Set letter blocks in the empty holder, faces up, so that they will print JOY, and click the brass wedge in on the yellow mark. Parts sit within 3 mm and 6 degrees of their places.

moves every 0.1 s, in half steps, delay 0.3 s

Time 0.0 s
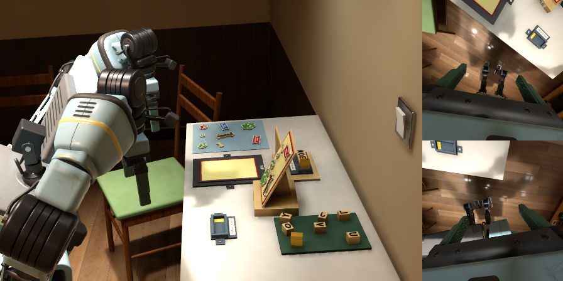C527 R455644477499600500538500408110e428621412 L450650573501600500538499408110e395632612

hold
B503502500
B512507500
B523513500
B534519500
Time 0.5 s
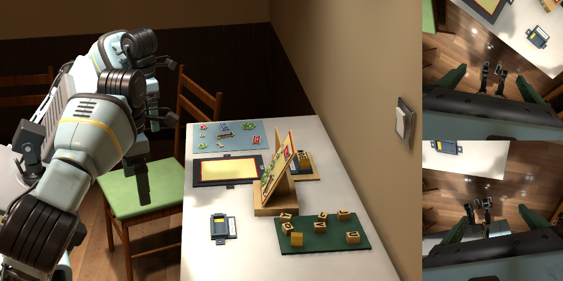C527 R455644477500600500538500408110e428621413 L450650573501600500538499408110e395632613

B543524500
B549528500
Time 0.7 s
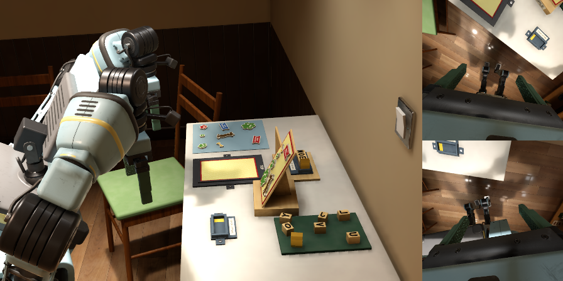C527 R458644481500600500538501408110e432621417 L453650577501600500538500408110e398632617

B553530500
B553530499
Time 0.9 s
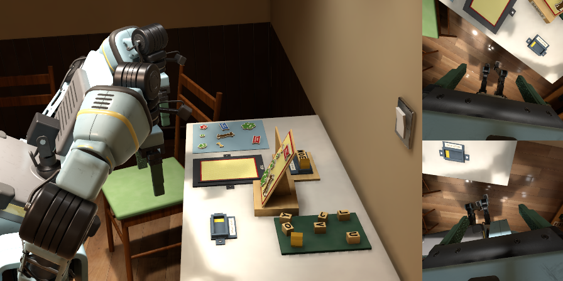C527 R465644489500600500538500408110e438621425 L460650586501600500538500408110e405632625

B551529499
B547526500
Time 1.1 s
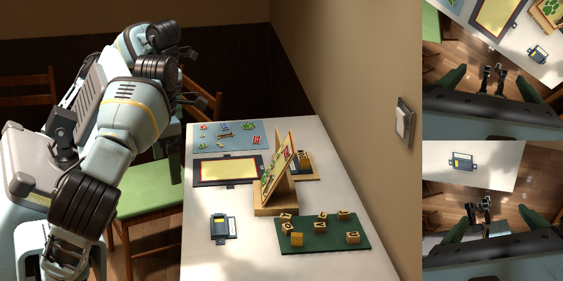C527 R473644500500600500538500408110e446621436 L468650597501600500538499408110e413632636

B540522500
B531518500
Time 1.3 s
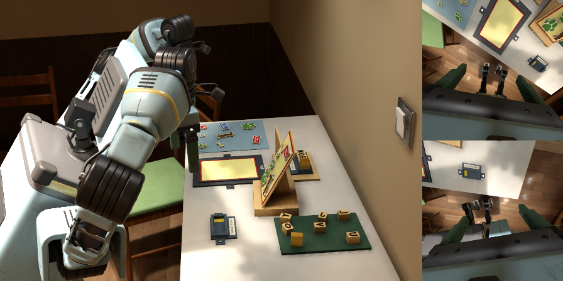C527 R482644511499600500538500408110e455621446 L477650607501600500538499407110e421632646

B520512500
B509505500
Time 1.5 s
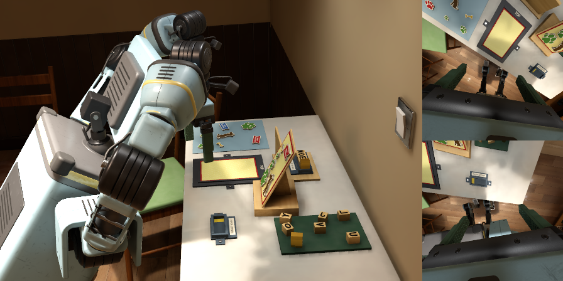C527 R488644519499600500538500408110e461621454 L484650616501600499538499407110e428632654

hold
hold
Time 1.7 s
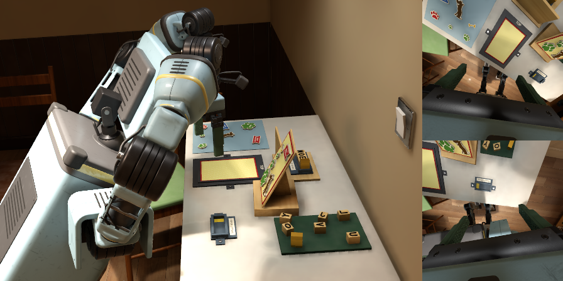C527 R492644524499600500538500408110e465620459 L487650621501600499538499407110e432632659

hold
hold
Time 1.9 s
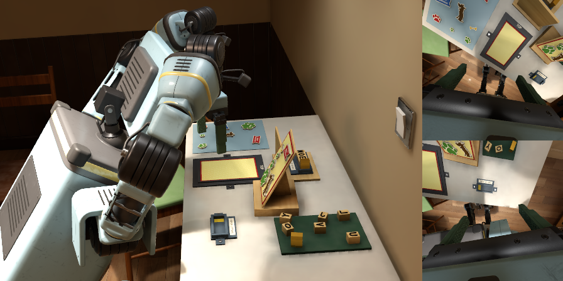C527 R492644524499600500538500408110e465620460 L487650621501600500538499407110e432632660

hold
hold
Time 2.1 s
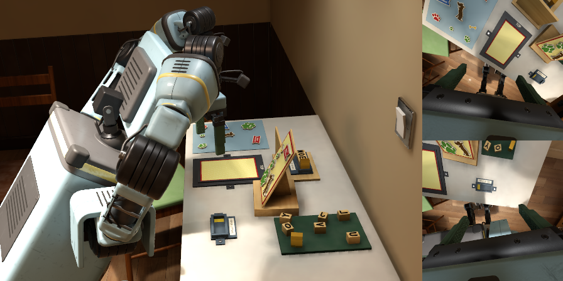C527 R492644524499600500538500408110e465620459 L487650620501600500538499407110e432632659

hold
hold
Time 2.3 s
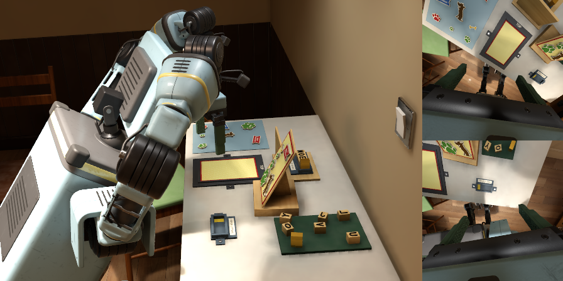C527 R492644524499600500538500408110e465621459 L487650620501600500538499407110e432632659

R514510502500504500500
R532522505501510502500
R556540509503520505500
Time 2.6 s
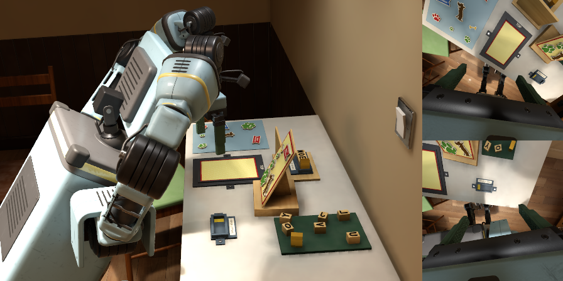C527 R492644524499600500538500408110e465621459 L487650620501600500538499407110e432632659

R576554512502528507500
R588562514502530507500
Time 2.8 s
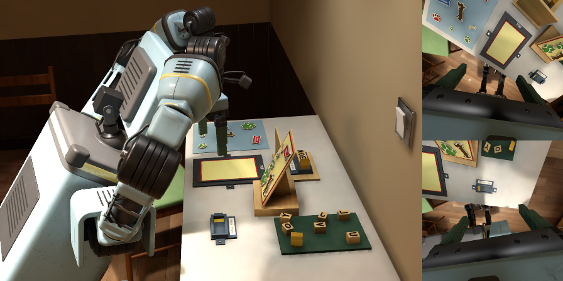C527 R495646524499600500535501406110e467621460 L487650620501600500538499407110e432632659

R593566516502532507460
R594568514502532507460
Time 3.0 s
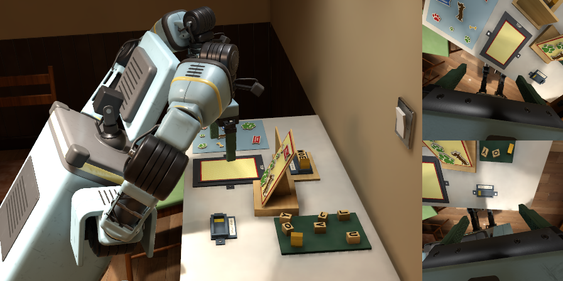C527 R503652526496600501525502403110e471622461 L487650620501600500538499407110e432632659

R594568514502532507460
R593566516500532506500e561534533
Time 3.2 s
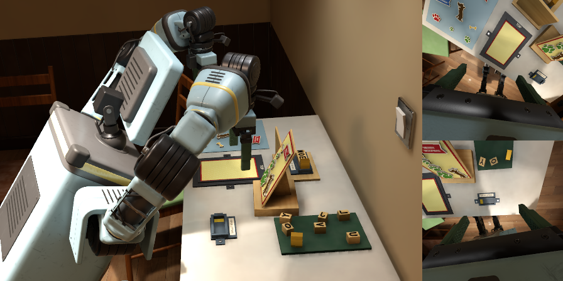C527 R513659527493600503513504401110e476624464 L487650620501600500538499407110e432632659

R595566516500532506500e566542537
R595566516500532508460e565548541
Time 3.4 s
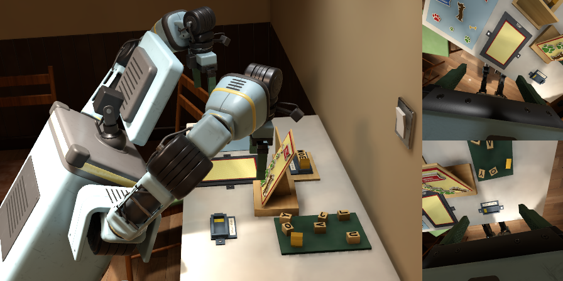C527 R524667529490599504500504400110e482626468 L487650620501600500538499407110e432632659

R593566516500534508460e561548548
R585564515500530506462e555548548
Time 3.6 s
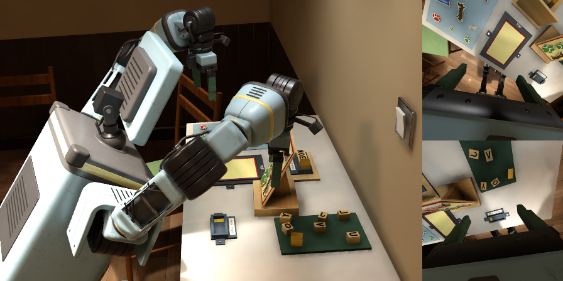C527 R534674531488599505488504401088e489631472 L487650620501600500538499407110e432632659

R578562513500526506500e551554547
R567556512500522506500e546558541
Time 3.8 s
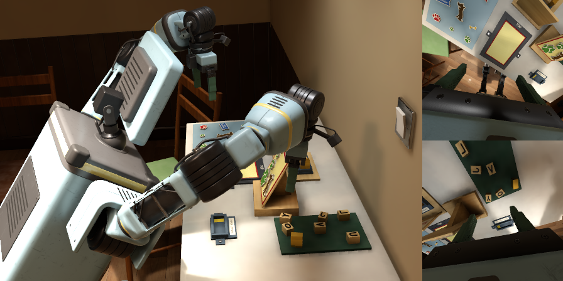C527 R545681532485599507475503403059e496636477 L487650620501600500538499407110e432632659

R554550508499520504500e545562532
R534542506499512502500e528548517
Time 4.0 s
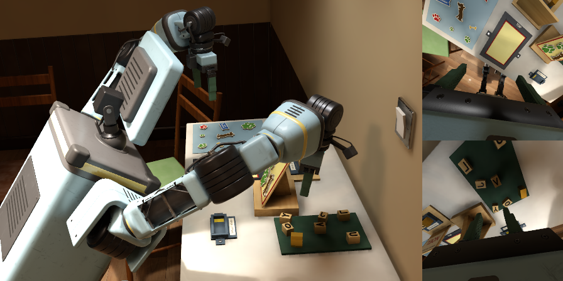C527 R553688534483598508465502406036e502642483 L487650620501600500538499407110e432632659

R516536503499506502500e513528506
R506518502
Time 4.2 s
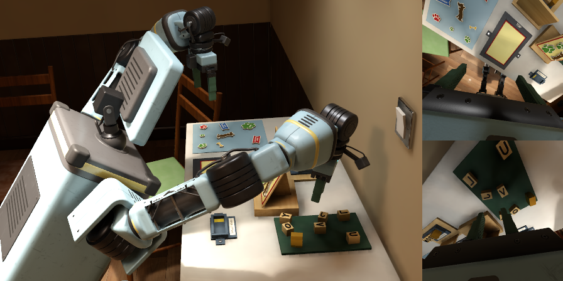C527 R560694535482598509458500409036e507649486 L487650620501600500538499407110e432632659

hold
hold
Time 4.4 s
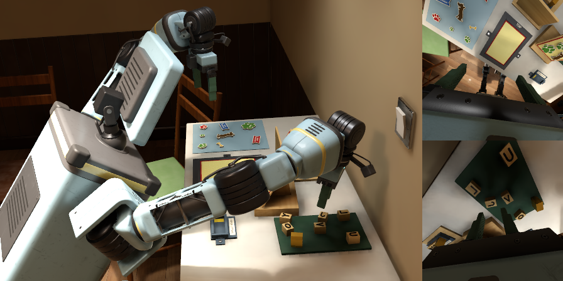C527 R562698535481598509456500410036e508652487 L487650620501600500538499407110e432633659

hold
hold
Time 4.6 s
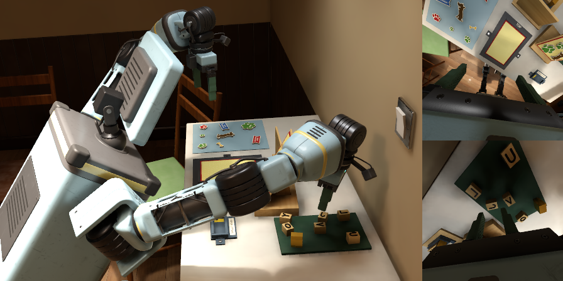C527 R562699535481598509456500410036e508653487 L487650620501600500538499407110e432632659

R498512499
R498524501
R497534503500498500500
R495536503
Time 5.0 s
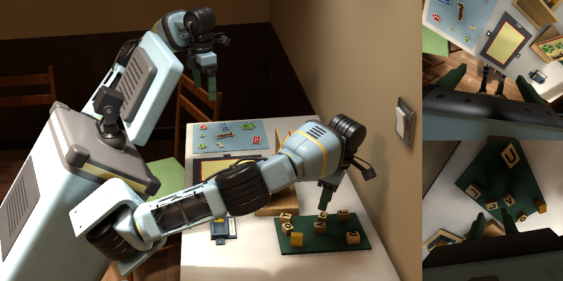C527 R562699535481598509456500410036e508653487 L487650620501600500538499407110e432632659

R495534503
R495528503
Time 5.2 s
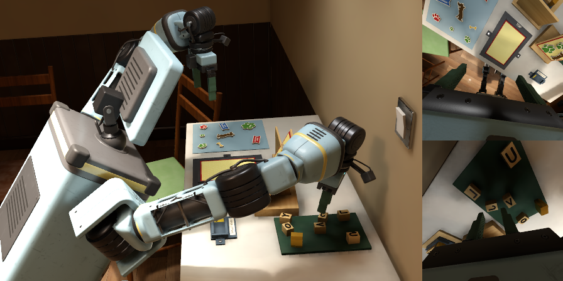C527 R561702535481598509456500410036e509654486 L487650620501600500538499407110e432632659

R498516501
hold
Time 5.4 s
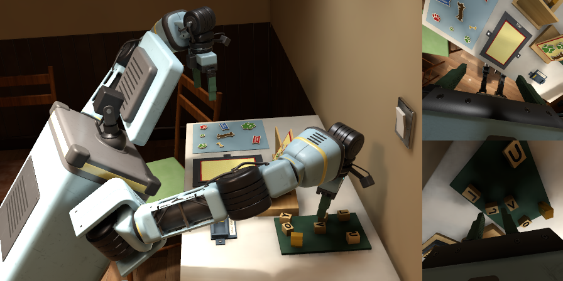C527 R561706535481598509457500410036e509655485 L487650620501600500538499407110e432632659

hold
R500500500500500500478
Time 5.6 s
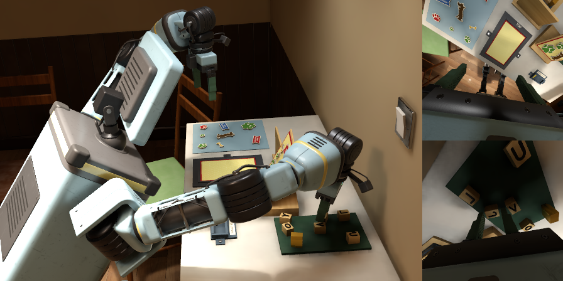C527 R560709536481598509457500410036e509656484 L487650620501600500538499407110e432632659

hold
hold
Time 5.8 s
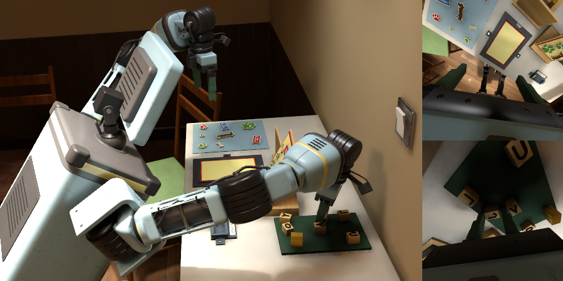C527 R560709536481598509456500410036e509656484 L487650620501600500538499407110e432632659

hold
hold
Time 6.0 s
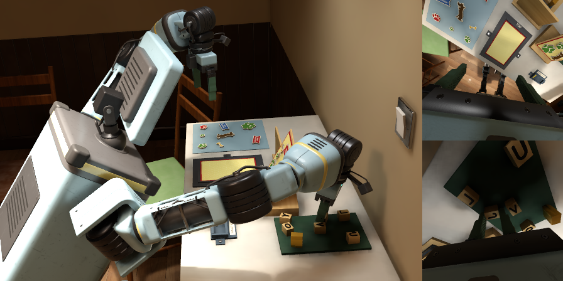C527 R560709536481598509456500410026e509656484 L487650620501600500538499407110e432632659

hold
R502482499
R505462497
R504432495500504500500
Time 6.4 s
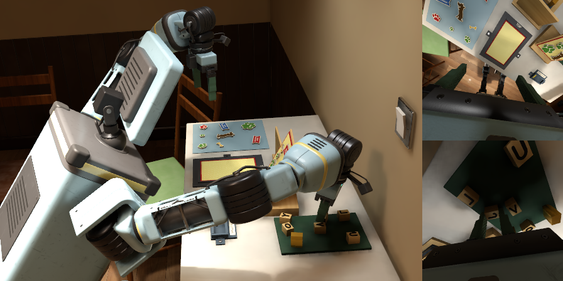C527 R560709536481598509456500410026e509656484 L487650620501600500538499407110e432632659

R495412490501510498500
R460418488499526498500e474462461
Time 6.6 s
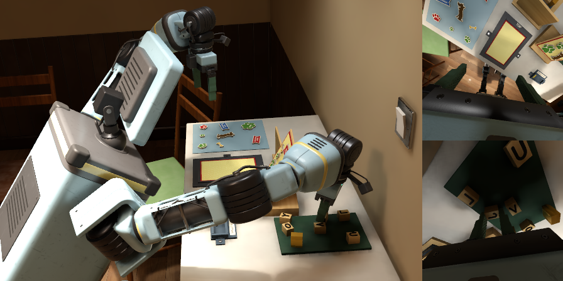C527 R561707535481598509456500410026e509654485 L487650620501600500538499407110e432632659

R422444489497540497500
R405476490499546498500
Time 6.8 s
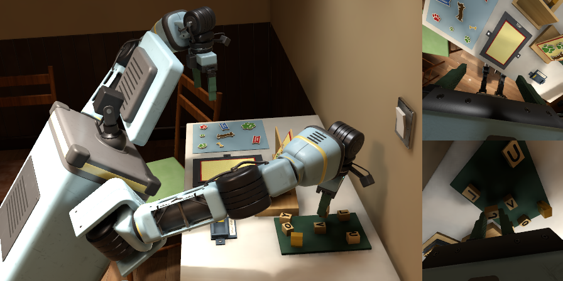C527 R561698535482598509454500411026e507650486 L487650620501600500538499407110e432632659

R397504494500546500500
R393518495500548500500
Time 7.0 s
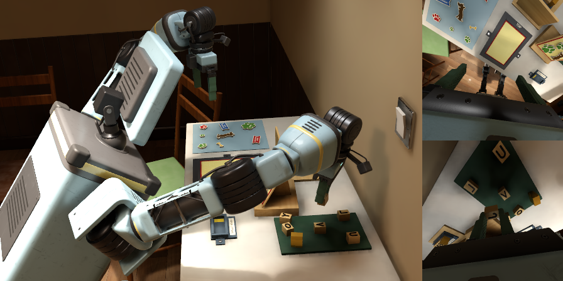C527 R555690534484598510444500417026e503646478 L487650620501600500538499407110e432632659

R390522496500550500500
R387524495502550501500e456504430
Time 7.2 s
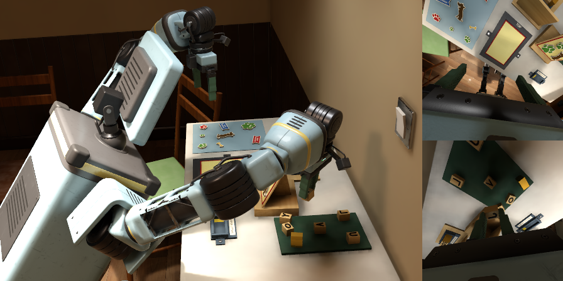C527 R544689533488598512430500428026e498644468 L487650620501600500538499407110e432632659

R387524495504550501500e458510437
R390526496503548503500e460508446
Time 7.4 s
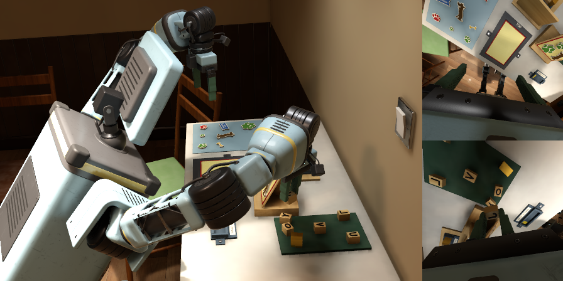C527 R532691532491599514418501442026e492643460 L487650620501600500538499407110e432632659

R399526497503544503500e465506458
R411526496503538503500e471506466
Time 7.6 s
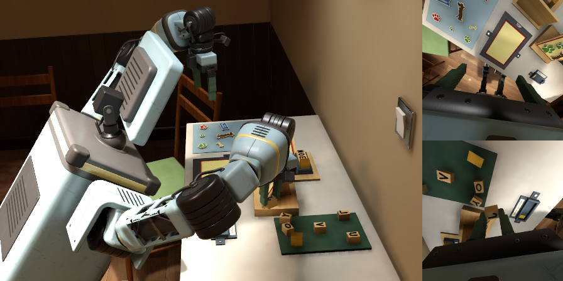C527 R520693532494598516409501459026e487644452 L487650620501600500538499407110e432632659

R426528496503534503500e476506474
R449530497501524502500e488508484
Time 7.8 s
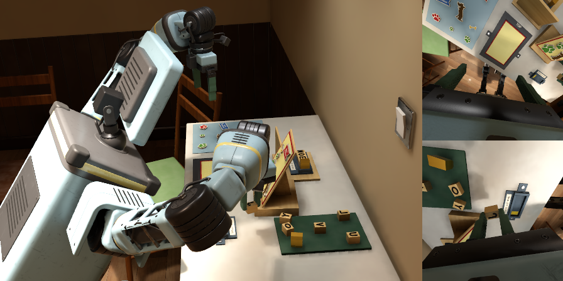C527 R508696531496598518403501475026e483644448 L487650620501600500538499407110e432632659

R473528500502512501500
R489518501
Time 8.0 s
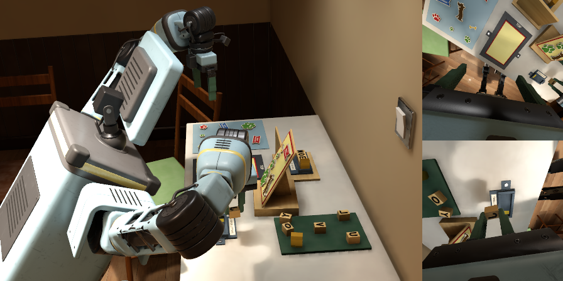C527 R499699531499598520401501489026e481645445 L487650620501600500538499407110e432632659

R498508499
R500502500
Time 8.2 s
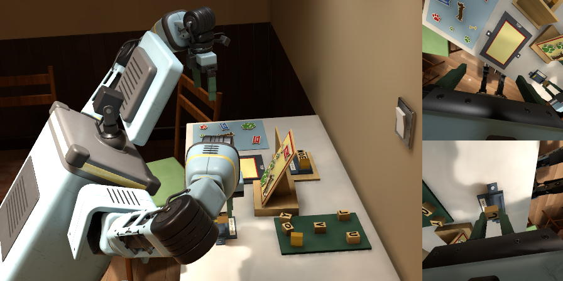C527 R494702531500598521400500497026e480646444 L487650620501600500538499407110e432632659

hold
hold
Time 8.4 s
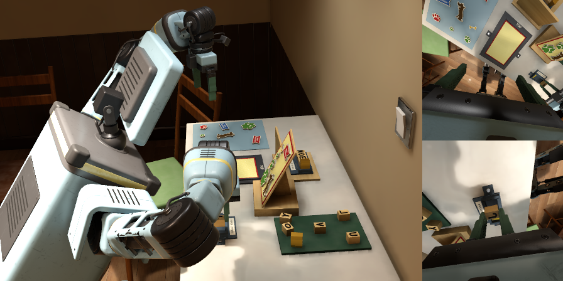C527 R493704531500598521400500498026e480647443 L487650620501600500538499407110e432632659

R500502500
R500506500
R500510500
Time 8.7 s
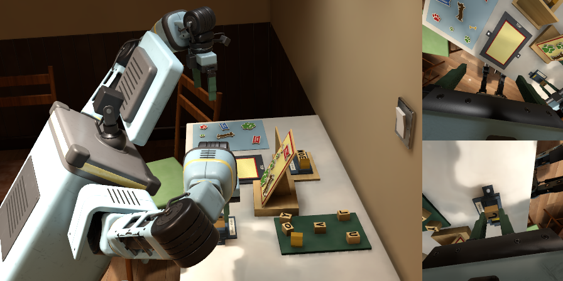C527 R493704531500598521400500498026e480647443 L487650620501600500538499407110e432632659

R500510500
R501510498
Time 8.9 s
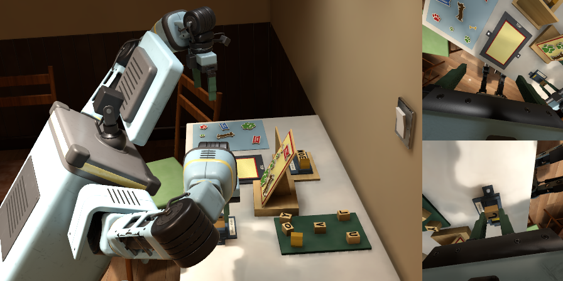C527 R493704531500598521400500498026e480647443 L487650620501600500538499407110e432632659

R501512498
R501512498
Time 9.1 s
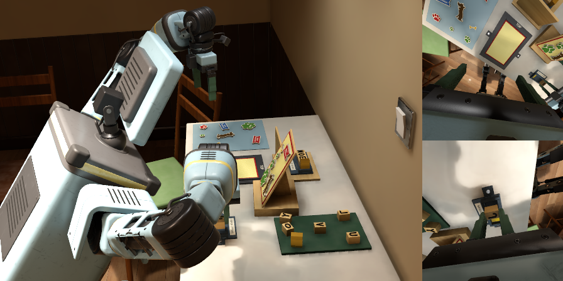C527 R493706531500598521400500498026e481647443 L487650620501600500538499407110e432632659

R500510500
R500510500
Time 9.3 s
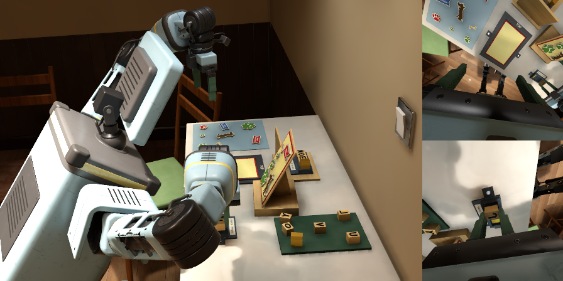C527 R493707531500598521400500498026e481647443 L487650620501600500538499407110e432632659

R501512498
R499510496
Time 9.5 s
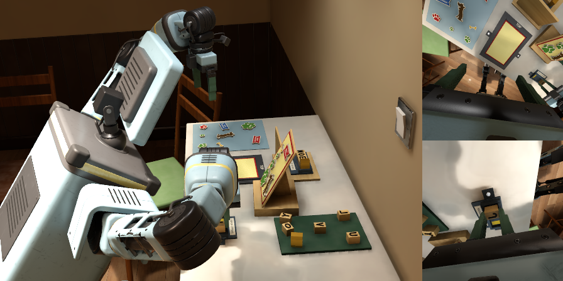C527 R493708530500598521400500498026e481648443 L487650620501600500538499407110e432632659

hold
R500502500
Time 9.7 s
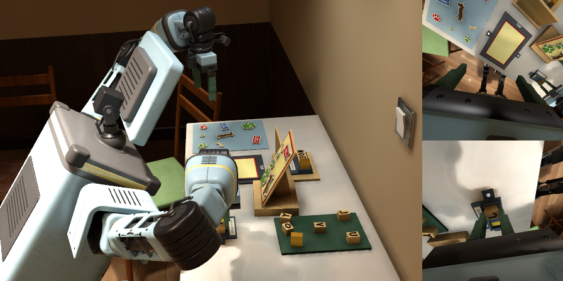C527 R493709530500598521400500498026e481648443 L487650620501600500538499407110e432632659

hold
hold
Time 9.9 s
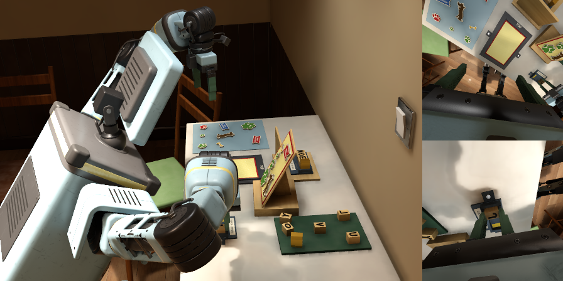C527 R493710530500598521400500498026e481649443 L487650620501600500538499407110e432632659

R500502500500500500510
hold
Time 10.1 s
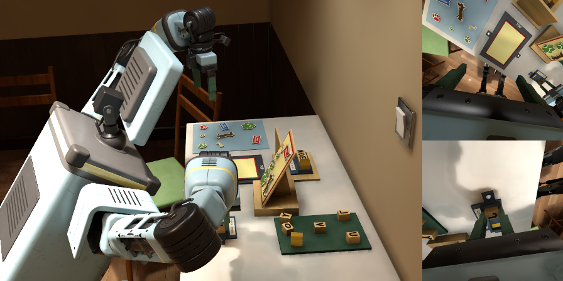C527 R493710530500598521400500498026e481649443 L487650620501600500538499407110e432632659

hold
hold
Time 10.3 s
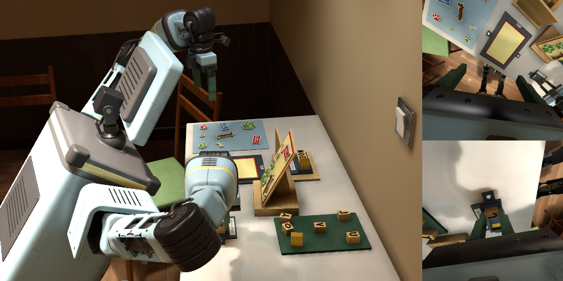C527 R493710530500598521400500498031e481649443 L487650620501600500538499407110e432632659

R500494500
R500478500
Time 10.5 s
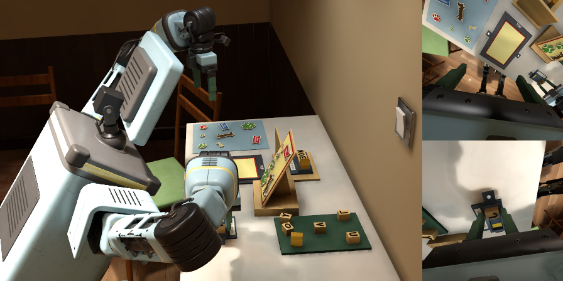C527 R493710530500598521400500498036e481649443 L487650620501600500538499407110e432632659

R508462500499488498500
R532450497496460493500
R554454495493436488500
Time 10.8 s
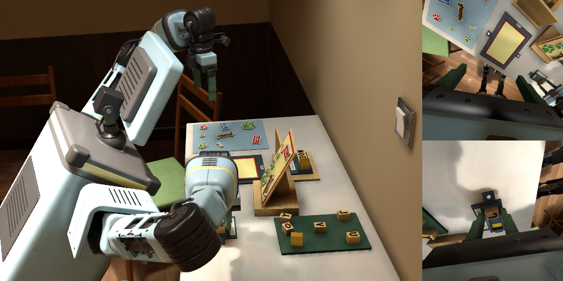C527 R493709530500598521400500498036e481648443 L487650620501600500538499407110e432632659

R565472492489422486500
R569486492489414486500
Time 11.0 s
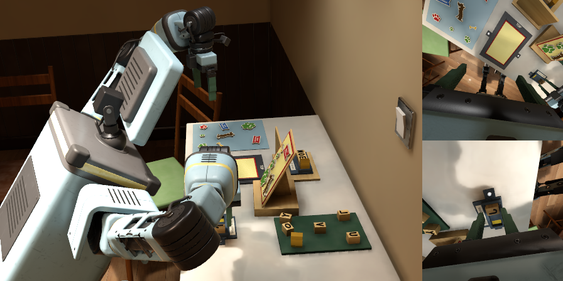C527 R495704530500598520401502490036e481647444 L487650620501600500538499407110e432632659

R569494492489412486500
R569496492489412488500e530508526
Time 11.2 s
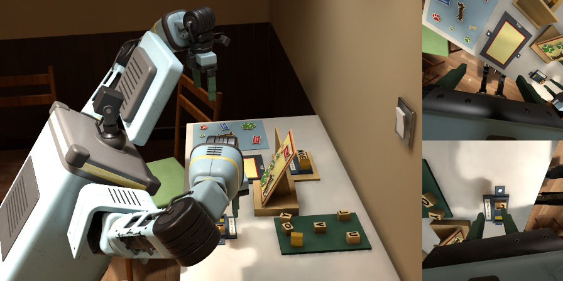C527 R502699529500598517407506463036e483646446 L487650620501600500538499407110e432632659

R569496494490414491500
R569498494490414493500
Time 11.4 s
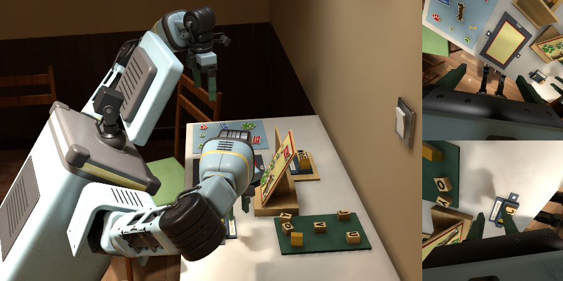C527 R509698528499599513424508435036e486646449 L487650620501600500538499407110e432632659

R567498493492416493500
R562500494491422495500
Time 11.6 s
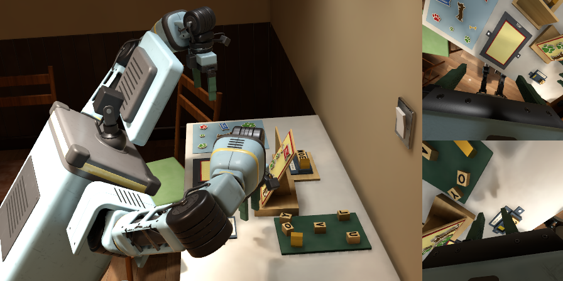C527 R517698527499600509450508414036e489647452 L487650620501600500538499407110e432633659

R554506493493430496500
R543512494494444498500
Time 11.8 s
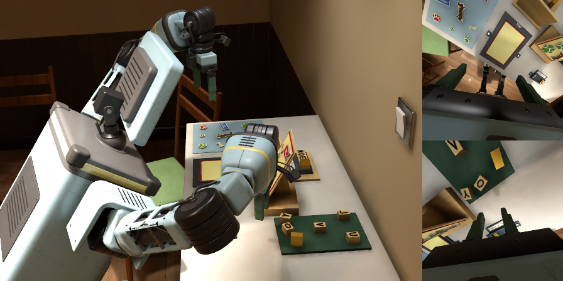C527 R525697527499600506480505402036e492648455 L487650620501600500538499407110e432633659

R528520496496464499500
R515522498496480499500
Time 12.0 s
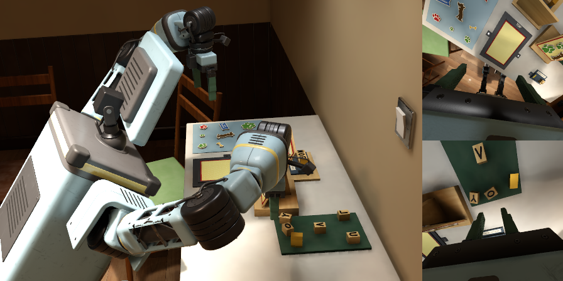C527 R531697526500600503509503400036e494648458 L487650620501600500538499407110e432633659

R506514500
R502504501501498498500
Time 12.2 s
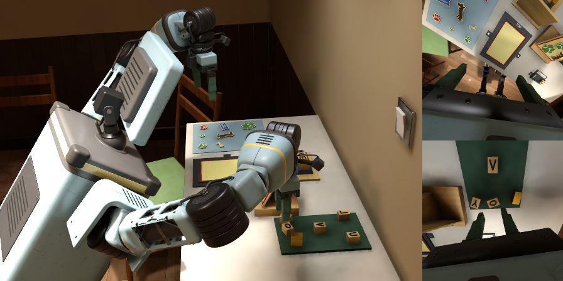C527 R536699525499600501527501404036e496649459 L487650620501600500538499407110e432633659

hold
hold
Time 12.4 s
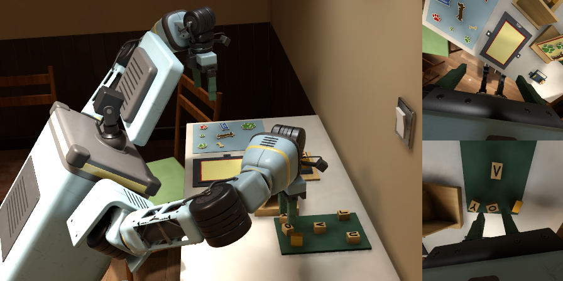C527 R537702525500600500533500406036e497650460 L487650620501600500538499407110e432633659

hold
R500508500
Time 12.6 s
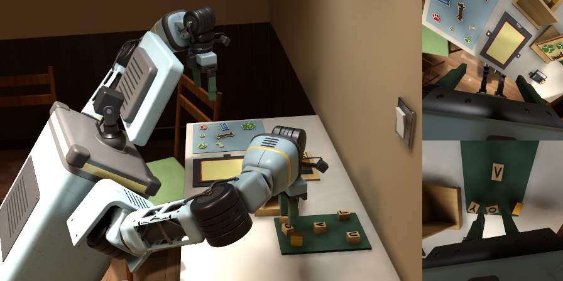C527 R537702525500600500533500406036e496650460 L487650620501600500538499407110e432633659

R498518499
R498526499
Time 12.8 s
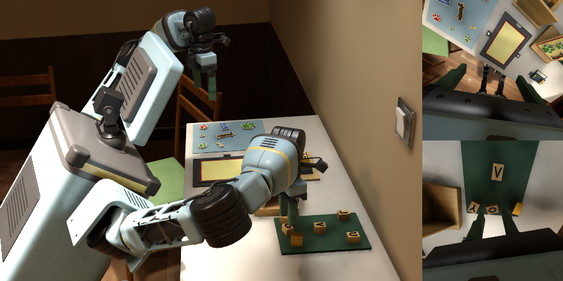C527 R537702525500600500533500406036e496650460 L487650620501600500538499407110e432633659

R498530499e507516496
R500528500
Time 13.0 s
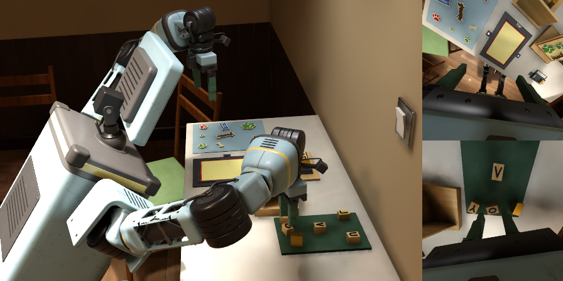C527 R537704525500600500533500406036e497650459 L487650620501600500538499407110e432633659

R500520500
R500512500
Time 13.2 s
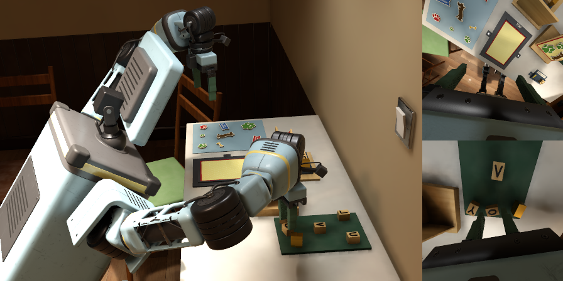C527 R536707525500600500533500406036e497652459 L487650620501600500538499407110e432632659

hold
R500500500
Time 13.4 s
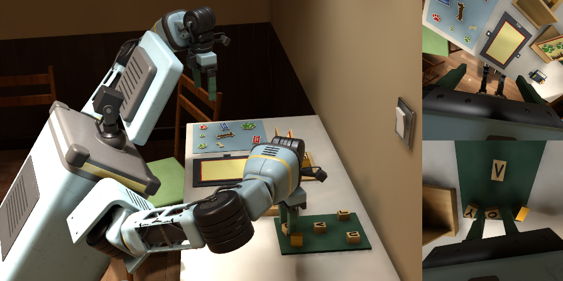C527 R537709525500600500533500406036e498653459 L487650620501600500538499407110e432632660

hold
R500500500500500500477
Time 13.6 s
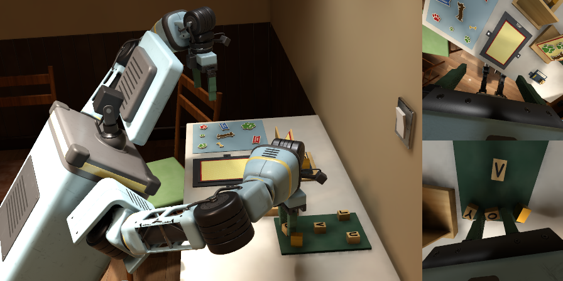C527 R537710525500600500533500406036e498653459 L487650620501600500538499407110e432632660

hold
hold
hold
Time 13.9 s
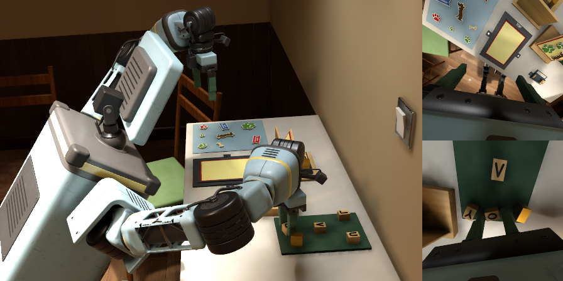C527 R537710525500600500533500406035e498653459 L487650620501600500538499407110e432632660

hold
hold
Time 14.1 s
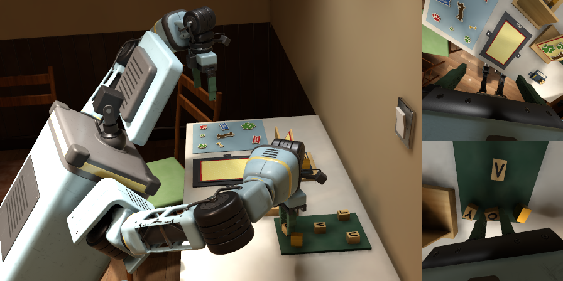C527 R537710525500600500533500406026e498653459 L487650620501600500538499407110e432632660

R500482500
R496462501500506500500
R475452507500530500500
R455454511500556500500
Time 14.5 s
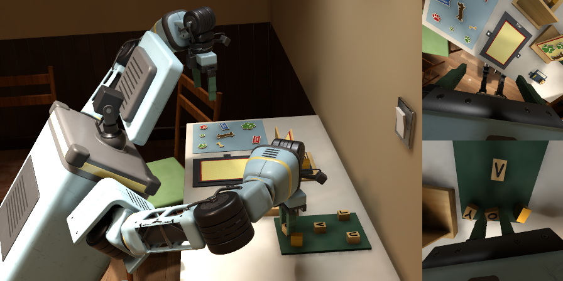C527 R537709525500600500533500406026e498652459 L487650620501600500538499407110e432632659

R439470515500574500500
R432490517500584500500e483480495
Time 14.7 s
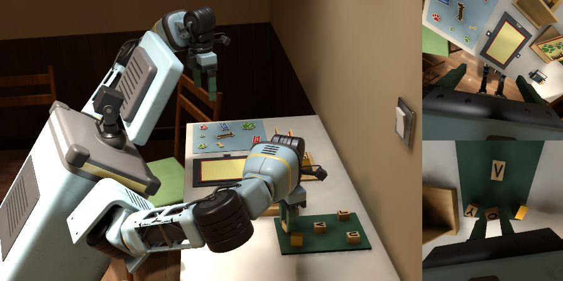C527 R536704525500600500528500404026e496650459 L487650620501600500538499407110e432632660

R430502517502588501500
R430504517502588501500
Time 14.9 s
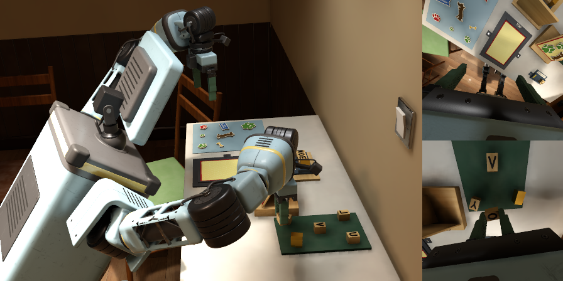C527 R530700527501600500504500400026e494646458 L487650620501600500538499407110e432632660

R430504517502590501500
R430504517502588501500
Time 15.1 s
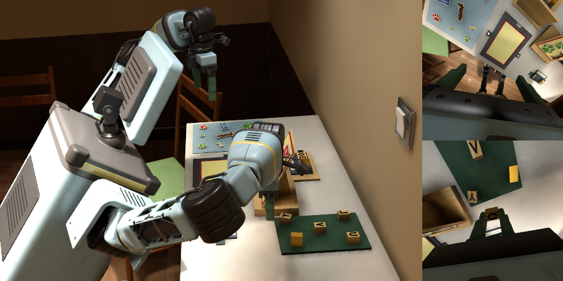C527 R522699529501600500472500404026e492644458 L487650620501600500538499407110e432632659

R433504515501586502500
R435506516501582502500
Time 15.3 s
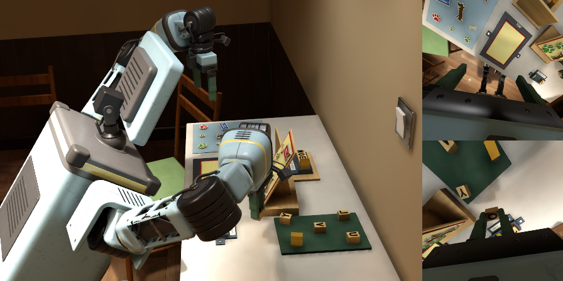C527 R514700530501600500442500419026e489641458 L487650620501600500538499407110e432632659

R442510514502574501500
R452516513500562500500e486476512
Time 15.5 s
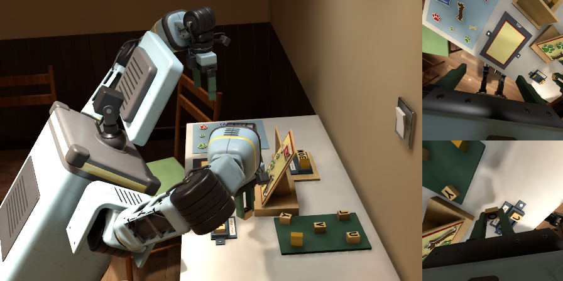C527 R507700532501600500418501442026e487637458 L487650620501600500538499407110e432632659

R468522509500544500500
R482526505500524500500
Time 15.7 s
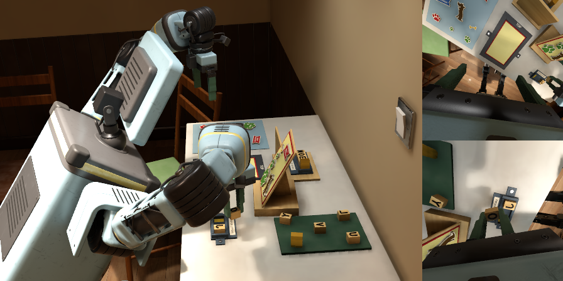C527 R500701534500600500405500469026e484633460 L487650620501600500538499407110e432632659

R493516502502510501500
R498506499
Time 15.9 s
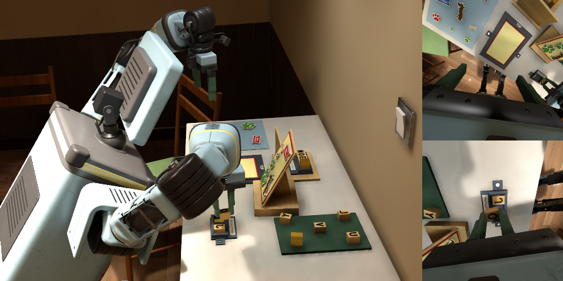C527 R495703535500600500401500490026e483632461 L487650620501600500538499407110e432632659

hold
hold
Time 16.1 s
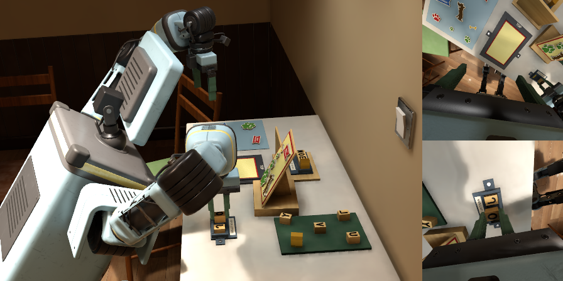C527 R493706536500600500400500497026e483631462 L487650620501600500538499407110e432632659

hold
R500500500
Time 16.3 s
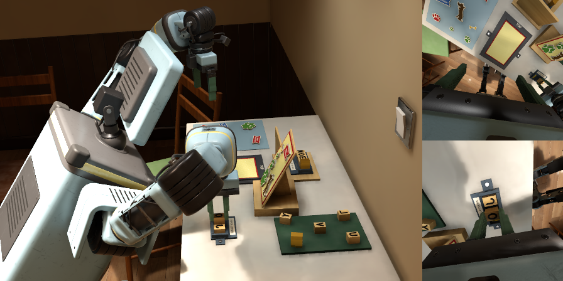C527 R493706535500600500400500497026e483632461 L487650620501600500538499407110e432632659

R499504498
R499508496
R501510496500502500500
R501512498
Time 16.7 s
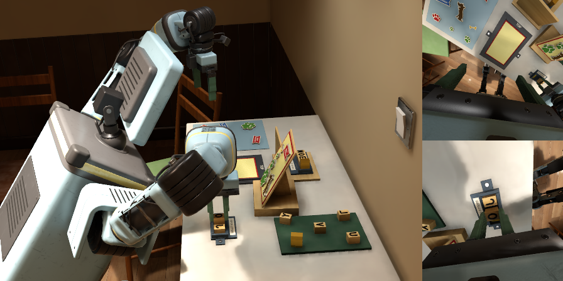C527 R493706535500600500400500497026e483632461 L487650620501600500538499407110e432632659

R501512498
R501510498
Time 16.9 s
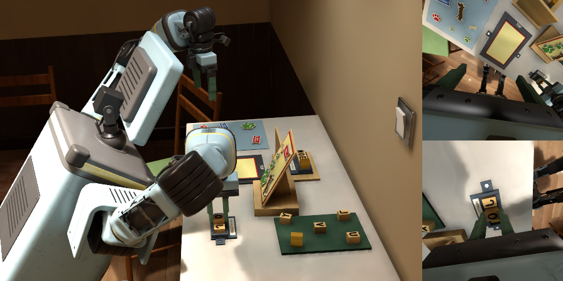C527 R493707535500600500400500497026e484632461 L487650620501600500538499407110e432632659

R499508496
R499508496
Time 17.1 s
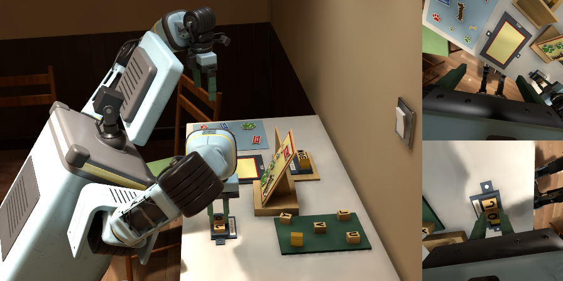C527 R493709535500600500400500498026e484632461 L487650620501600500538499407110e432632659

hold
hold
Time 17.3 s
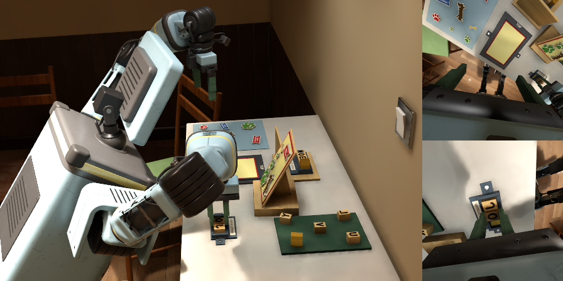C527 R493710534500600500400500498026e484633461 L487650620501600500538499407110e432632659

R500500500
hold
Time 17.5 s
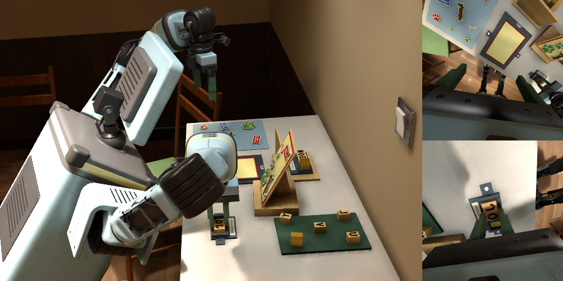C527 R493710534500600500400500498026e484633461 L487650620501600500538499407110e432632659

hold
hold
R500500500500500500511
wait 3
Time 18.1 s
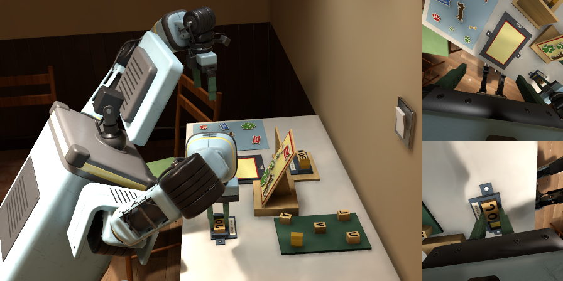C527 R493710534500600500400500498032e484633461 L487650620501600500538499407110e432632659

R500494500
R500482500
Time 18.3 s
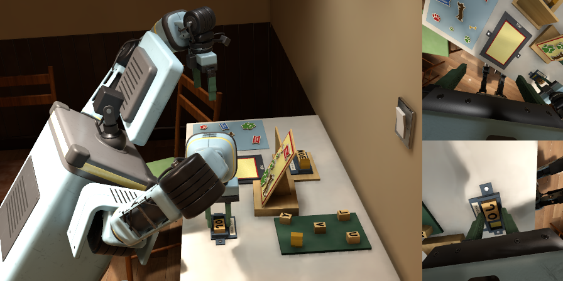C527 R493710534500600500400500498037e484633461 L487650620501600500538499407110e432632659

R503460497
R512434493501504502500
R529424488503512503500
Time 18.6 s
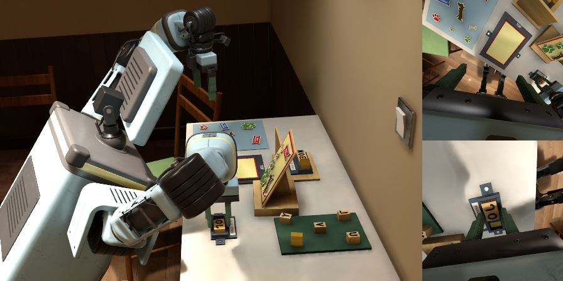C527 R493709534500600500400500498037e483633460 L487650620501600500538499407110e432632659

R556436475507522504500
R579458465510530507500
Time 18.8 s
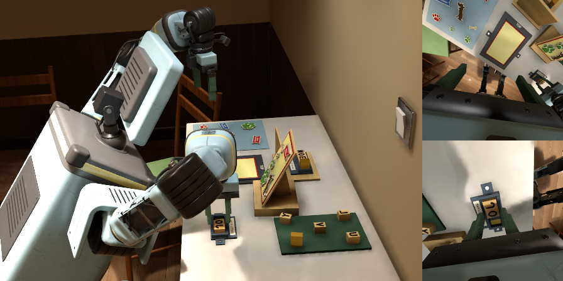C527 R494704534500600501400500499037e481632458 L487650620501600500538499407110e432632659

R595478464512536510500
R602492474509536511500
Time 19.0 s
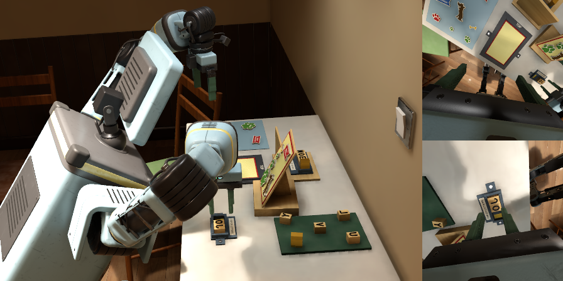C527 R498695532499600503400499504037e480633455 L487650620501600500538499407110e432632659

R603496498507532511500
R600498522507524506500
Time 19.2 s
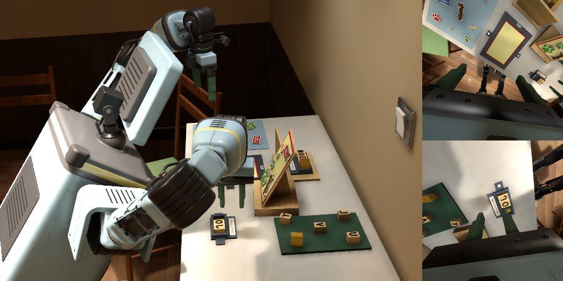C527 R507691528496600508402495517037e480636452 L487650620501600500538499407110e432632659

R593506538503514503500
R573520543e547506560
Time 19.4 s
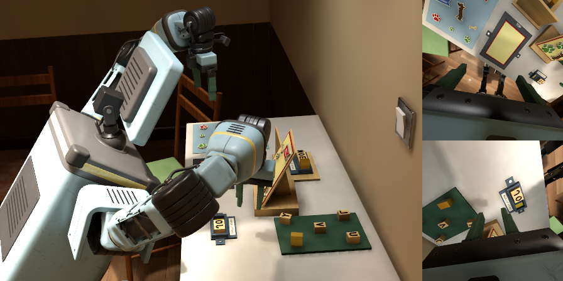C527 R519691525492599512405489530037e484637455 L487650620501600500538499407110e432632659

R542538534501500498500e535514538
R519546520
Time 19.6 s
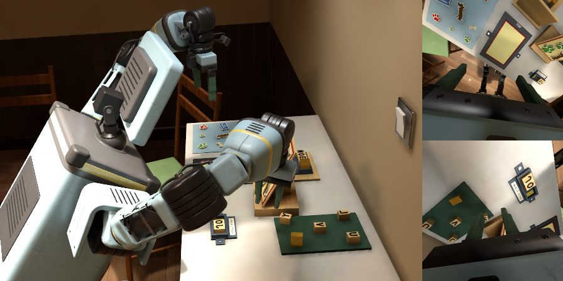C527 R530690528491599515408486537037e488636462 L487650620501600500538499407110e432632659

R505540512
R500528508
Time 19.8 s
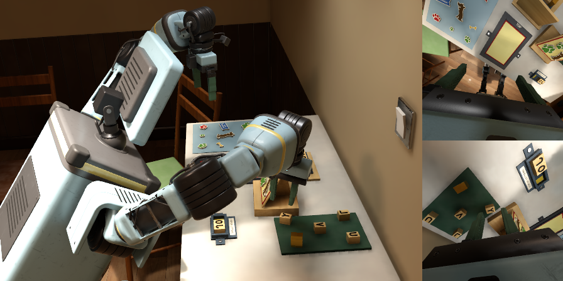C527 R537693533491598515409486538037e493638466 L487650620501600500538499407110e432632659

hold
hold
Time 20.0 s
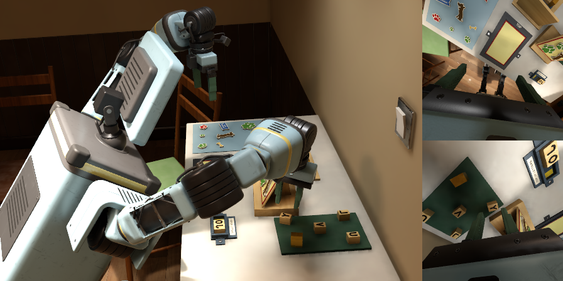C527 R538698534491598515408486538037e494639467 L487650620501600500538499407110e432632659

R498500499
hold
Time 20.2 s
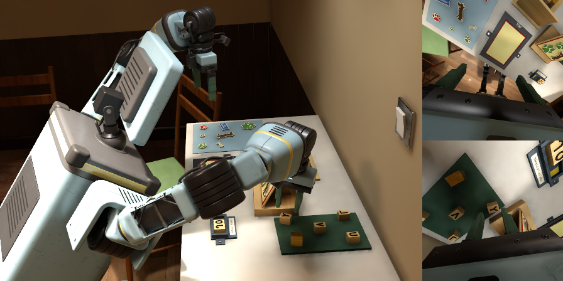C527 R538701535491599515408486538037e494639467 L487650620501600500538499407110e432632659

hold
R499510502
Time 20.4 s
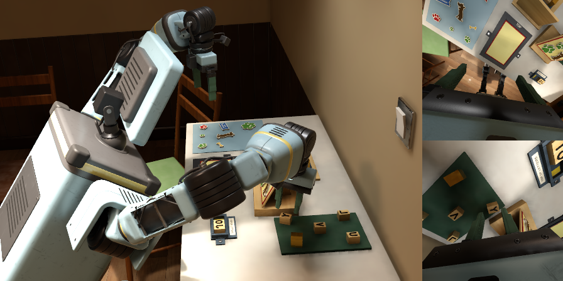C527 R538701535491599515408486538037e494639467 L487650620501600500538499407110e432632659

R497520503
R497526503
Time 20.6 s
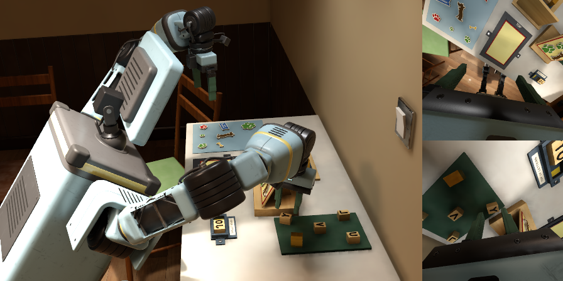C527 R538701535491599515408486538037e494639467 L487650620501600500538499407110e432632659

R497528503
R497528503
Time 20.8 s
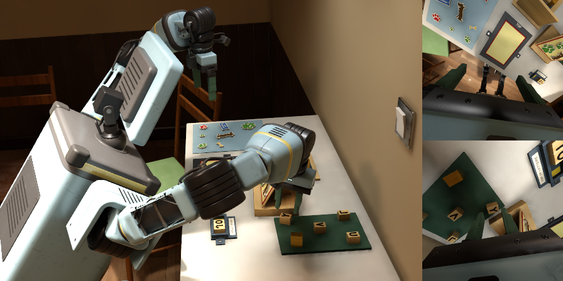C527 R537702535491599515408486538037e494640467 L487650620501600500538499407110e432632659

R497522503
R499512502
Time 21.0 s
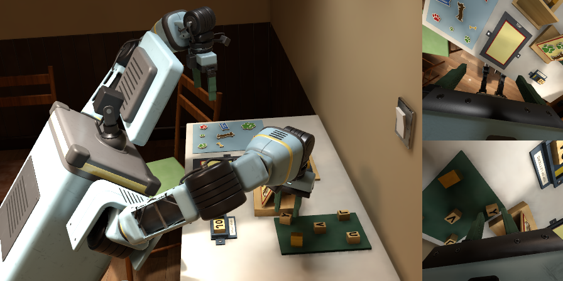C527 R537705536491599515408486538037e495641467 L487650620501600500538499407110e432632659

hold
R500500500
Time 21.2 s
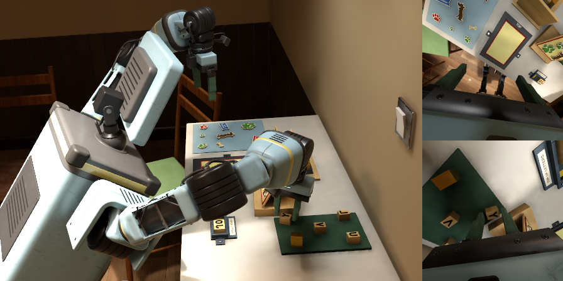C527 R537708536491599515408486538037e496641467 L487650620501600500538499407110e432633659

hold
R500500500500500500476
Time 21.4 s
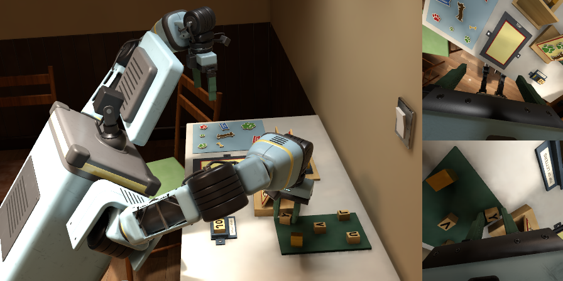C527 R537709536491599515408486538037e496641468 L487650620501600500538499407110e432632659

hold
hold
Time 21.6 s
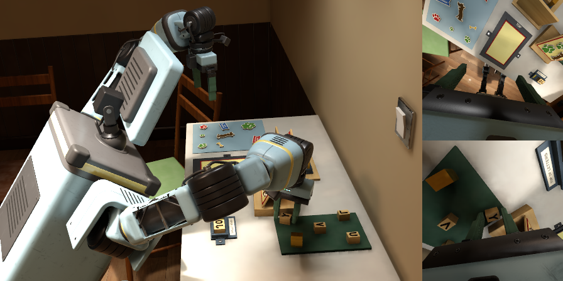C527 R537709536491599515408486538037e496641467 L487650620501600500538499407110e432632659

hold
hold
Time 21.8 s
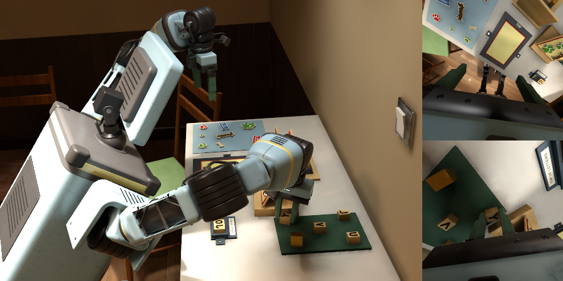C527 R537709536492599515408487538027e496641467 L487650620501600500538499407110e432632659

hold
R501486498
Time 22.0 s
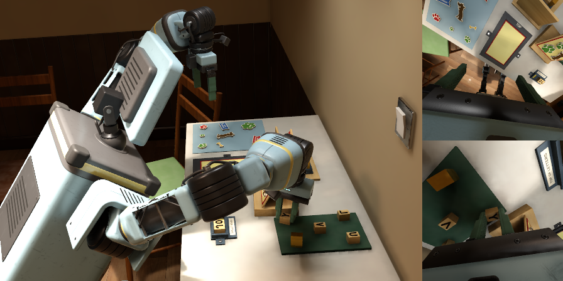C527 R537709536492599515408487538026e496641467 L487650620501600500538499407110e432632659

R499468496499504502500
R490452491495526503500
R481448488491550503500e473470494
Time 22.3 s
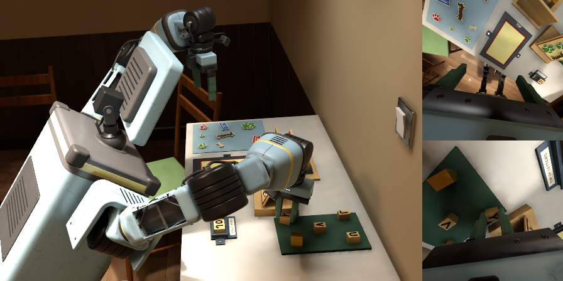C527 R537709536491599515408486538026e495641467 L487650620501600500538499407110e432633659

R469460486489566503500e476480484
R462482488488578505500e477484485
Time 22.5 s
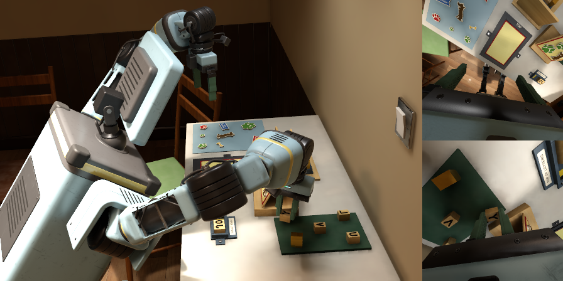C527 R536704535491599515410486541026e493639467 L487650620501600500538499407110e432633659

R461494490488584505500e479488485
R461496492489584503500e478484489
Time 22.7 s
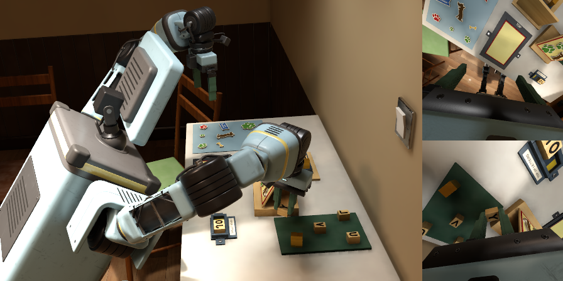C527 R534699534493599512422487561026e490636466 L487650620501600500538499407110e432632659

R459496492489584501500e481486488
R459498492492584500500e478486489
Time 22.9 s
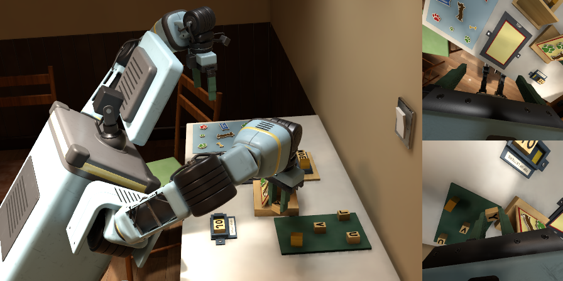C527 R529697533495599510444489582026e488635464 L487650620501600500538499407110e432633659

R459498492492584500500e480490490
R459498492492584500500e484492491
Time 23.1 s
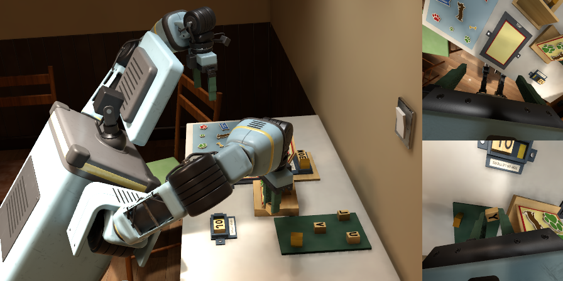C527 R525697532497600507473493596026e486633463 L487650620501600500538499407110e432632659

R459498490493584496500e484490491
R459496490493586496500e486494490
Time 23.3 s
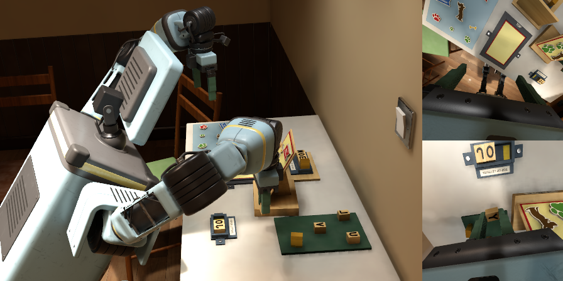C527 R520697531499600504504496600026e483632462 L487650620501600500538499407110e432633659

R459496492495586494500e482488497
R461498492496584493500e482490497
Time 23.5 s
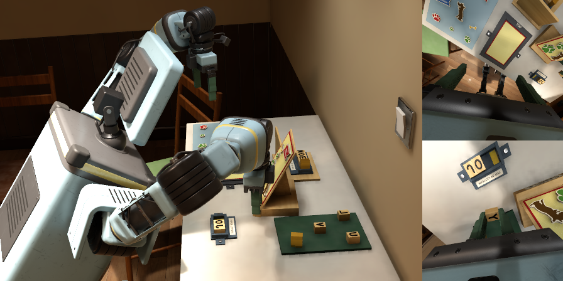C527 R516696530500600501535499594026e482631460 L487650620501600500538499407110e432632659

R461498492496580493500e479484500
R462500493496576493500e471474506
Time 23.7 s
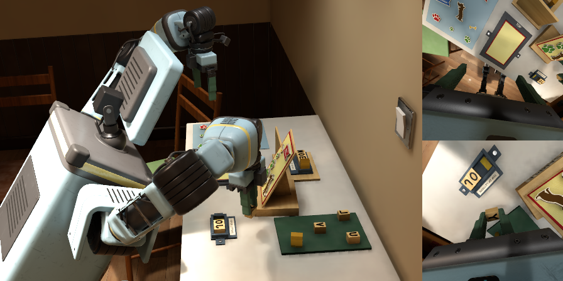C527 R511696529502600498563500577026e480630460 L487650620501600500538499407110e432632659

R466506494498568491500e467470511
R473512494498558491500e472474510
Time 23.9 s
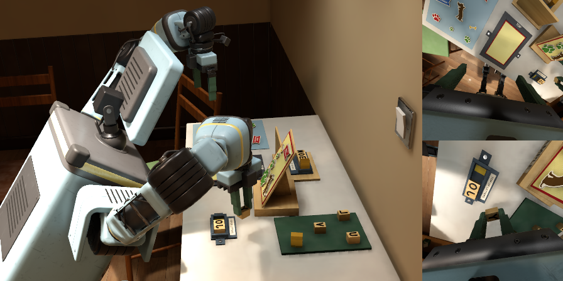C527 R507696528505600495584499554026e477628459 L487650620501600500538499407110e432633659

R481518494499540496500
R490522497501522498500
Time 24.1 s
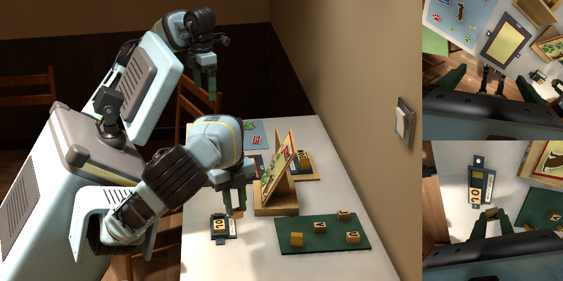C527 R503696527506600492596497529026e474625461 L487650620501600500538499407110e432632659

R496516499500510500500
hold
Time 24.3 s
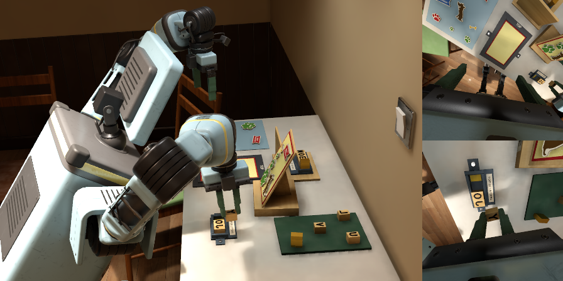C527 R500697526507599490599493509026e472623462 L487650620501600500538499407110e432632659

hold
hold
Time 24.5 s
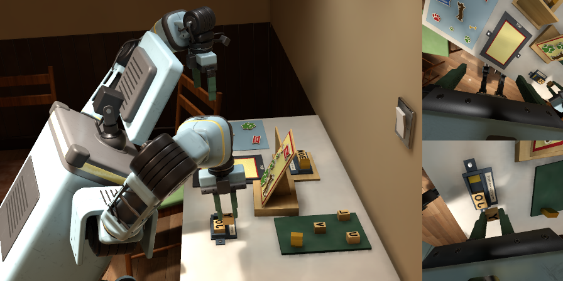C527 R499700526507599490600493503026e472622462 L487650620501600500538499407110e432632659

B500502500
B500508500
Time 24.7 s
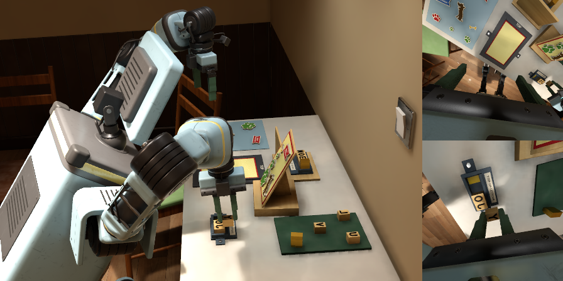C527 R499700526507599490600493502026e472622462 L487650620501600500538499407110e432632659

B500517500
B500524500
B500527500
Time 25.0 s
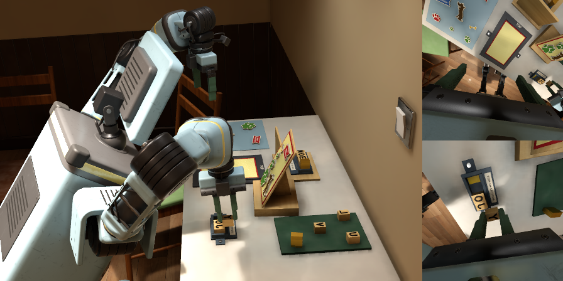C527 R499700527507599490600494502026e471622464 L487650621501600500538500407110e431632661

B500526500
B500522500
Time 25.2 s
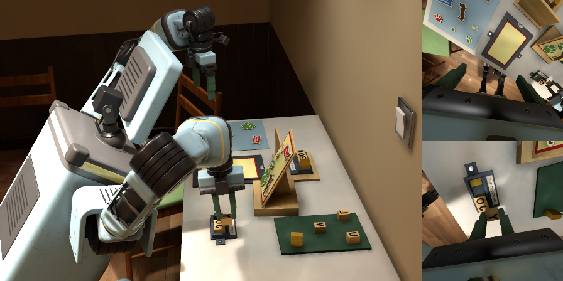C527 R497700530507599490600494502026e469622468 L485650624501600500538500407110e430632665

B500515500
hold
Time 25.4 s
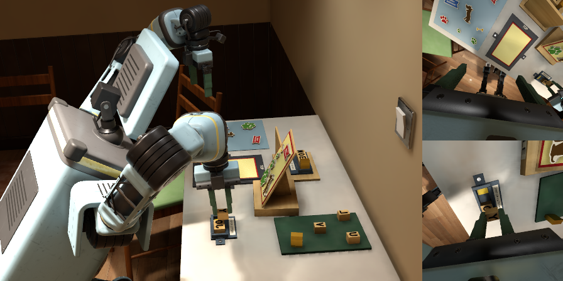C527 R495700537507599490600493502026e467622474 L483650631501600500538499407110e427632671

hold
hold
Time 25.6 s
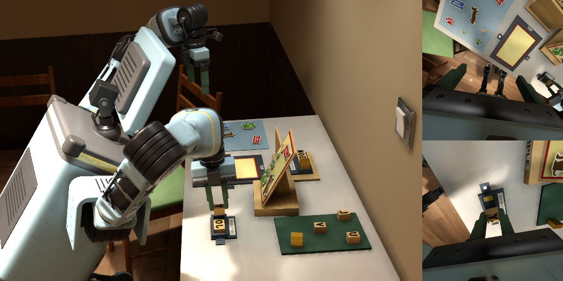C527 R493700541507599489600493502026e466622477 L481650635501600500538499407110e426632674

R500510500 B500501500
R497518503
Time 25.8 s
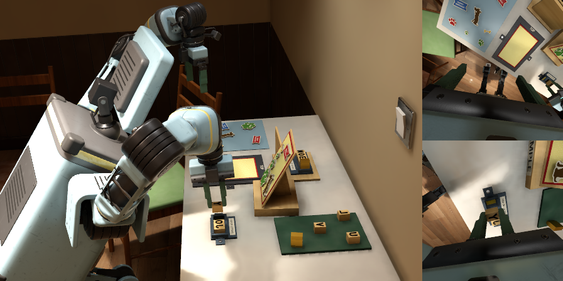C527 R493700542507599489600493503026e466622478 L481650636501600499538499407110e426632675

R496522505
R499520502
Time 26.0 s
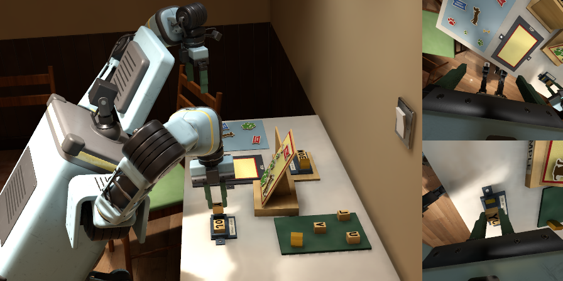C527 R493700541507599490600493502026e466622478 L481650635501600500538499407110e426632674

R500512500
hold
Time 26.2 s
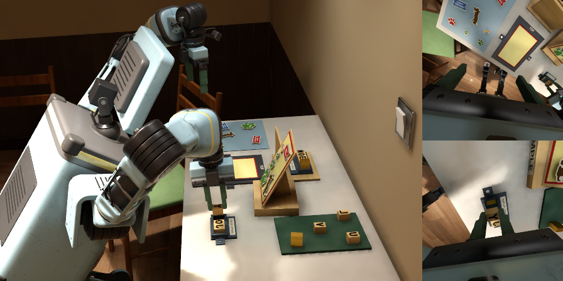C527 R492703542507599489600493503026e467622479 L481650636501600500538499407110e426632675

hold
hold
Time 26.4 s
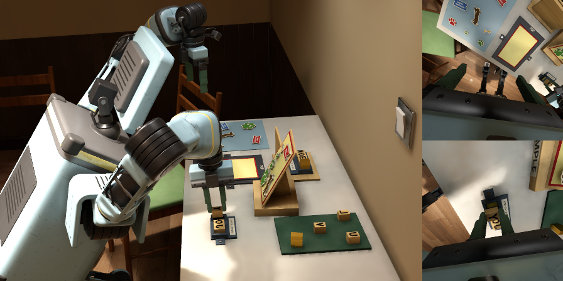C527 R492705542507599490600494502026e467622479 L481650636501600500538499407110e426632675

hold
R501502498500498500500
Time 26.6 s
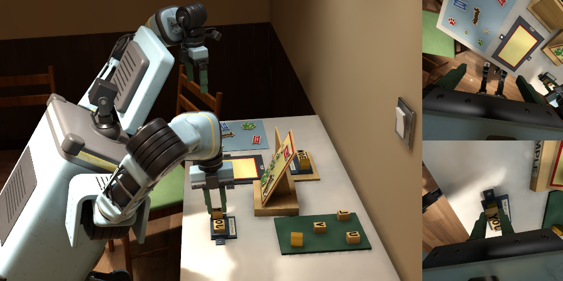C527 R492705542507599490600493502026e467622479 L481650636501600500538499407110e426632675

R502504494
R502506492
R503506490
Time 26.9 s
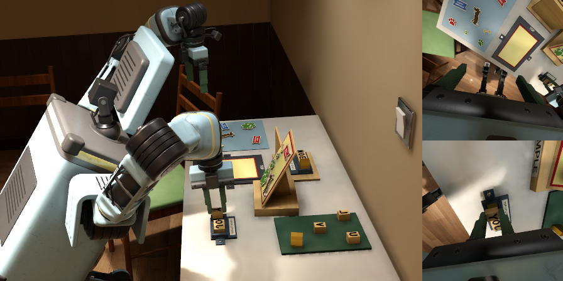C527 R492705542507599490600493503026e467623479 L481650636501600500538499407110e426632675

R502508492
R501510496
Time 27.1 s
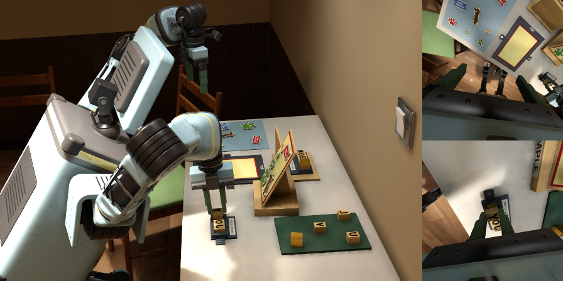C527 R492706541507599490600494503026e467623478 L481650636501600500538499407110e426632675

R501510498
R501510498
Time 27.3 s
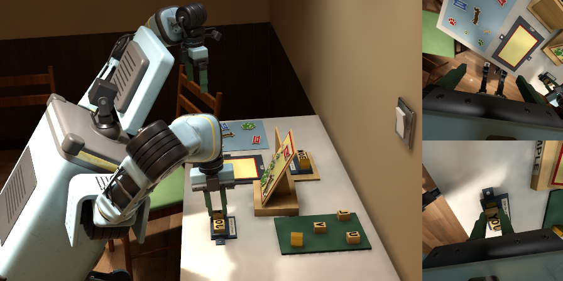C527 R493706540507599490600494503026e467623478 L481650636501600500538499407110e426632675

R501510496
R500510494
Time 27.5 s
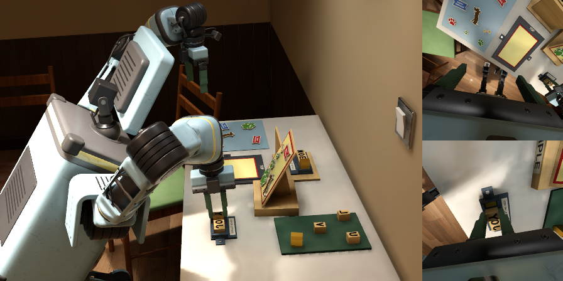C527 R493707540507599490600493503026e468624478 L481650636501600500538499407110e426632675

R500508494
hold
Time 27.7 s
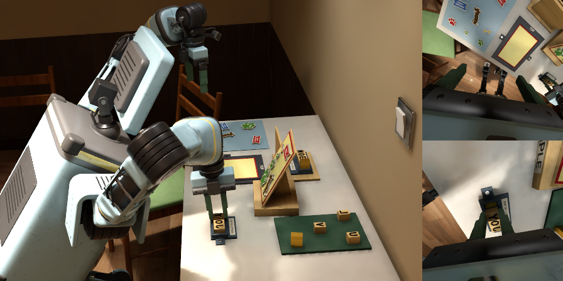C527 R493709540507599490600493503026e468624478 L481650636501600500538499407110e426632675

R501504498500498500500
hold
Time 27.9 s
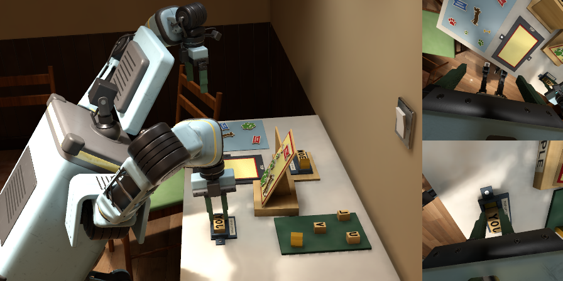C527 R493709539507599490600493503026e468624477 L481650636501600500538499407110e426632675

hold
R500500500
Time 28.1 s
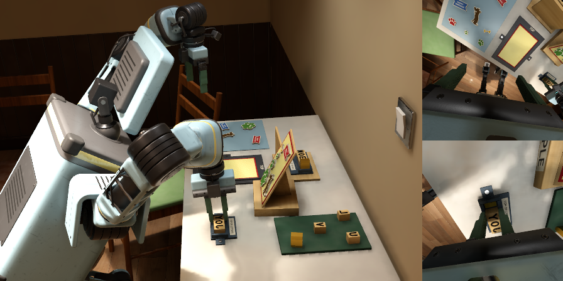C527 R493709539507599490600494503026e468624477 L481650636501600500538499407110e426632675

hold
hold
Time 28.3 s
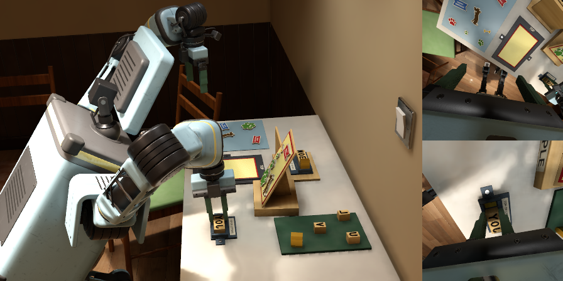C527 R493709539507599490600494504026e468624477 L481650636501600500538499407110e426632675

hold
R500500500500500500511
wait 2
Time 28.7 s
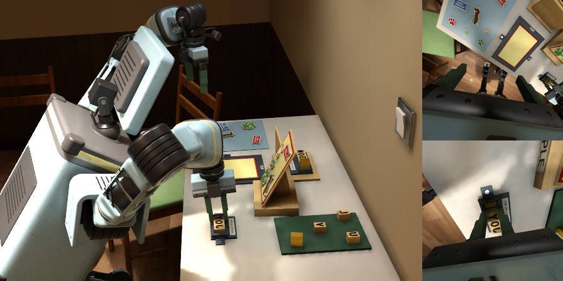C527 R493709539507599490600493504026e468624477 L481650636501600500538499407110e426632675

hold
R501494498
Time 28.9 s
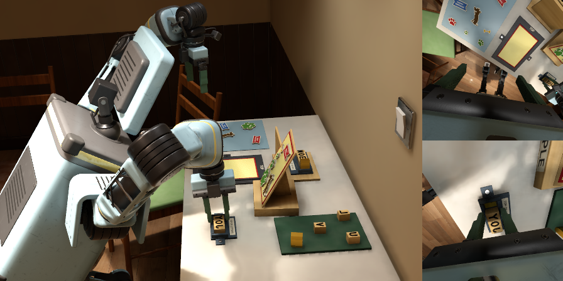C527 R493709539507599490600494504037e468624477 L481650636501600500538499407110e426632675

R501480498
R513466491502502501500
R540458477504506501500
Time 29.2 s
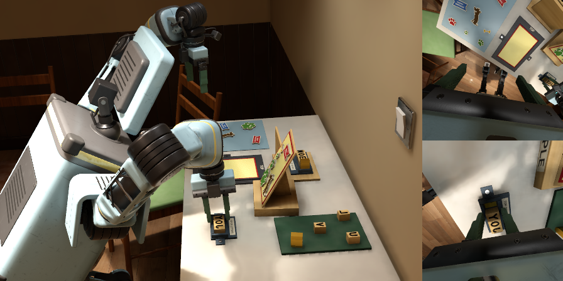C527 R493709539507599490600494504037e468624477 L481650636501600500538499407110e426632675

R567458460504510501500
R585472448506512502500
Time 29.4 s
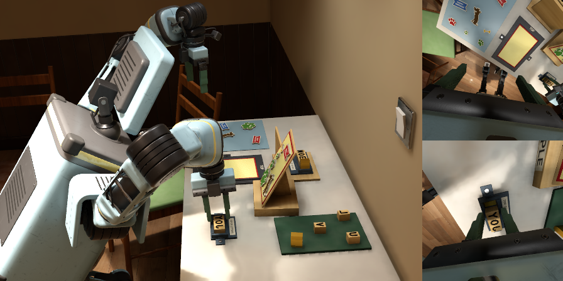C527 R493706539507599490600494504037e466624475 L481650636501600500538499407110e426632675

R594484445505512504500e517536470
R599492442505514504500
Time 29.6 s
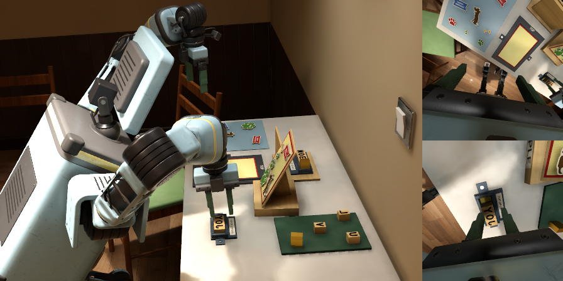C527 R499702535506599492600494501037e466627471 L481650636501600500538499407110e426632675

R597496442505514504500
R591498446506512502500
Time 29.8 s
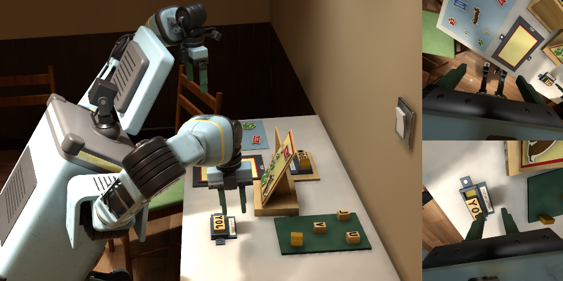C527 R509699530505600494600495496037e467631468 L481650636501600500538499407110e426632675

R584502450504510501500
R574508455504510501500
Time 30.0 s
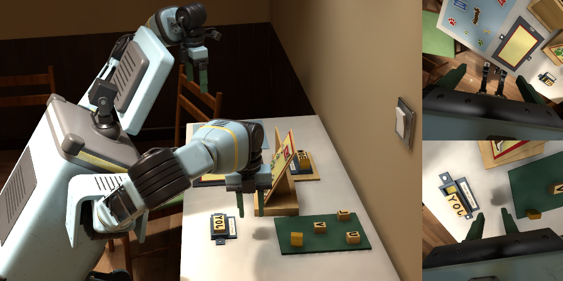C527 R520698523502600496600497491037e470634466 L481650636501600500538499407110e426632675

R558512465502508501500
R537520480502506501500
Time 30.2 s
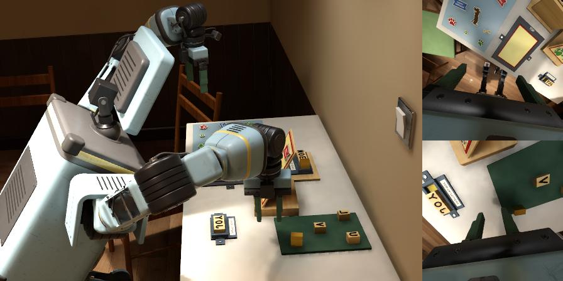C527 R529698517501600498599499487037e473636467 L481650636501600500538499407110e426632675

R519520493
R507512498
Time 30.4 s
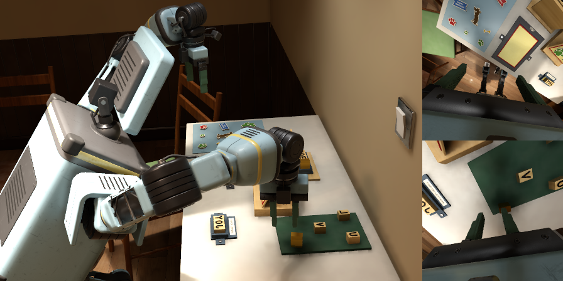C527 R537699513500600500599500483037e475638468 L481650636501600500538499407110e426632675

hold
hold
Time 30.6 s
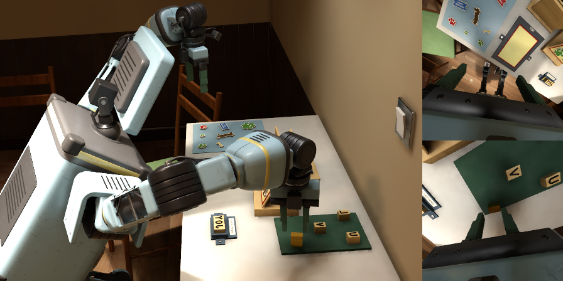C527 R540701511499600501598501481037e477639468 L481650636501600500538499407110e426632675

hold
hold
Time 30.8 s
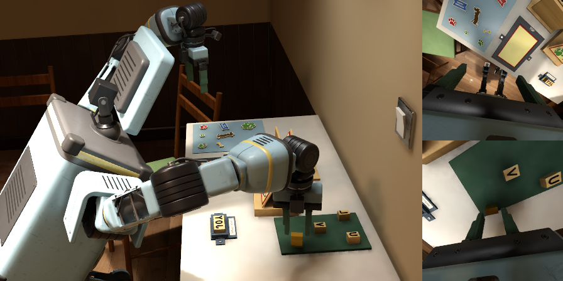C527 R541702511500600500598500481037e477639468 L481650636501600500538499407110e426632675

R499508502
R498516506
R499522504
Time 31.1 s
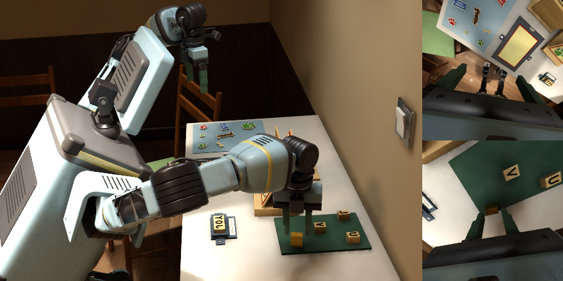C527 R541702511500600500598500481037e477639468 L481650636501600500538499407110e426632675

R499520502
R500512500
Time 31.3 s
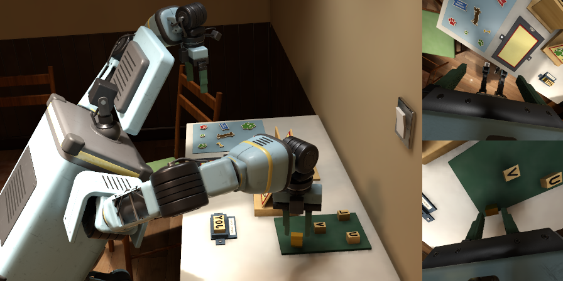C527 R540704511500600500598500481037e477639468 L481650636501600500538499407110e426632675

R500504500
hold
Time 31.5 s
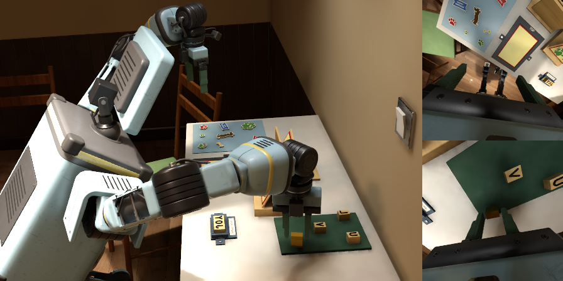C527 R540706512500600500598500481037e478640468 L481650636501600500538499407110e426632675

hold
R500500500500500500476
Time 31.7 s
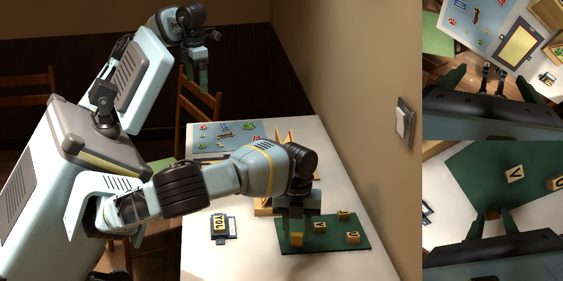C527 R540707512500600500598500481037e478640468 L481650636501600500538499407110e426632675

hold
hold
hold
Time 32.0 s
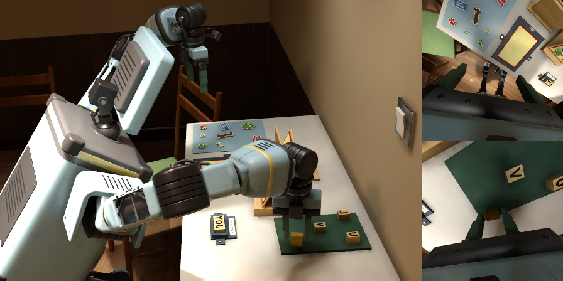C527 R540707512500600500598500481033e478640468 L481650636501600500538499407110e426632675

hold
hold
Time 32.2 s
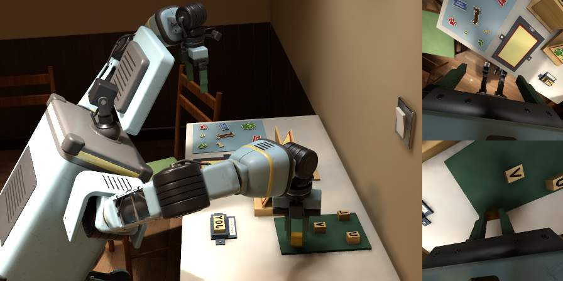C527 R540707512500600500598500481027e478640468 L481650636501600500538499407110e426632675

R500482500e499500498
R495464503500498500500e494494498
R471452519500496500500e484482499
R443450537500492500500e473476498
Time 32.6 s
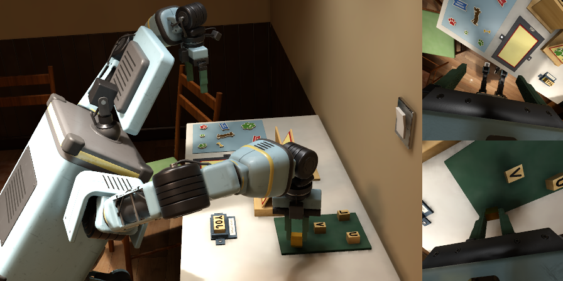C527 R540706511500600500598500481027e478640468 L481650636501600500538499407110e426632675

R422462552500490500500e468476495
R407482560500488500500e471480493
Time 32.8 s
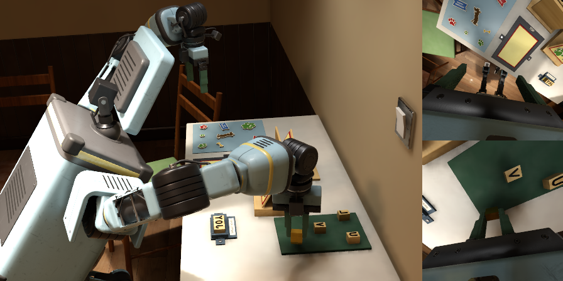C527 R539702512500600501598500482027e476638467 L481650636501600500538499407110e426632675

R401494564500488500500
R401498564502488501500
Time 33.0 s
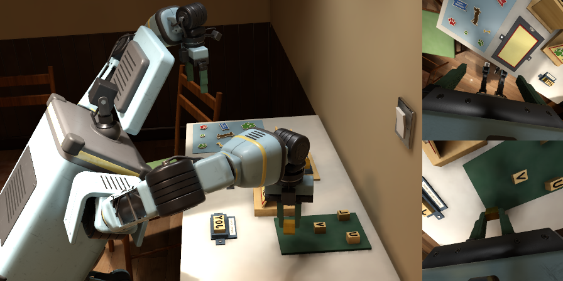C527 R532696517500600500599500485027e472636467 L481650636501600500538499408110e426633675

R406500562502488501500
R412504557501488502500
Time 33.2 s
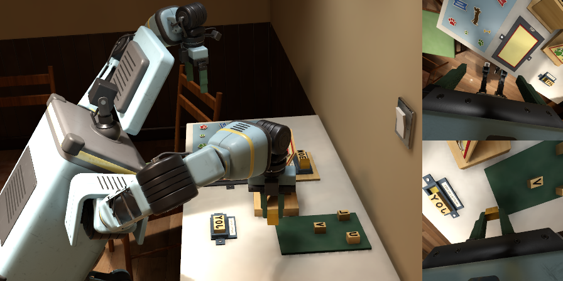C527 R521695524501600500599499490027e469633466 L481650636501600500538499407110e426632675

R422508552501490502500
R434514545502492501500e497484518
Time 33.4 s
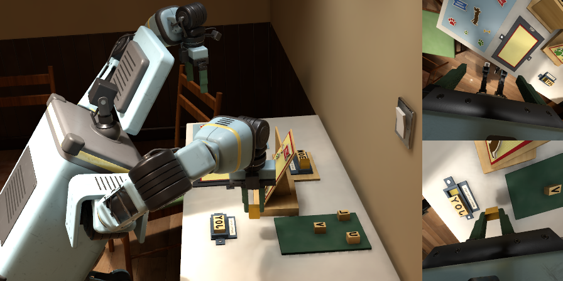C527 R511695531501600501600499495027e467630467 L481650636501600500538499407110e426632675

R457520531502494501500
R478522516
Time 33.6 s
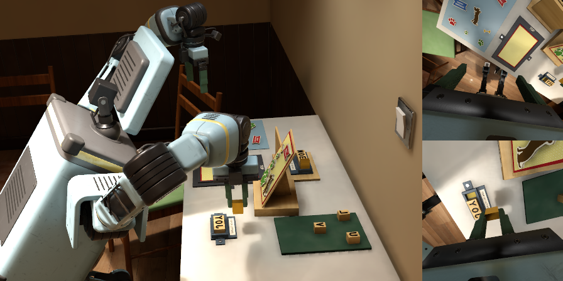C527 R501696537500600501600500499027e465628470 L481650636501600500538499407110e426632675

R492514506
R498506501
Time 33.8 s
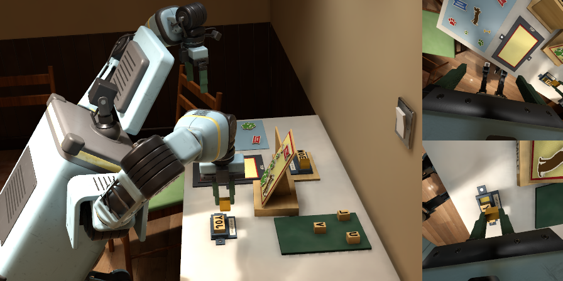C527 R495697541501600501600499502027e465626471 L481650636501600500538499407110e426632675

hold
hold
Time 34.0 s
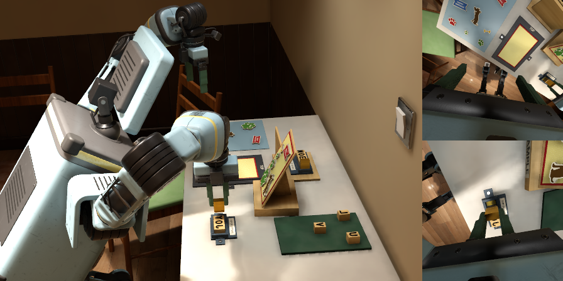C527 R493700542500600501600500502027e466626472 L481650636501600500538499407110e426632675

hold
R499506502500498500500
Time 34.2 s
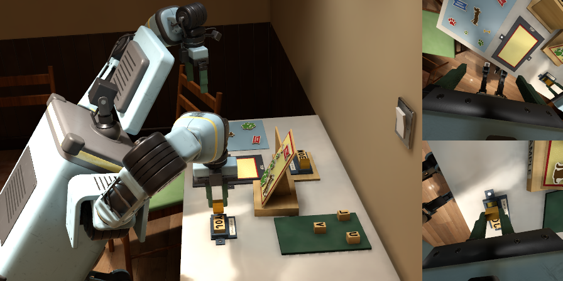C527 R493700542500600501600500502027e466626472 L481650636501600500538499407110e426632675

R499514504
R499520502
R499520502
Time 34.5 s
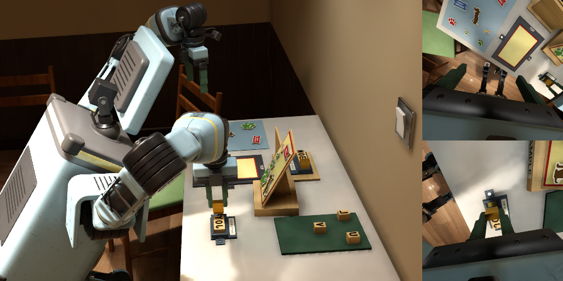C527 R493700542500600501600500502027e466626472 L481650636501600500538499407110e426632675

R500520500
R500522500
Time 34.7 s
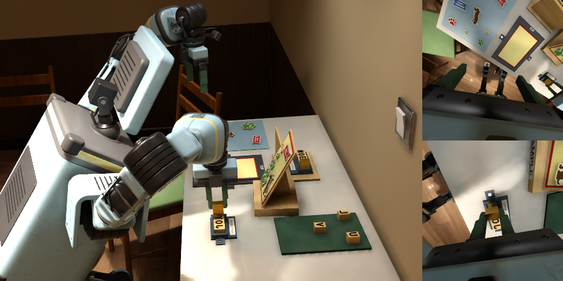C527 R493702543500600501600500503027e467627473 L481650636501600500538499407110e426632675

R500520500
R498520499498500499500
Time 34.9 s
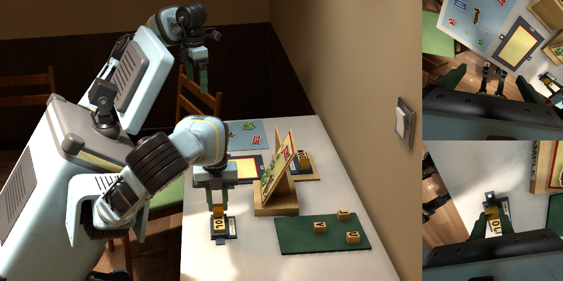C527 R493704543500600501600500503027e468627473 L481650636501600500538499407110e426632675

R500528500
R501536498
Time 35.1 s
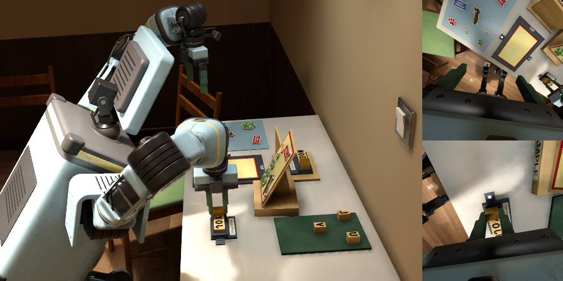C527 R493707543500600502600500503027e468627473 L481650636501600500538499407110e426632675

hold
R499534498
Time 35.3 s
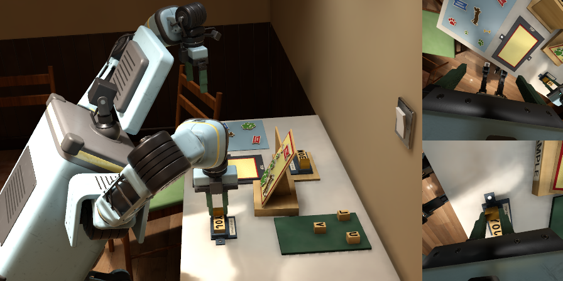C527 R493707543501600501600499503027e468626474 L480650636501600500538499407110e426632675

hold
hold
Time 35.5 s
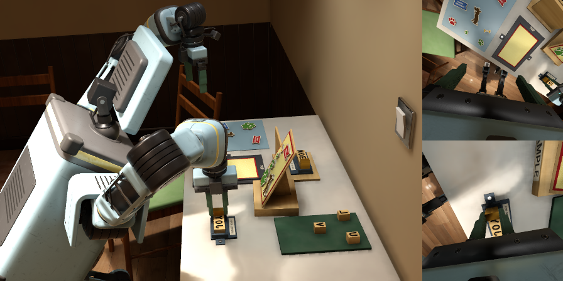C527 R493707543501600501600499503027e469626474 L480650636501600500538499407110e426632675

R499528498
R499520498
R499510498e505506497
R499502498499500502515
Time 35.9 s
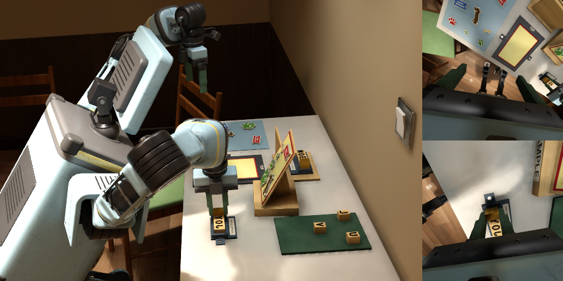C527 R493707543501600501600499503027e468626474 L480650636501600500538499407110e426632675

R499500498
hold
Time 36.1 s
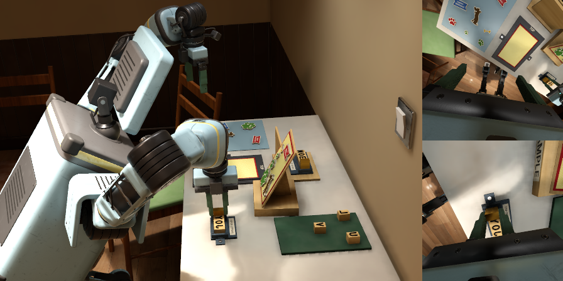C527 R493707543501600501600499503027e469627474 L481650636501600500538499408110e426633675

hold
R500498500
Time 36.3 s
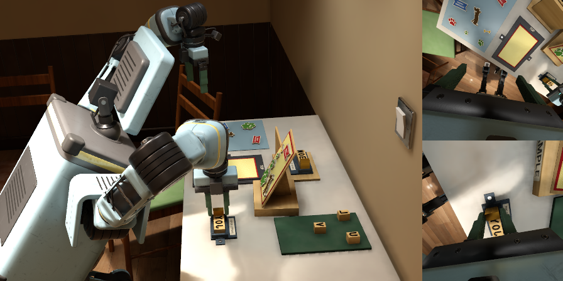C527 R493707543500600501600500503042e469627473 L481650636501600500538499407110e426632675

R500486500
R500470500
R500448500
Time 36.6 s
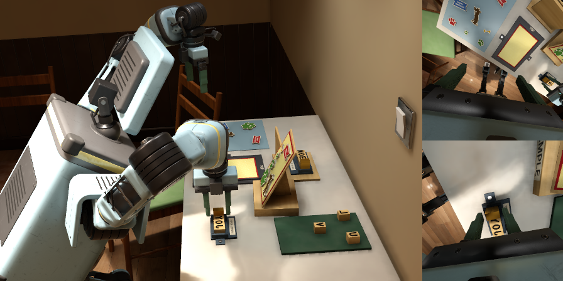C527 R493707543500600501600500503042e469627473 L481650636501600500538499407110e426632675

R500428500
R500418500
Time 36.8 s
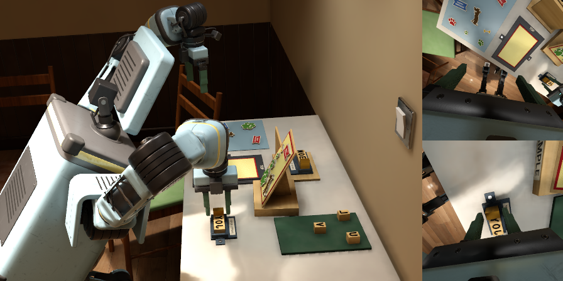C527 R493705543500600501600500503042e467627473 L481650636501600500538499407110e426632675

R498422499e481488501
R500440500498500499500e489492503
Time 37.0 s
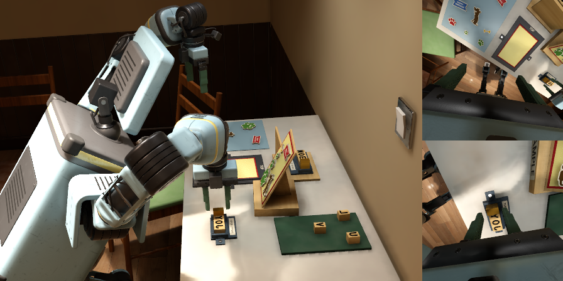C527 R493698543500600501600500503042e465625472 L481650636501600500538499407110e426632675

R500464500
R500484500
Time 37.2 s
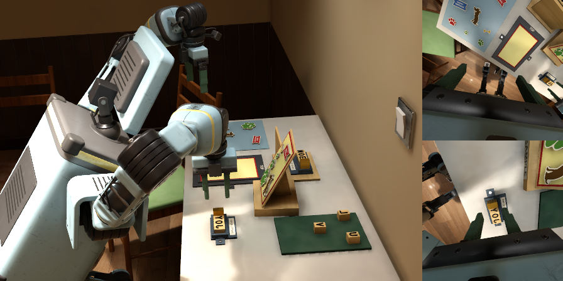C527 R493689543500600501600500503042e462624472 L481650636501600500538499407110e426632675

R500496500
hold
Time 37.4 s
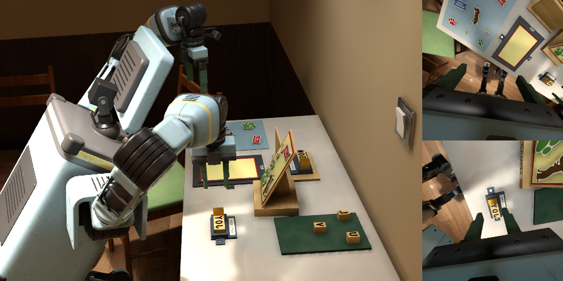C527 R493683543500600500600500503042e461623472 L481650636501600500538499407110e426632675

hold
hold
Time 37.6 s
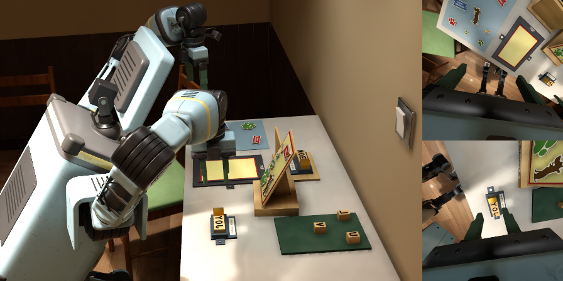C527 R493682543500600500600500503042e461623472 L481650636501600500538499407110e426632675

R500500500
hold
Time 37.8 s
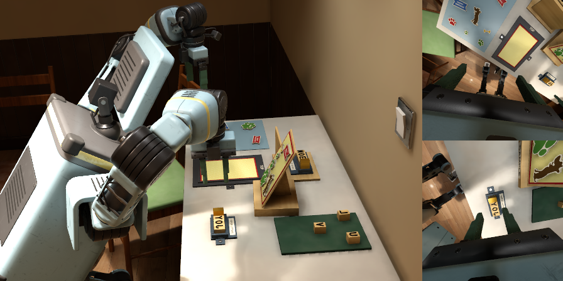C527 R493682543500600500600500503042e461623472 L481650636501600500538499407110e426632675

hold
hold
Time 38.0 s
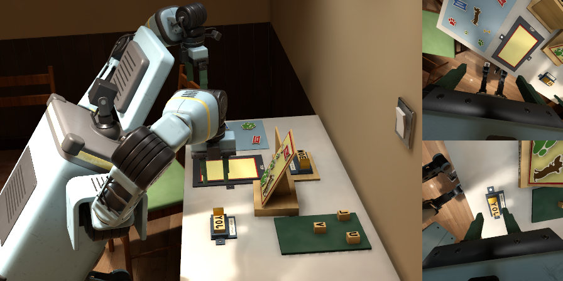C527 R493682543500600500600500503042e461623472 L481650636501600500538499407110e426632675

hold
hold
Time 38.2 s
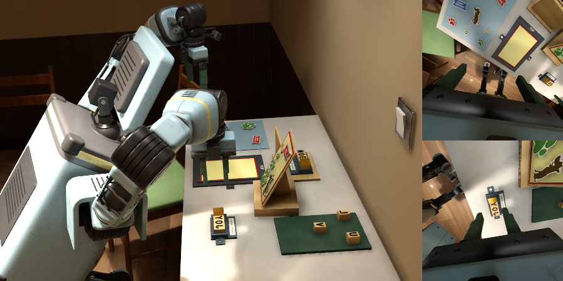C527 R493682543500600500600500503042e461623472 L481650636501600500538499407110e426632675

hold
hold
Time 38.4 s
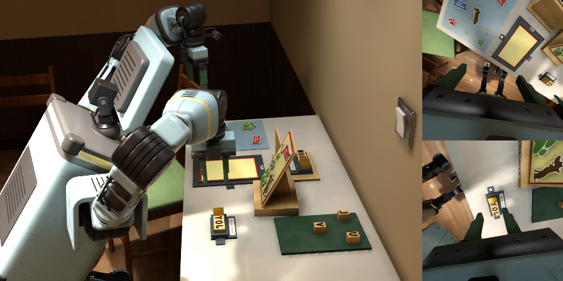C527 R493682543500600500600500503042e461623472 L481650636501600500538499407110e426632675

done
